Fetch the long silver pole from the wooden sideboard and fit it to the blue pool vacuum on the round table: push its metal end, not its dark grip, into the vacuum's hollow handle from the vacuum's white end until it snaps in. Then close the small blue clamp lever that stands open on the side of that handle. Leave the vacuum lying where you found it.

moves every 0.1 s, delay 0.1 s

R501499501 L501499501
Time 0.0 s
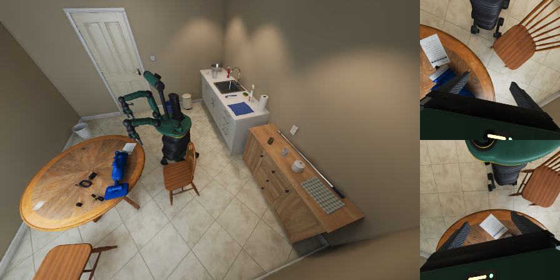C546 R258765591500600500583500444110e310711649 L310771496500600500583500444110e353743547

B495501505
B484503517
B470504532
B457505545
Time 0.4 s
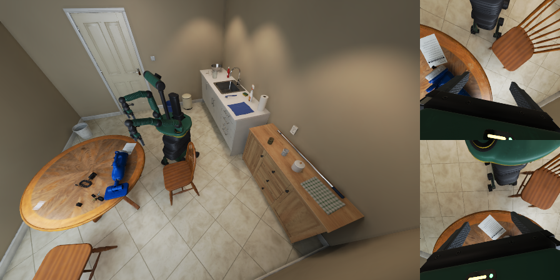C546 R264766590501600501586500448110e314711651 L321771498501600500586499448110e362744552

B448507554
B446507558
B448506555
R498500499 B455505547
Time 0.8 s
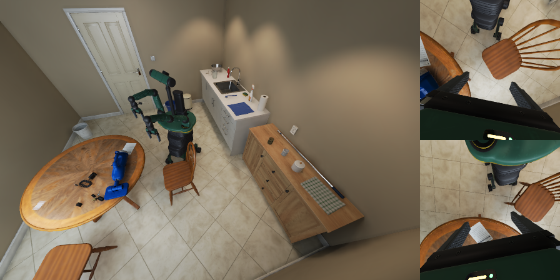C546 R291765593500600500593500464110e327711661 L361770513500600500593500464110e391744571

Le500499501 B467504535
B482503520
B494503509
B498509510
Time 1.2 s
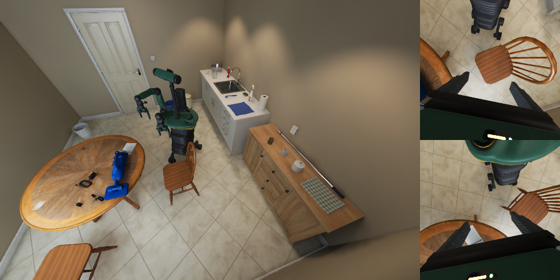C546 R300765596500600500596500471110e331711665 L376770520500600500596500471110e402743581

B496519519
B494530529
L512497503 B491539538
B488547547
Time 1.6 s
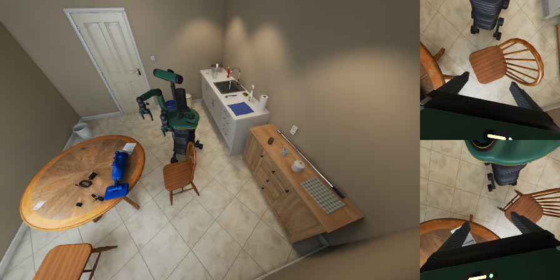C546 R317765588501600500598499479110e345710660 L400770519501600500598499479110e423743582

B486552554
B484556559
B482560563
B482562566
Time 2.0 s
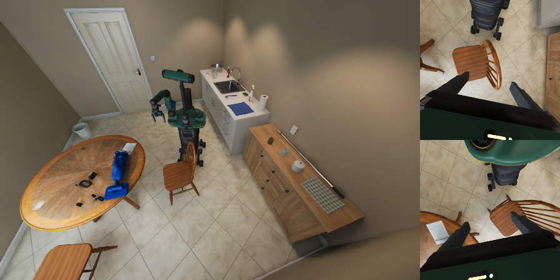C546 R360765577500600500600500497110e373711653 L454771524500600500600500497110e464743591

B482562566
B482562564
B483559561
B485554557
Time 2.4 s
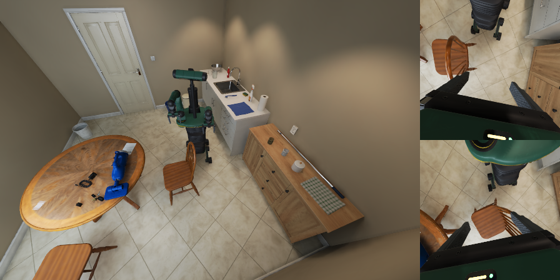C546 R408765574500600500599500517110e404711652 L510771542500600500599500517110e506743609

B487548551
B489541543
B491532534
B494523524
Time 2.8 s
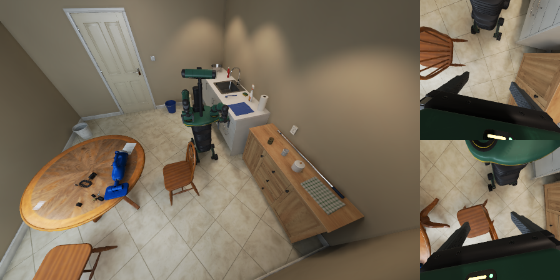C546 R440765579499600500595501530110e425711654 L546771560499600500595501530110e532743625

B497513513
hold
B504501501
B511501501
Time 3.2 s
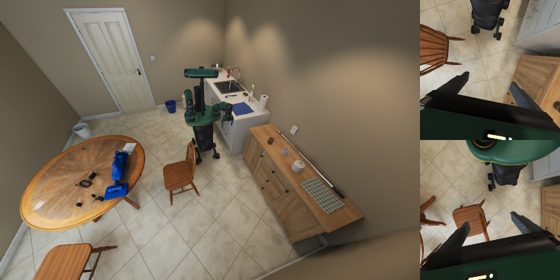C546 R445765579500600500595500532110e430711654 L551771563500600500595500532110e536743628

B517503501
B522504502
B528505502
B534506503
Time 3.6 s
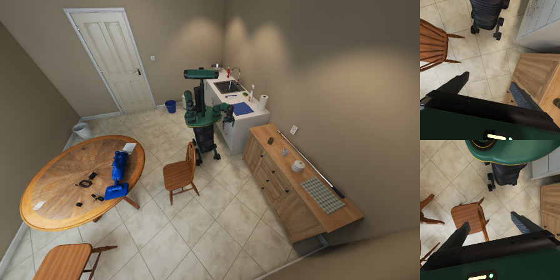C546 R450765570500600500594500533110e435711645 L557771555500600500594500533110e542743620

B540507504
B544507504
B548508505
B553509506
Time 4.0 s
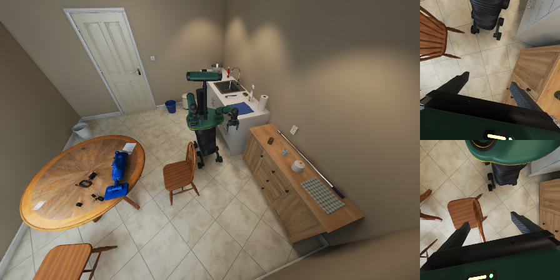C546 R461765552500600500594500534110e445711628 L568771539500600500594500534110e552743604

B557510506
B560511506
B563511506
B566511506
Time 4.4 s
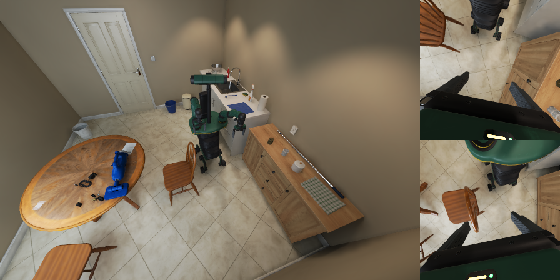C546 R477765529500600500593500536110e459711603 L584771517500600500593500536110e567743582

B568512507
B569512507
B569512507
B570513507
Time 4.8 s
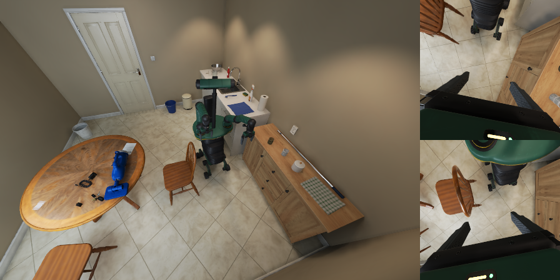C546 R496765501500600500592500538110e476711576 L603771492500600500592500538110e584743556

B570513507
B570512507
B568512507
B566512507
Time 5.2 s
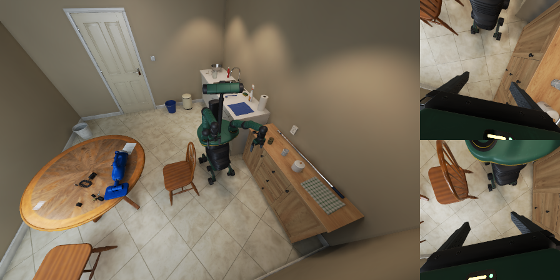C546 R516765474500600500592500540110e494711549 L623771467500600500592500540110e603743531

B564511506
B562511506
B558511506
B554510506
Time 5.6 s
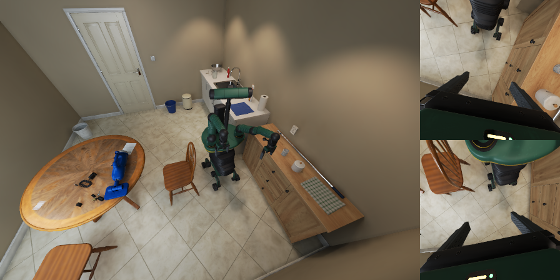C546 R533765451500600500591500542110e510710525 L641771446500600500591500542110e619743509

B551508505
B546508504
B541507504
B536506504
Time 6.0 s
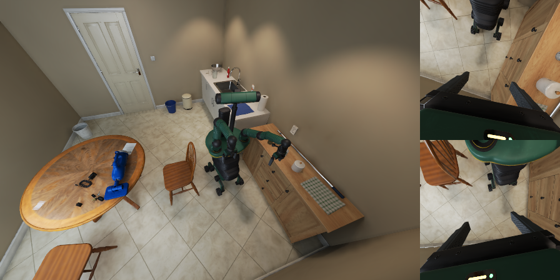C546 R547765433500600500590500543110e523711507 L655771429500600500590500543110e632743493

B531505503
B525505502
B519504502
B513502502
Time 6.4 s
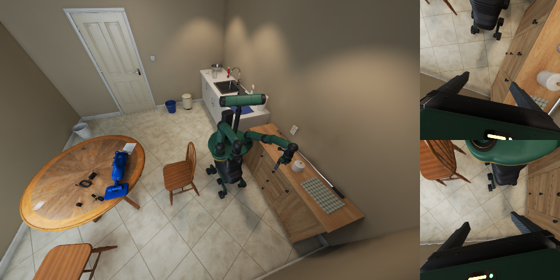C546 R555765423500600500590500544110e530711497 L663771421500600500590500544110e640743484

B507501501
hold
hold
hold
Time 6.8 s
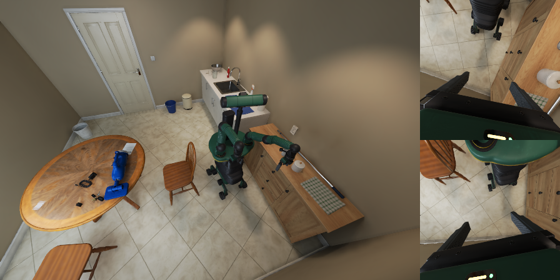C546 R556765422500600500590500544110e531710495 L664771420500600500590500544110e641743483

hold
hold
B500500501
B502500506
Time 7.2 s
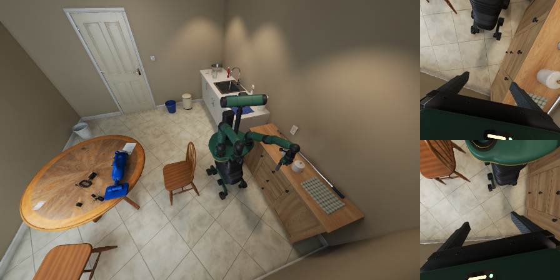C546 R556765422500600500590500544110e531711495 L664771420500600500590500544110e641743483

B504499513
B505499520
B507499528
B509498535
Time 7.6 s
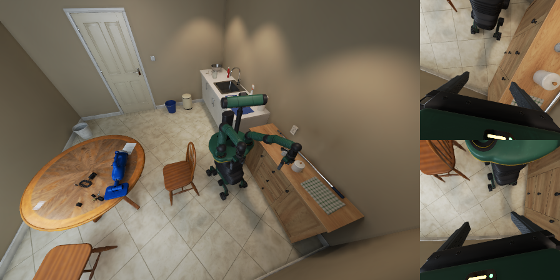C546 R564765419500600500587500550110e535711491 L671771424500600500587500550110e645743485

B511498541
B512498547
B514498553
B515497559
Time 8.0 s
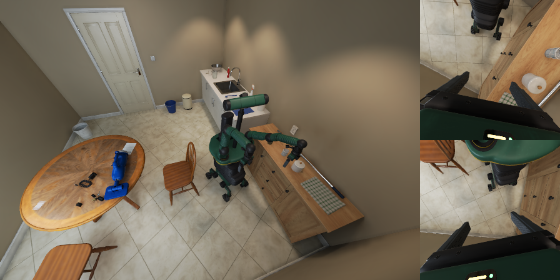C546 R582765414500600500579500562110e543711481 L687771434500600500579500562110e652743491

B517497564
B518497568
B519498572
B519498575
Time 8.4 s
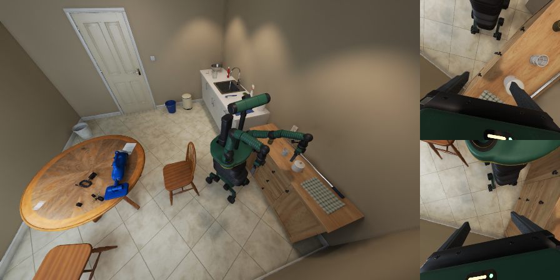C546 R609765412500600500564500577110e557711469 L708771454500600500564500577110e662743502

B520497577
B521497579
B521497581
B521497582
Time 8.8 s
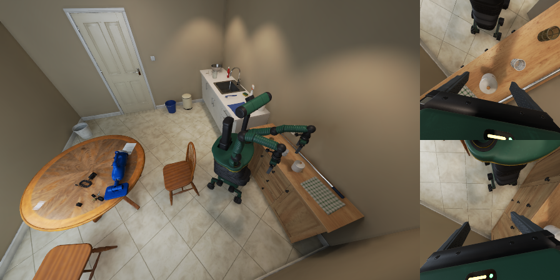C546 R641765417500600500543500590110e577711460 L727771482500600500543500590110e670743518

B521497582
B521497581
B521497579
B520497577
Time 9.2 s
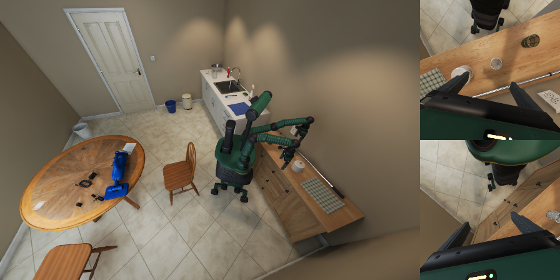C546 R672765431500600500519500598110e598711455 L739771514500600500520500598110e675743535

B519497574
B519497571
B518498568
B516498563
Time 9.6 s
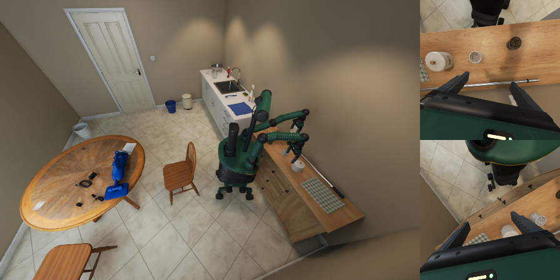C546 R695765448500600500497500600110e618711456 L742771545500600500497500600110e675743551

B515498558
B514497552
B512498546
B510498540
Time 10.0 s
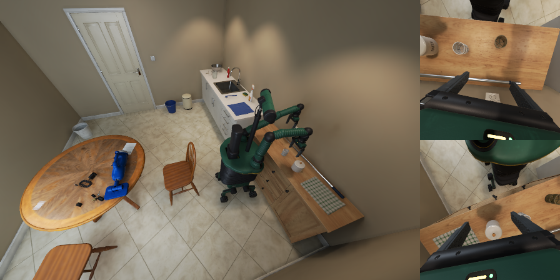C546 R709765465500600500481500598110e632711460 L740771568500600500481500598110e673743562

B509498534
B507499527
B505500520
B503499512
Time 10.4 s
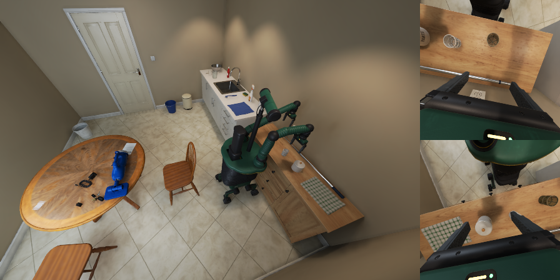C546 R716765474500600500472500596110e639711462 L737771579500600500472500596110e671743568

B501499505
hold
hold
hold
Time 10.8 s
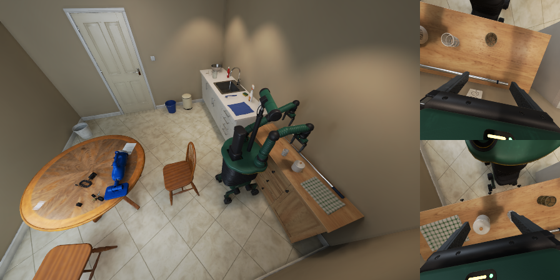C546 R716765475500600500471500596110e640711462 L736771580500600500471500596110e670743568

hold
R502501501500498500460
R506505502500495499460
R512509504499492499460
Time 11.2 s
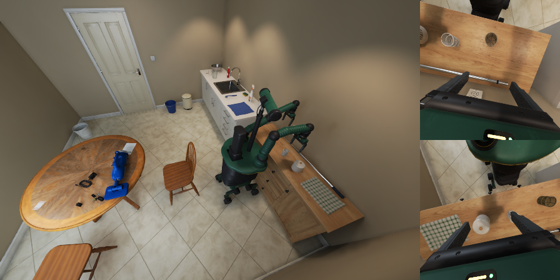C546 R718766475500600500468500595096e641711463 L736771580500600500471500596110e670743568

R517513505499489498460
R522516506499486498462
R524519507499484497500
R526520507499482497500
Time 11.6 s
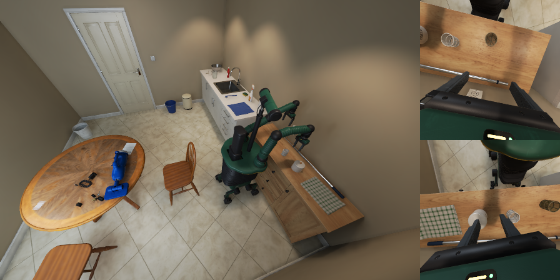C546 R727774478503600499450502587044e648711465 L736771580500600500471500596110e670743568

R526520507499482497500
R527520507499482497500
R527520508499482496500
R527520508499483496500
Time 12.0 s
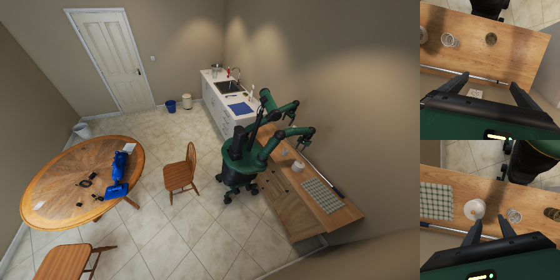C546 R739783481506600498429506570044e657713467 L736771580500600500471500596110e670743568

R527520508499483497500
R527520507499482497500
R527520507499482496500
R527519508499483496500
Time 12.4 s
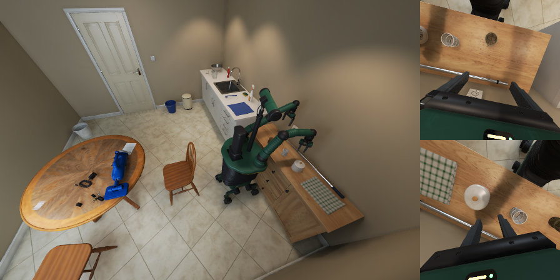C546 R750793484510599499414509549044e667717470 L736771580500600500471500596110e670742568

R526519508499483497500
R527520508499482497500
R527520508499482496500
R527520508499483496500
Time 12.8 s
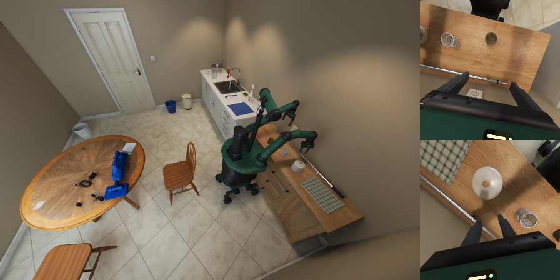C546 R762802488514599500404513525044e677722471 L736771580500600500471500596110e670742568

R526520508499483497500
R527520508499482497500
R527520508499482496500
R527519508499483496500
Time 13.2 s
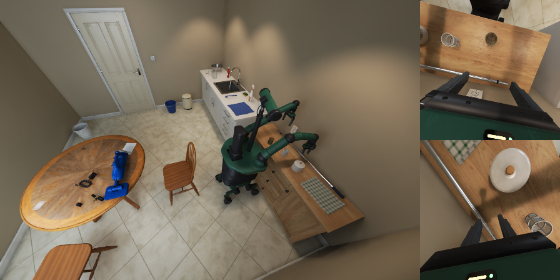C546 R774811491517599502401517499044e687730472 L736771580500600500471500596110e670742568

R526518508499483497500
R523517507500485497500
R519514506500487497500
R514509504500490498500
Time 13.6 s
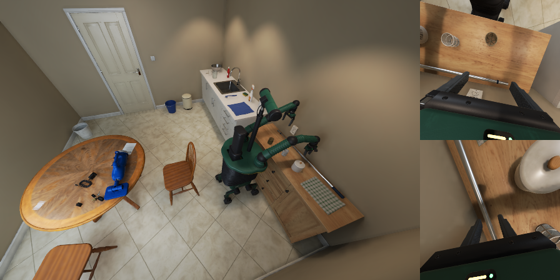C546 R784819494519598505405520477044e696739472 L737771580500600500471500596110e670742568

R509505503500494498500
R504502501500497499500
hold
hold
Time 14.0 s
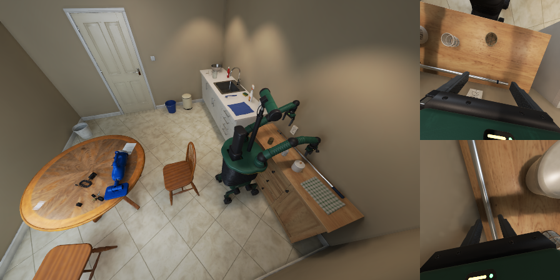C546 R787821495519598506406520471044e698742472 L736771580500600500471500596110e670742568

R499498501500500499500
hold
hold
hold
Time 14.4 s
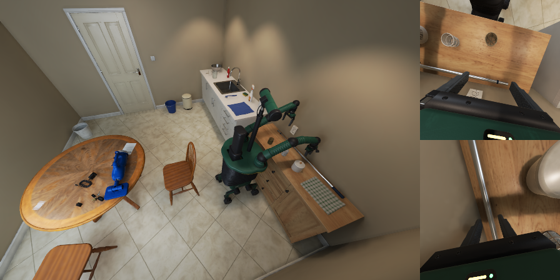C546 R787821495520598506407521471044e698741472 L736771580500600500471500596110e670742568

hold
R498497500
hold
R498497500
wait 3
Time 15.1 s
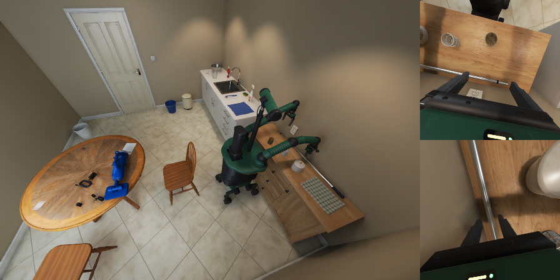C546 R787821495520598506407521471044e698741472 L736771580500600500471500596110e670742568

R501506501
R503514502
R505522503
R506526503
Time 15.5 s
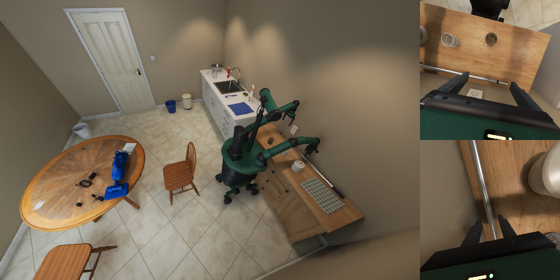C546 R788827496520598506407521471044e700744473 L736771580500600500471500596110e670742568

R505525502
R504521501
R503519501
R503518501
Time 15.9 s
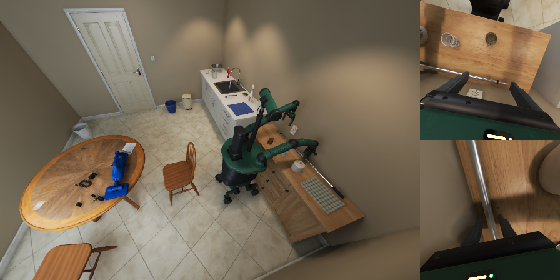C546 R791837497520598506407521471044e703750473 L736771580500600500471500596110e670742568

R503517501
R503515501
R501508501
hold
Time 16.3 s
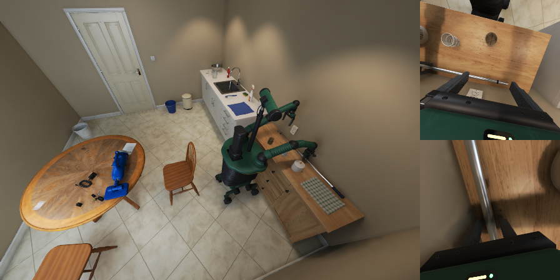C546 R792844497520598506407521471044e706754474 L737771580500600500471500596110e670742568

hold
R498497500500500500460
R499498500500500500460
R499498500500500500460
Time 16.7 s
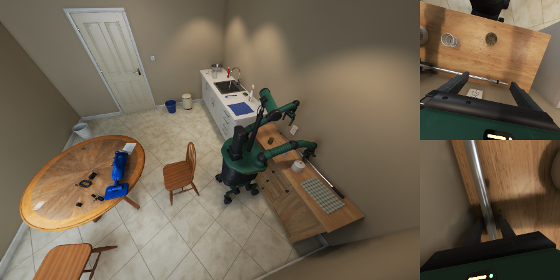C546 R792844497520598506407521471027e705754474 L736771580500600500471500596110e670742568

hold
hold
hold
R499496500 L497497500e502500501
R499489500e501494502 L497490500e502494501
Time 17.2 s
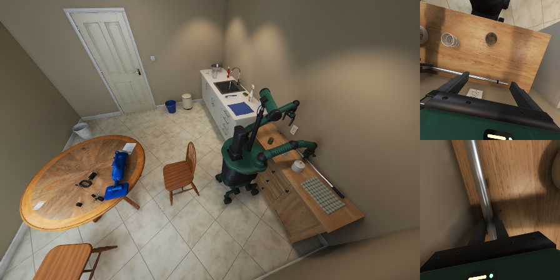C546 R792844497519598506406520471024e706754474 L736770580500600500471500596110e670742568

R499480500e501485502 L497482500e503487501
R498475500e501481502 L497477500e504484501
R498475500e501480501 L497478500e502480500
R498480501e501485501 L498483500e499481500
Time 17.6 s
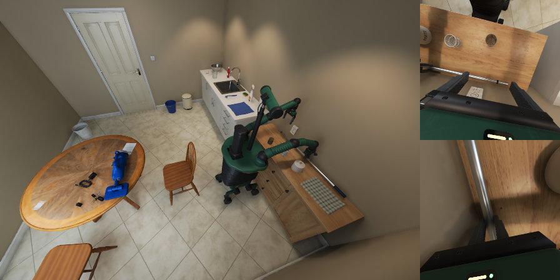C546 R792835497520598506406521471024e705745474 L736762580500600500471500596110e671735568

Re502494501 Le500490500
L497498500
hold
R499496500
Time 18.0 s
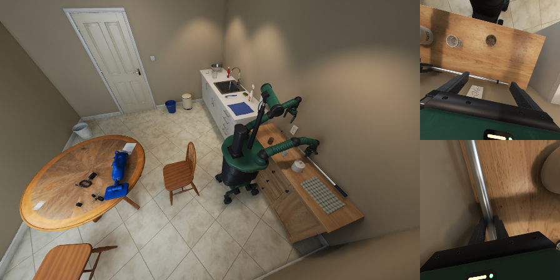C546 R792833497519598506406520471024e705743475 L737760580500600500471500596110e670731568

hold
L497499500500500500460
R497494499 L495500504500497500460e495493501
R495490499 L492501509500492500460e483480501
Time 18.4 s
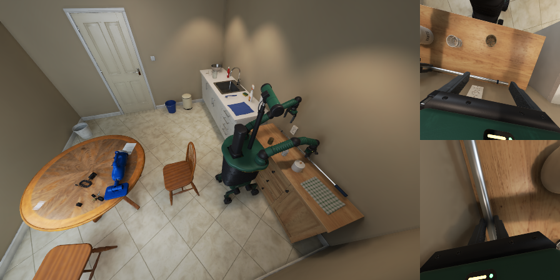C546 R792833497520598506406521471024e705743474 L736760581499600500470500595092e669730568

R493485499 L486501514500487499470e477474502
R492482498 L483502518500483499500e478478503
R490479498 L482502521500481499500
R489478497 L483502522500481500500
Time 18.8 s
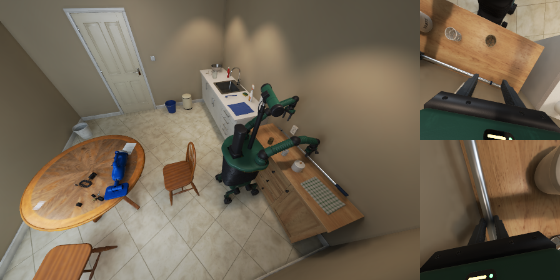C546 R789826496520598506407521471024e702737474 L731762588500600500449500586062e659720569

R484477495 L484502522500481500500
R479475493 L484503521500481500500
R475474492 L483503521500481500500
R473475492 L483502521500481500500
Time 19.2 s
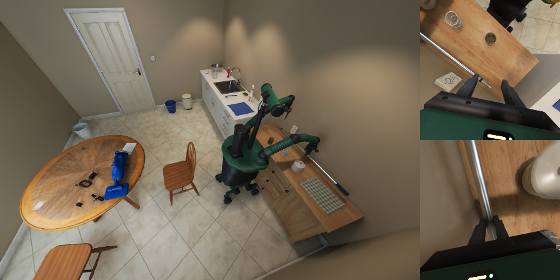C546 R782817493520598506407521471024e695726471 L724763597500600500426500568062e653716571

R472476492 L484502521500481500500
R473476491 L484503522500481500500
R473477491 L484503521501481500500
R472477491 L484502521501481500500
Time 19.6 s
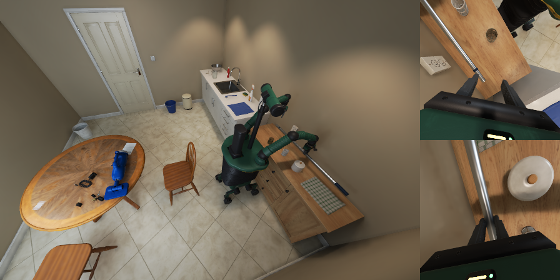C546 R770808490520598506407521471024e684716468 L718765606500600500410500544062e649713572

R471477491 L484502521500481499500
R472477491 L484502521500481499500
R473477491 L484503521500481500500
R474477492 L484503521500481500500
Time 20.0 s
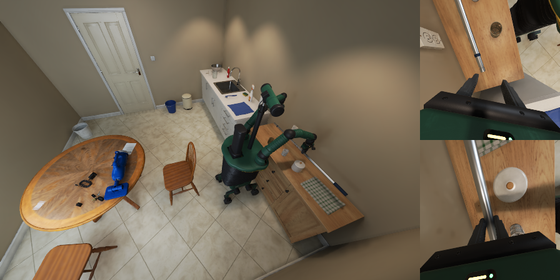C546 R759799486520598506407521471024e672708466 L712767615500600500401500517062e646712574

R476480493 L484503521500481500500
R479483493499501500500 L484502521500481500500
R483485494 L485502520501481500500
R486487495 L485502520501482500500
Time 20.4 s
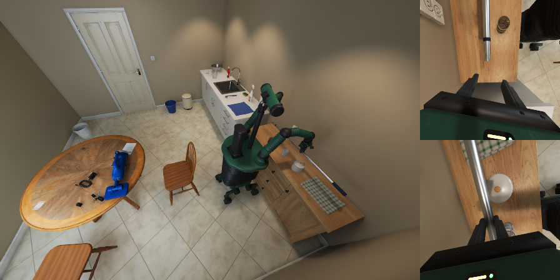C546 R750792483521598505407521472024e662704465 L706769624500600500401500488062e645711576

R488490496 L487502517500485500500
R491492496 L490501512500489500500
R494494498 L494500506500494500500
hold
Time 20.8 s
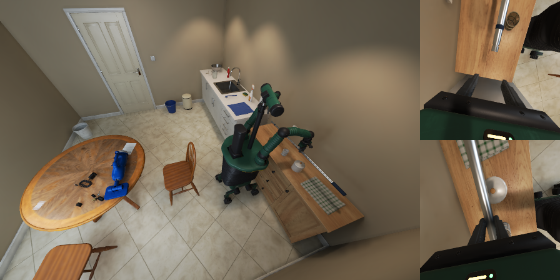C546 R747789482520598505406521472024e658703464 L702770630500600500404500472062e644712578

hold
hold
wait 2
R499498499 L498497499
R499498498
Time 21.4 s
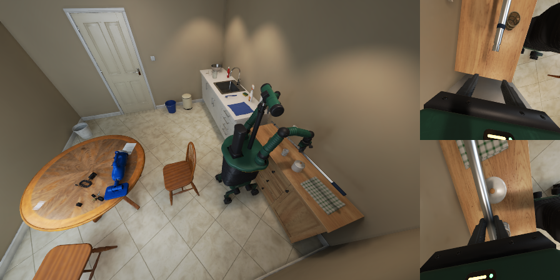C546 R747789482520598505406521472024e658703464 L702770630500600500404500472062e644711578

L498497499
hold
hold
hold
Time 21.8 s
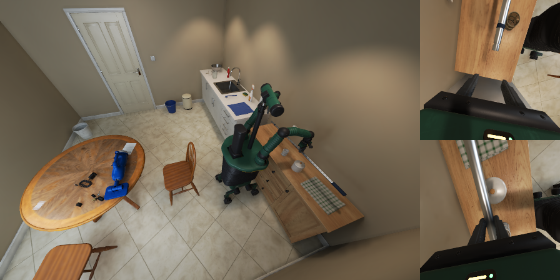C546 R747789482520598505406521472024e658703464 L701769630500600500404500472062e644711577

B499501497
B496503490
B493505481
B491507472
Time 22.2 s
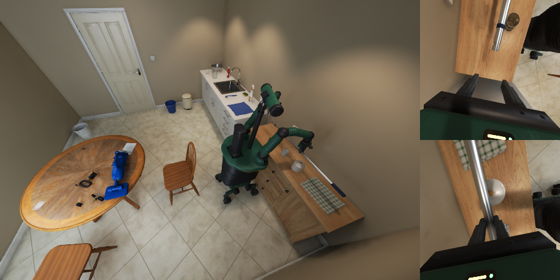C546 R744789478520598505406521475024e655703463 L704769628500600500403500475062e644711577

B488509464
B485511457
B482513450
B480515443
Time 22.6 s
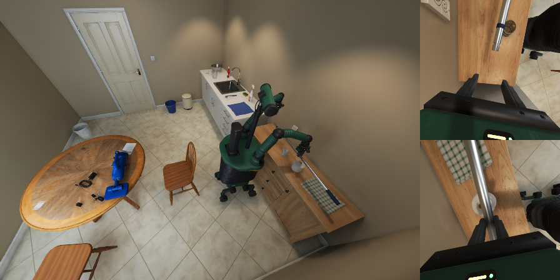C546 R732789463521598502403521487024e641703461 L711769617500600500401500488062e646711575

B479517437
L498499501 B477519432
R499497502 B475520427
B474521424
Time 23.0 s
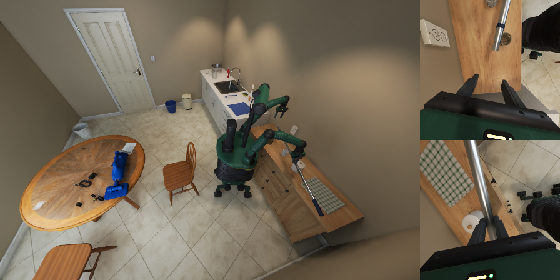C546 R708789444521598498403521508024e619703460 L720769598500600500400500509062e647711571

B474521422
B474522421
B473522421
B473522421
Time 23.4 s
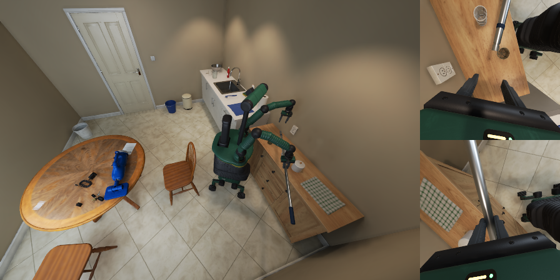C546 R676789428520598493407521531024e594703465 L726769574500600500405500533062e648711566

B474521422
B475520425
B476519428
B477518433
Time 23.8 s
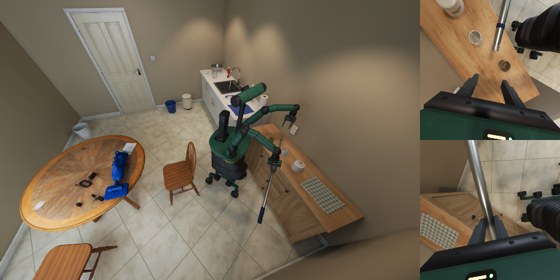C546 R643789420518598488417521552024e572703476 L725769551500600500416500554062e648711560

B479517438
B481515443
B483513450
B485511458
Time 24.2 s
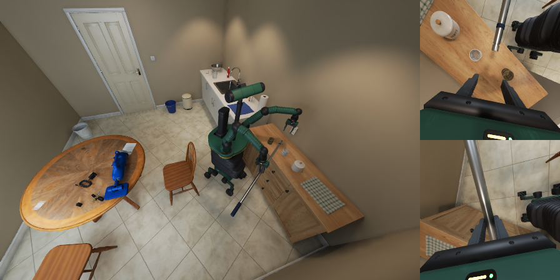C546 R617789420515598485428521566024e557703487 L722769534500600500427500568062e647711557

B488510465
B491507473
B494505482
B497502491
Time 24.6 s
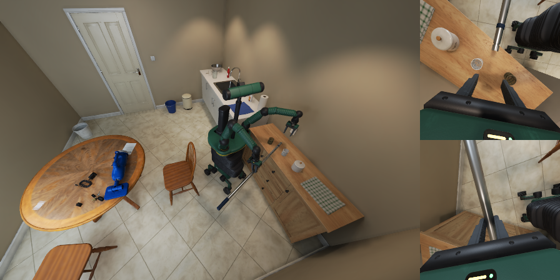C546 R605789421514598484434521572024e551703494 L719769527500600500433500574062e647711555

B497500497
B493499497
B487499494
B479498491
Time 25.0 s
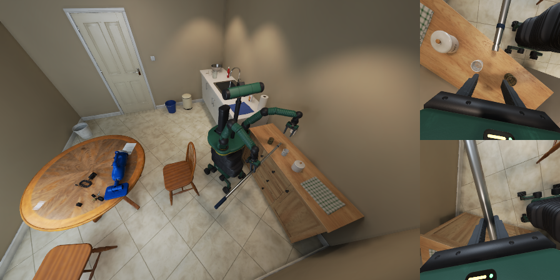C546 R601789423513598484435520573024e547703496 L717770526499600500434500575062e644711556

B472497487
B465496484
B459496481
B453496478
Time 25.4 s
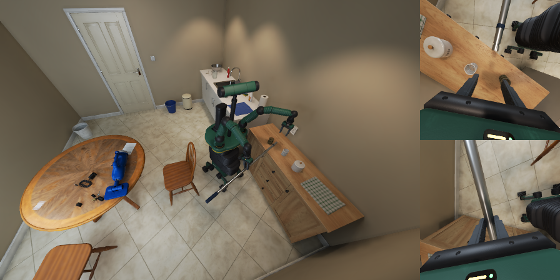C546 R583789432512598483438521576024e533703508 L703769529500600500438500578062e633711563

B448495476
B443495474
B439495472
B436495470
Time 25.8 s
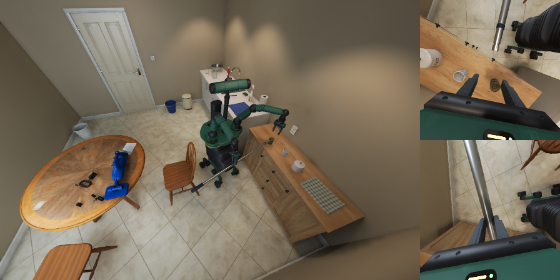C546 R554789448511598482445521581024e511703528 L682769536500600500444500583062e615711575

B434494469
B432494468
B430494468
B430494468
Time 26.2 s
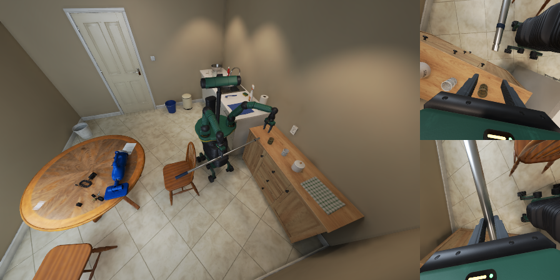C546 R522789471510598481453521586024e487703554 L658769545500600500453500588062e595711591

B431494468
B432495468
B434495469
B437494471
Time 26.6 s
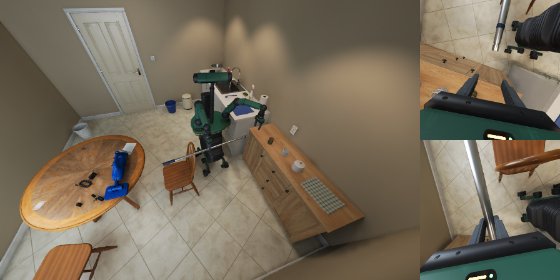C546 R491789497508598480462521590024e465703584 L634769558500600500462500592062e576711609

B440494472
B444495474
B449496477
B455496479
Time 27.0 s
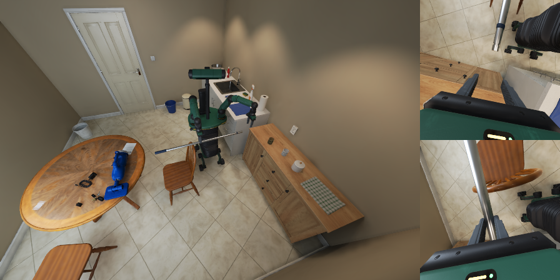C546 R468789521506598480469521593024e449703609 L615769570500600500469500595062e562711626

B461496481
B467497485
B473497488
B480498491
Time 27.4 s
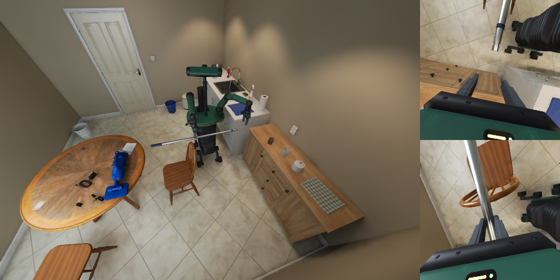C546 R456789536505598480474521594024e441703625 L605769578500600500474500597062e554711636

B488499494
B495499497
B499496495
B501489487
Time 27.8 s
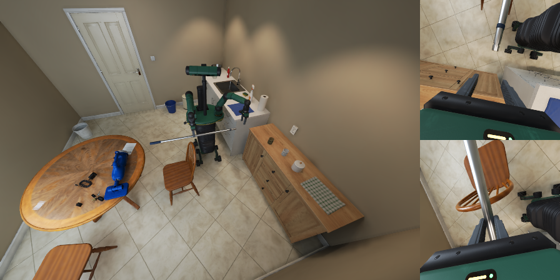C546 R452789540504598480475521595024e438703629 L602769579499600500476500597062e552711638

B501480476
B500472466
B499464457
B499457448
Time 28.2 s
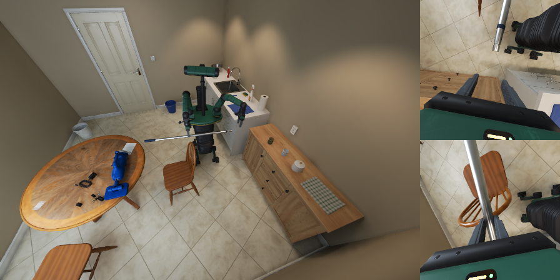C546 R427789541502598479485521597024e422703631 L581770564499600500486500599062e535711629

R496499501500500499500 B499452441
B498447435
B498443429
B497440425
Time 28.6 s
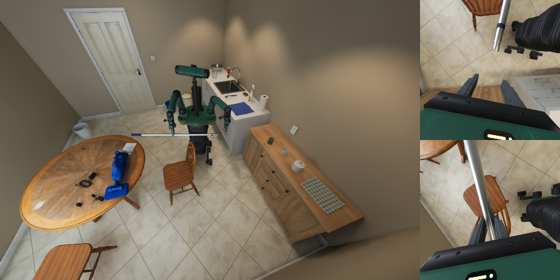C546 R378789550499598479505521598024e391703639 L532769542499600500506500600062e502711615

B497438423
B497437423
B497438424
B497440426
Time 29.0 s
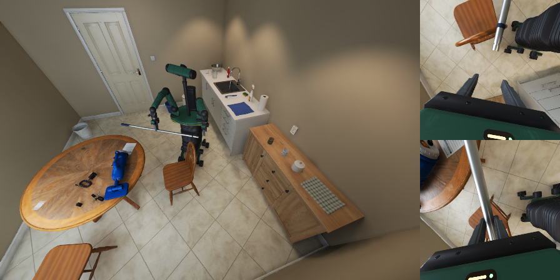C546 R322789574494598480528521594024e357703658 L471769530500600500529500596062e459711607

B497443429
B498447434
B498452441
B499458448
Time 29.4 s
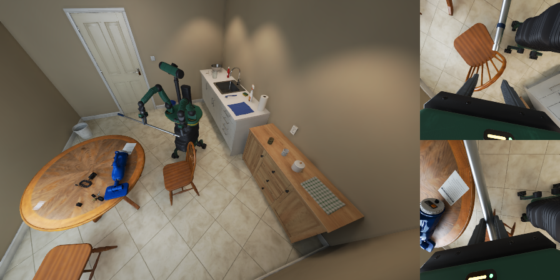C546 R281789605490598482546521586024e332703680 L417769532500600500548500588062e422711609

B499465456
B499473466
B500481476
B501489486
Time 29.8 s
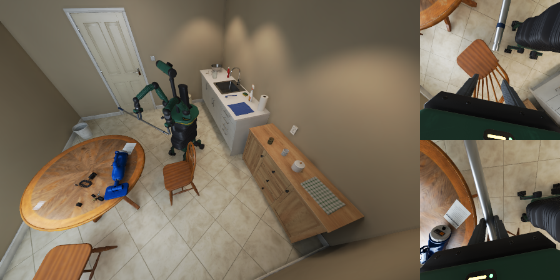C546 R261789625488598483556521580024e321703693 L389769537500600500557500582062e402711613

hold
hold
hold
hold
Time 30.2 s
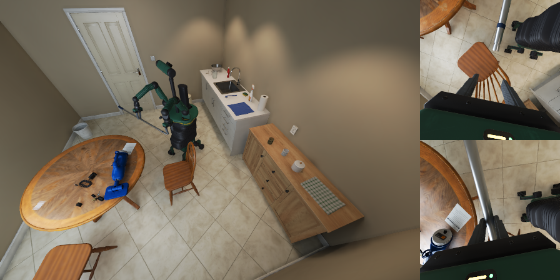C546 R261789625488598483556521580024e320703694 L388769537500600500558500581062e401711613

hold
hold
hold
hold
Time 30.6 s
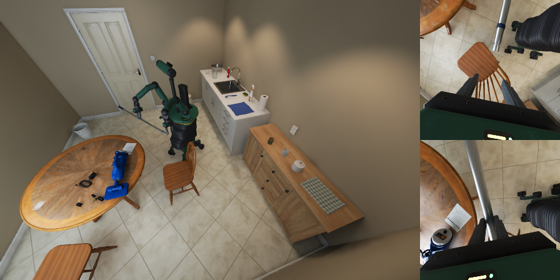C546 R261789626488598483556521580024e320703694 L388769537500600500558500581062e401711614

hold
B501500498
B507502491
B517505479
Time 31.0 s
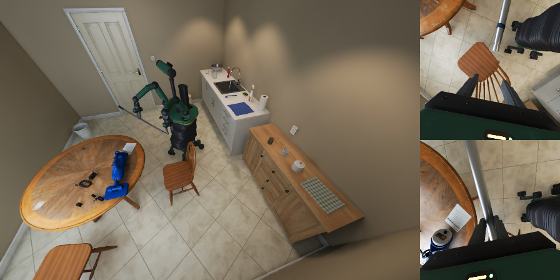C546 R260789627487598483557521579024e319703694 L386769536499600500559501581062e399711612

B527508467
B535510457
B543511447
B550512438
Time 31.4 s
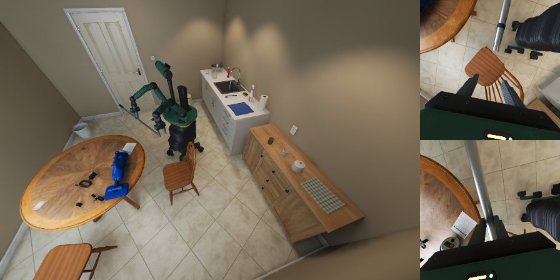C546 R246789628485598485567521571024e314703687 L359769522499600500569500572062e383712596

B555513432
B558514428
B560514426
B561514425
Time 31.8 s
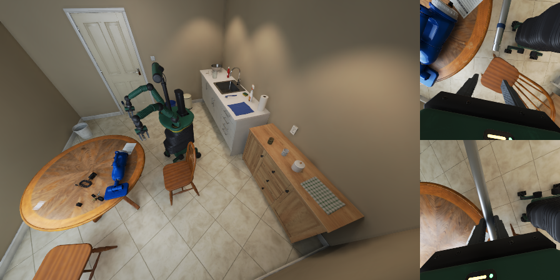C546 R225789636483598489581521555024e304703679 L312769508500600501583500555062e351712575

B559514427
B555513431
B551512437
B545511445
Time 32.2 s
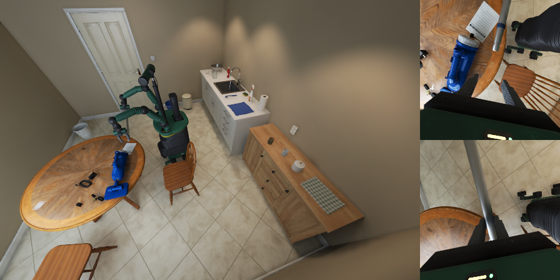C546 R206789648481598493591521536024e293703674 L263770504500600501593500536062e316711562

B537510454
B528508465
B518505477
B509502489
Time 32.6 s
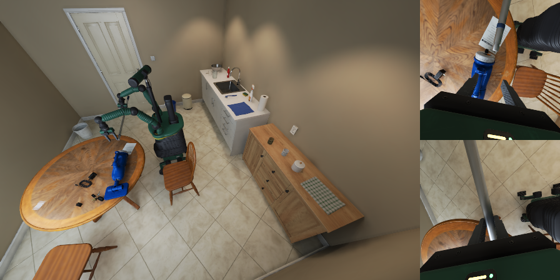C546 R196789656480598495594520526024e286703672 L237770507500600501597500526062e297711558

hold
hold
hold
hold
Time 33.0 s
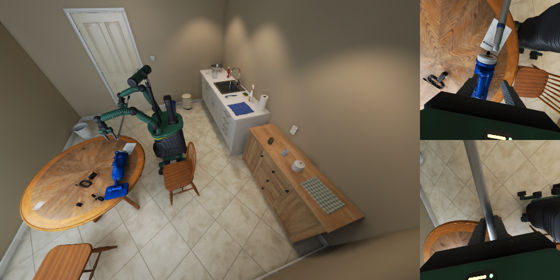C546 R197789657480598495594521525024e286703671 L237769507500600500597500525062e296711558

R500494498501500500500 L500503498
R501488495503500501500 L500506496
R501482491504500502500 L501508494
R501477488505499502500 L500510493
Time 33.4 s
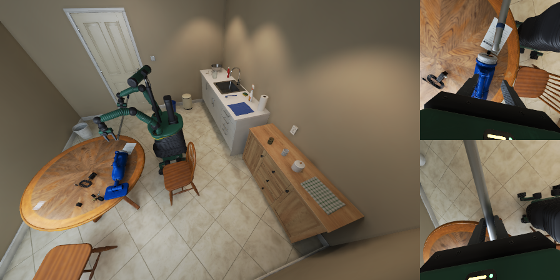C546 R196785655478598499594521526024e287702670 L237772506500600500597500525062e295712557

R501471486507499502500 L500513492
R500467483509499503500 L499516490
R500463481509500503500 L499519487
R500461480510500503500 L499522486
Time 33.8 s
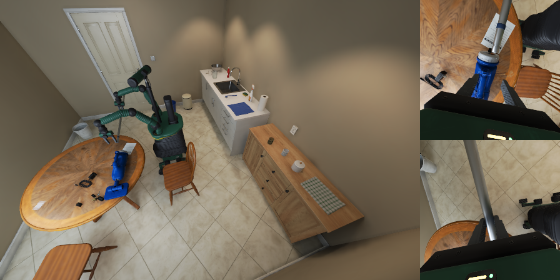C546 R196772648474596512593521529024e287702667 L236779501500600501597500525062e293714555

R500461479510499503500 L499523486
R500462478510499503500 L499523486
R501466477509500503500 L499520487
R502475475508500503500 L499517489
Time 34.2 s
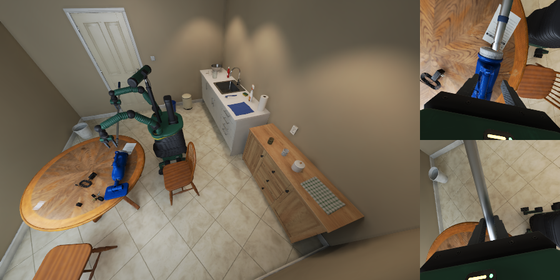C546 R196757638470592527592521532024e282704662 L235789495500600501597500525062e290718551

R504491475505499501500 L499514491499500500500
R506504477 L500511493
R506509483 L500508495
R505507489 L500505497
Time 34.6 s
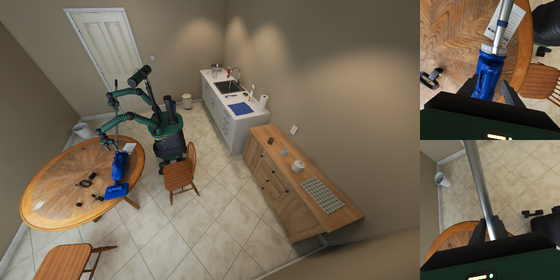C546 R198757628469590531592520533024e279707657 L234795491500600500597500525062e288720548

R503503495 L500502499
R502500500
hold
hold
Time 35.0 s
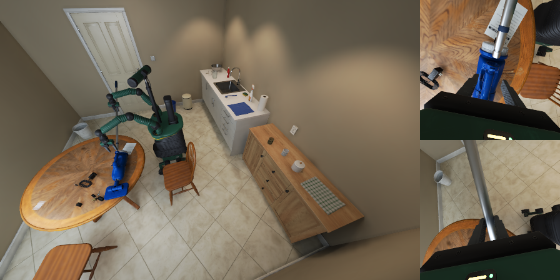C546 R198758627469590530592520534024e279707656 L234797490500600500597500525062e288721548

hold
R501498501500500501500
L501498502
L500498502
R501497502500500500500
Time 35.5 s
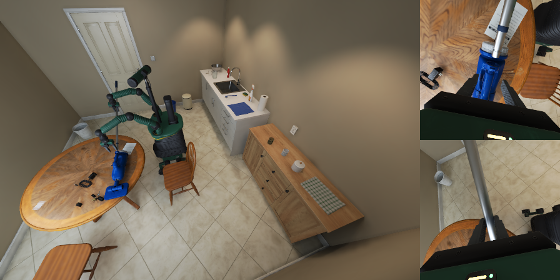C546 R198758626469590531592521533024e279707656 L234796491500600500597500525062e288721548

hold
hold
hold
R503500498 L503502495
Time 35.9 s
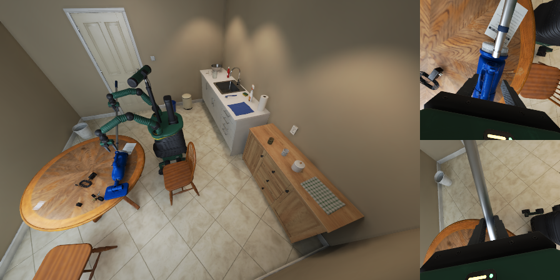C546 R198758627469590531592521533024e279707656 L234796491500600500597500525062e288721548

R504502494 L505507487
R505503491500501500500 L508514477
R505503490 L509520471
R505503491 L509523473
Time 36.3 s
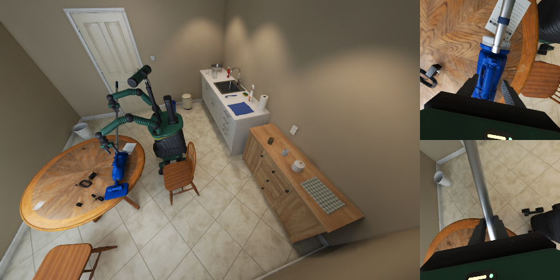C546 R200760623469590531592521532024e278707654 L237803482500600500597500525062e286726542

R505503492 L507524480
R505504492 L504524490
R504504492 L502523497
R504504493 L501521500
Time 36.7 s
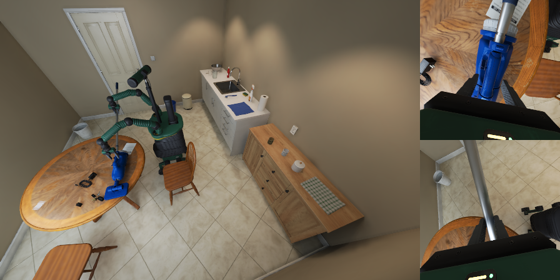C546 R201762619469590531592521532024e278708653 L238814476500600500597500525062e285731537

R503503494 L501517501
R503501496 L501509502
R502499499
hold
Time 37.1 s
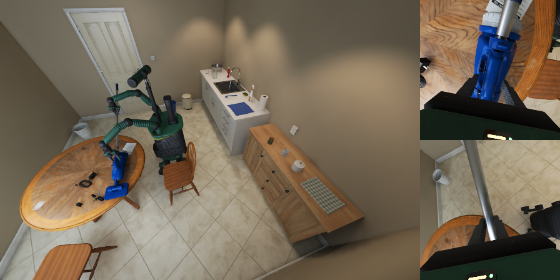C546 R202763616469590531592521532024e277709652 L238819476500600500597500525062e284732537

L501497501500500500460
R501498502 L501498501500500500460
L501498501500500500460
L501498502500500500460
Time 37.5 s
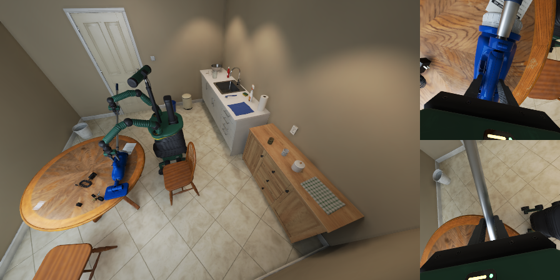C546 R202764617469590531592520532024e277709652 L238819476500600500597500525034e284732537

L501497501500500500490
L501497501500500500490
L501497501500500500490
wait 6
R501498503
hold
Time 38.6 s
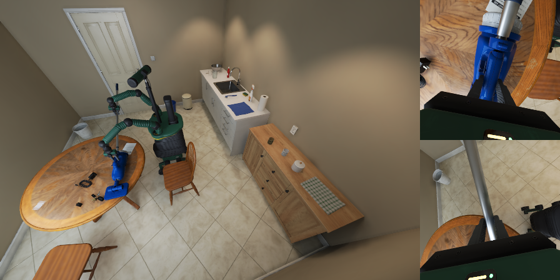C546 R202764617469590531592520532024e277709652 L238819475500600500597500525034e284732537

hold
hold
R501499499
R502499498500500501500
R502499498
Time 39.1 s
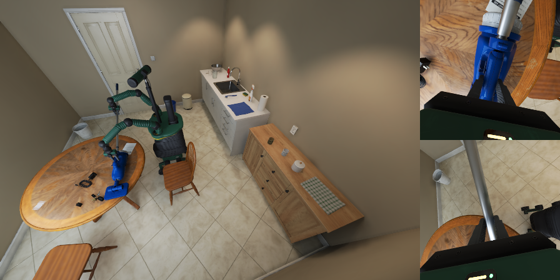C546 R202764616469590531592521532024e277709652 L238819475500600500597500525034e284732537

R502498499
R501497500
R501496501
R501499502498500500500
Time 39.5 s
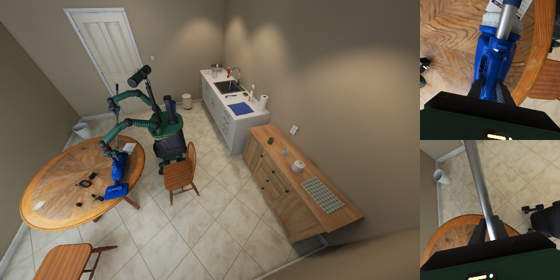C546 R202764615468590531592521532024e277709651 L238819475500600500597500525034e284732537

R501504504497500499500
R501511506496500499500
R500517508494501498500
R499524509493501498500
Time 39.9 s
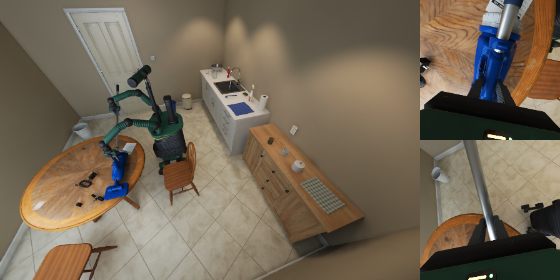C546 R202768617470591527592521532024e278707654 L238819475500600501597500525034e284732537

R499528510492500498500
R499529510492500498500
R500528508493501498500
R500526505494501498500
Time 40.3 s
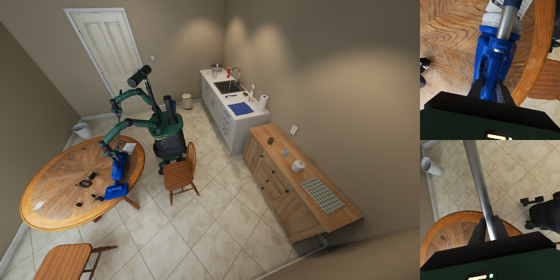C546 R200781620473595517593521529024e280706659 L238819475500600501597500525034e284732537

R500525504494501499500
R501527503494501499500
R501528501494501499500
R501518501
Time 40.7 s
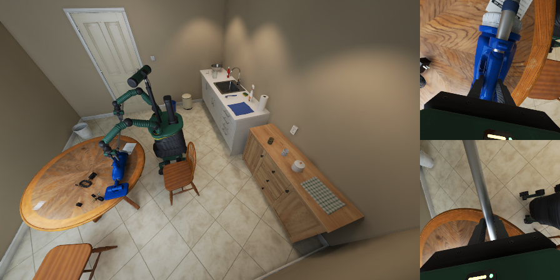C546 R200793621476597508594521527024e278706660 L238819475500600501597499525034e284732536

R502505501
R502498501500501500500
hold
hold
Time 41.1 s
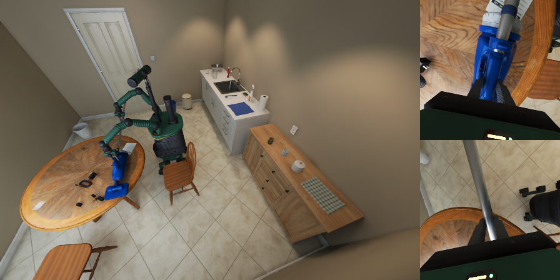C546 R200797621477597506594521527024e278706660 L238819475500600501597499525034e284732536

R501509499498500500500
R502520496496500499500
R504522491496500499500
R505516486497500499500
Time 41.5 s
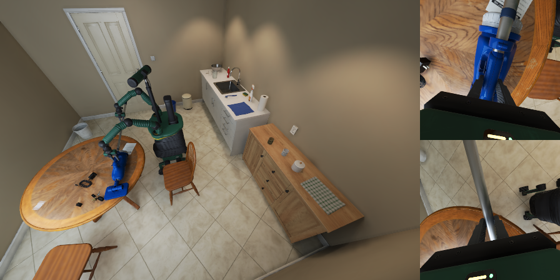C546 R200803620478597502594521526024e275707660 L238819475500600500597499525034e284732536

R506508484498500500500
R505502485
R505498487
R504495490
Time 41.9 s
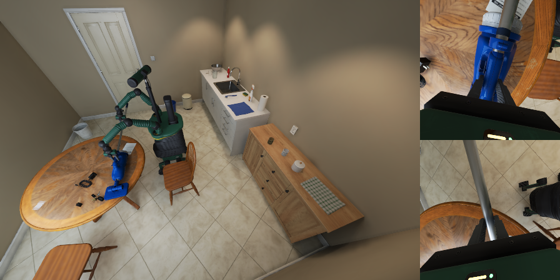C546 R202807613478598501594521526024e274709658 L238819475500600500597499525034e284732536

R504491490500500500500
R504489491500500501500
R504495493
R503500494497500501500
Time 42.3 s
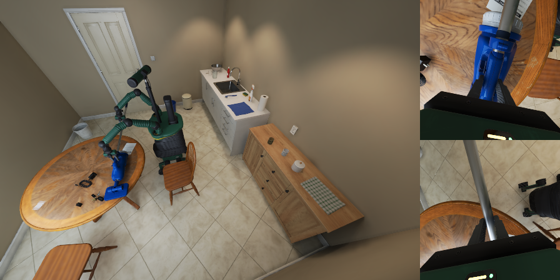C546 R203805612477597503594521526024e274709657 L239819474501600499597500526034e284732536

R503501494495499507500
R502499493494499512500
R504497494497500503500
R504497493500501490500
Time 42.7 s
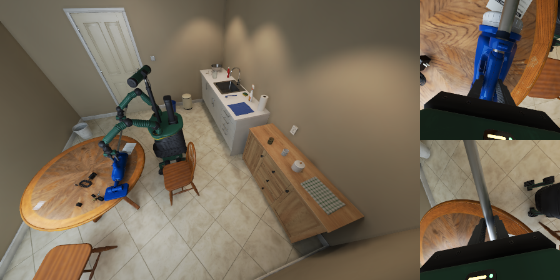C546 R203806611468595500592531526024e278707657 L239819474501600499597500526034e284732536

R503499493502501483500
R503499493501501484500
R504499492498500496500
R504499492494499508500
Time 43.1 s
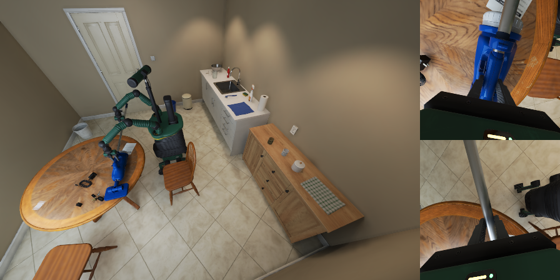C546 R203806611487599505596511526024e270712655 L239819474501600499597499526034e284732536

R505497492494499509500
hold
hold
hold
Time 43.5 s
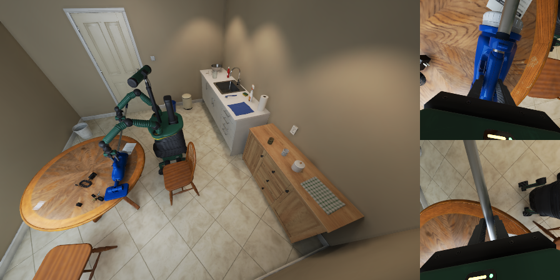C546 R203806610478597502594521526024e274709656 L239819474501600499597500526034e284732536

R503497496499500500500
R503496497501501499500
R502496498502501493500
R502497497502501489500
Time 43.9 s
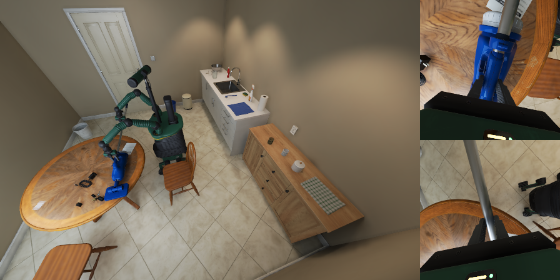C546 R203806610479598504595519525024e272711655 L239819474501600499597500526034e284732536

R502498496499500497500
R502498496496499509500
R504497496494499517500
R503496498495499516500
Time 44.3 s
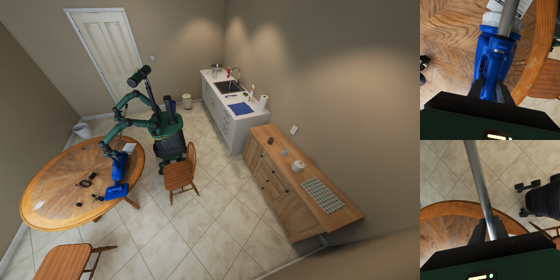C546 R203806609477597504594521526024e275709655 L239819474501600500597499526034e284732537

R503496498498500503500
R502497499501501490500
R501498498503501483500
R502498497503501483500
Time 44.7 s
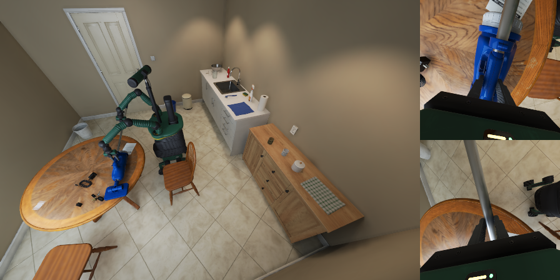C546 R204806608477597504594521526024e272711654 L239819475501600500597499526034e284732537

R502498497499501496500
R503498497496500509500
R504496499497500509500
hold
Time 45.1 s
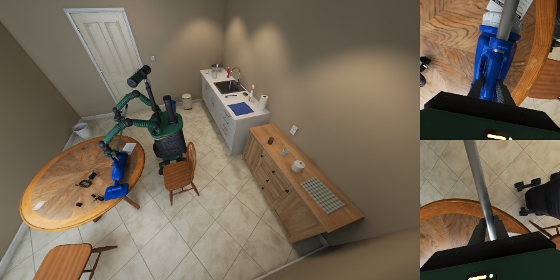C546 R204807607479598503595520525024e273710654 L238819475501600500597499526034e284732537

R500497501499500501500
hold
R501497501499500500500
hold
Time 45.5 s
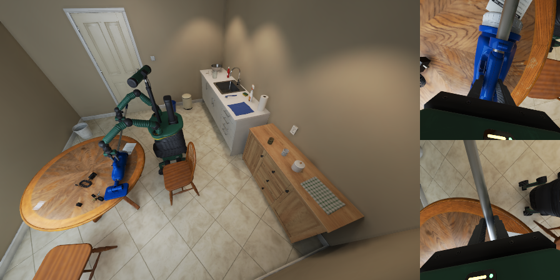C546 R204806607477597503594521525024e273710654 L239819475501600500597499525034e284732537

hold
R504500490
R506503481
R506502482
L498498509
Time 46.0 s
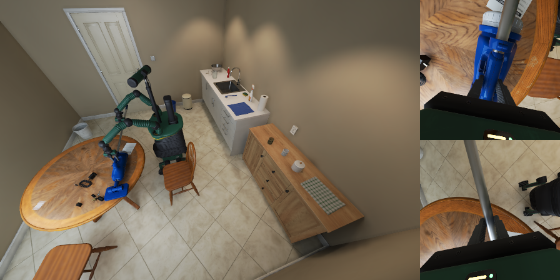C546 R204808604477597505594521526024e272711652 L239819473501600499597499526034e284732536

R506498490
R505498493
R503497500
R500497509
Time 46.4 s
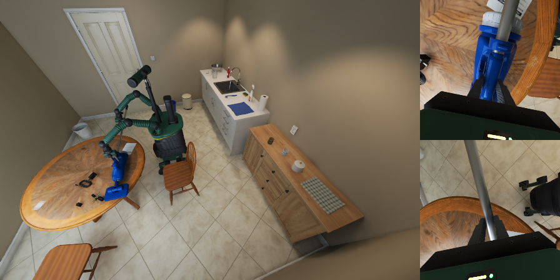C546 R205808604477597504594522526024e273711652 L239819473501600499597499526034e284732536

R498497515
R497496517
R498496514
hold
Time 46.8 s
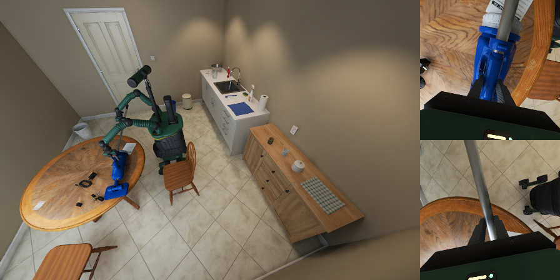C546 R204808607478597500594522525024e273710655 L238819477501600501597499526034e284732537

hold
hold
R501497503
R502497500 L504497496498501501532
R502497499
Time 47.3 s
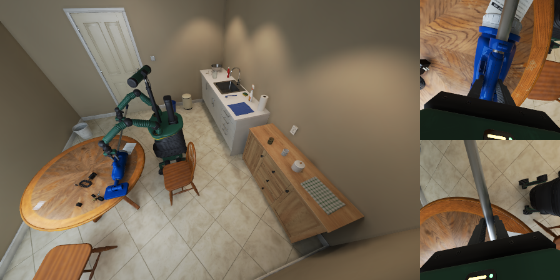C546 R204808607478597501594521525024e273710655 L238819476500600501597499525035e284732537

hold
L501499500500500500500
hold
hold
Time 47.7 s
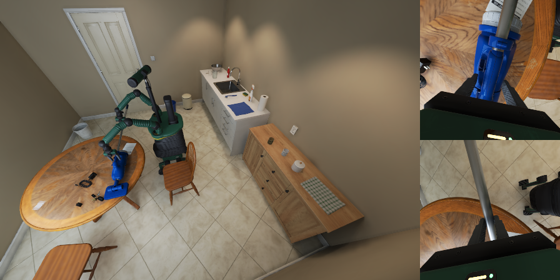C546 R204808607477597502594521525024e273710654 L238819476500600500597500525066e284732537

L501498501
L498500503
L494502506
L493504510
L493504513
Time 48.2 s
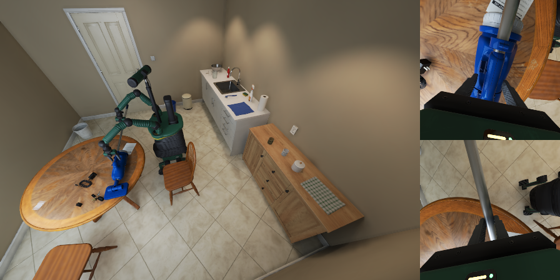C546 R204808607477597502594521525024e273710654 L236820477500600500597500525066e283732537

L495503516
L497502517
L501501513
L505499507
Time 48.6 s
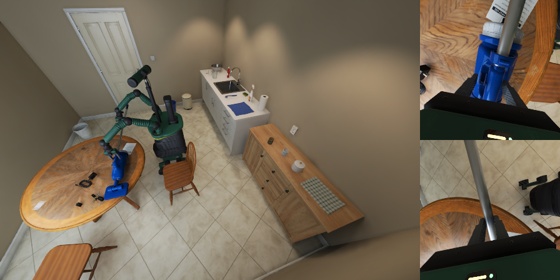C546 R204808607477597502594521525024e273710654 L234822483500600500597500525066e282730541

L506498504
L505496502
L504494502
L503492502
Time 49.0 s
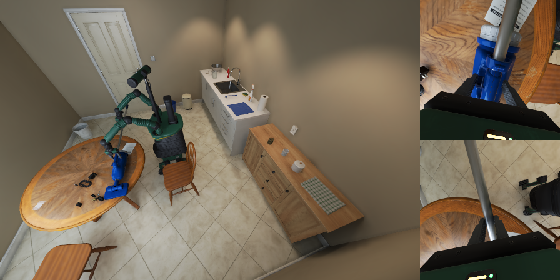C546 R204808607477597502594521526024e273710654 L235822484500600500597500525066e283728542

L503492502
L504492502
L504492502
L505493503
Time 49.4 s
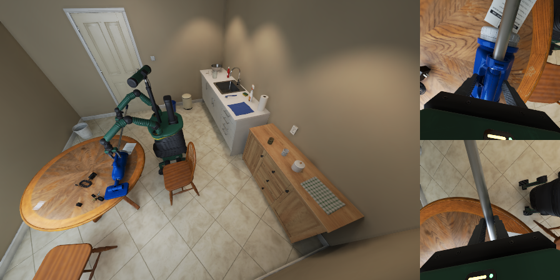C546 R204808607477597502594521526024e273710654 L236820484500600500597500525066e284727542

L505494503
L504494502
hold
hold
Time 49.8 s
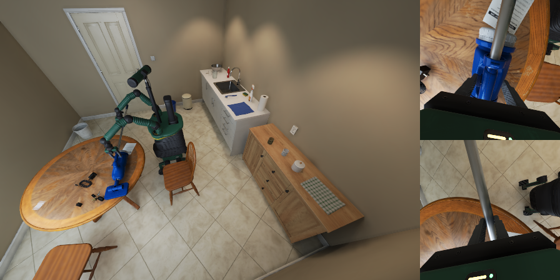C546 R204808607477597502594521526024e273710654 L237818485500600500597500525066e285726543

hold
R501498501500501500536 L501498501500500500510
hold
hold
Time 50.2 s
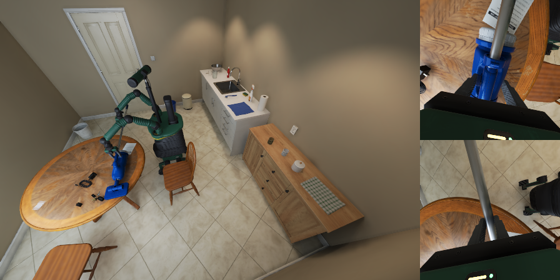C546 R204808606477597502594521525038e273710654 L237818485500600500597500525076e285726543

hold
hold
L501498502
R501497501 L501497502
R503490501 L499489501
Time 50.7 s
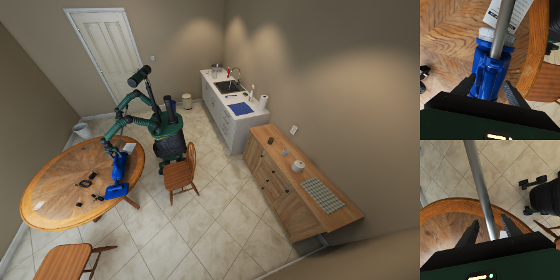C546 R204808607478597502595521525060e273710654 L237818485500600501597500525076e285726543

R505480501 L497479500
R508467501 L497466500
R511457501 L498455501
R512452501 L499450501
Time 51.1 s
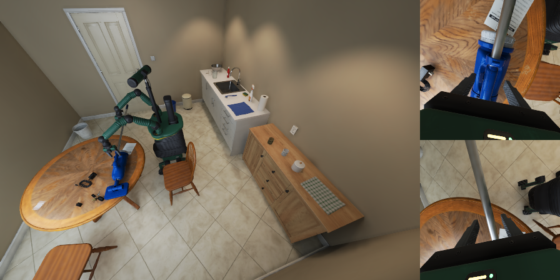C546 R206798606477597502594522525060e278707656 L236808484500600500597500525076e286725544

R511453500 L500451501
R509462500 L501461501
R506474500 L501474501
R503487501 L501486501
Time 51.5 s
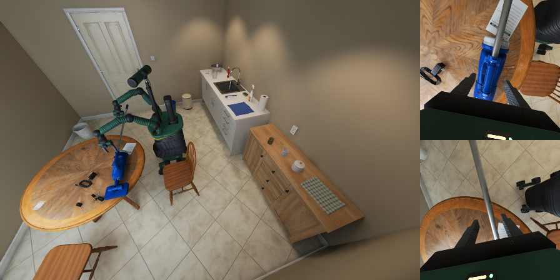C546 R211780606477597502594522525060e283705658 L236790484500600500597500525076e287724543

hold
hold
hold
R501498501
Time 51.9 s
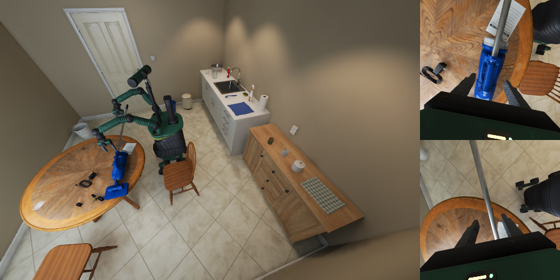C546 R211779606477597502595521525060e283705658 L236788484500600500597500525076e287724543

hold
hold
hold
hold
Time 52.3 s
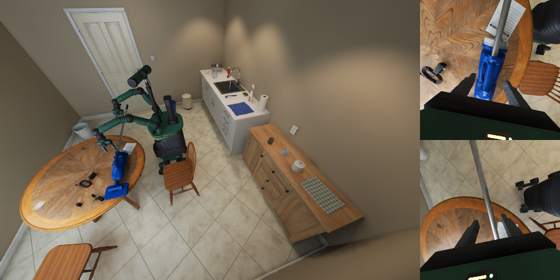C546 R211778606477597502595521525060e283705658 L236788484500600501597500525076e287724543

hold
hold
hold
hold
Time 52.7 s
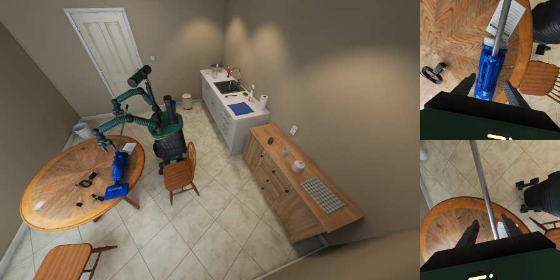C546 R211778606477597502595521525060e283705658 L236788484500600501597500525076e287724543

done
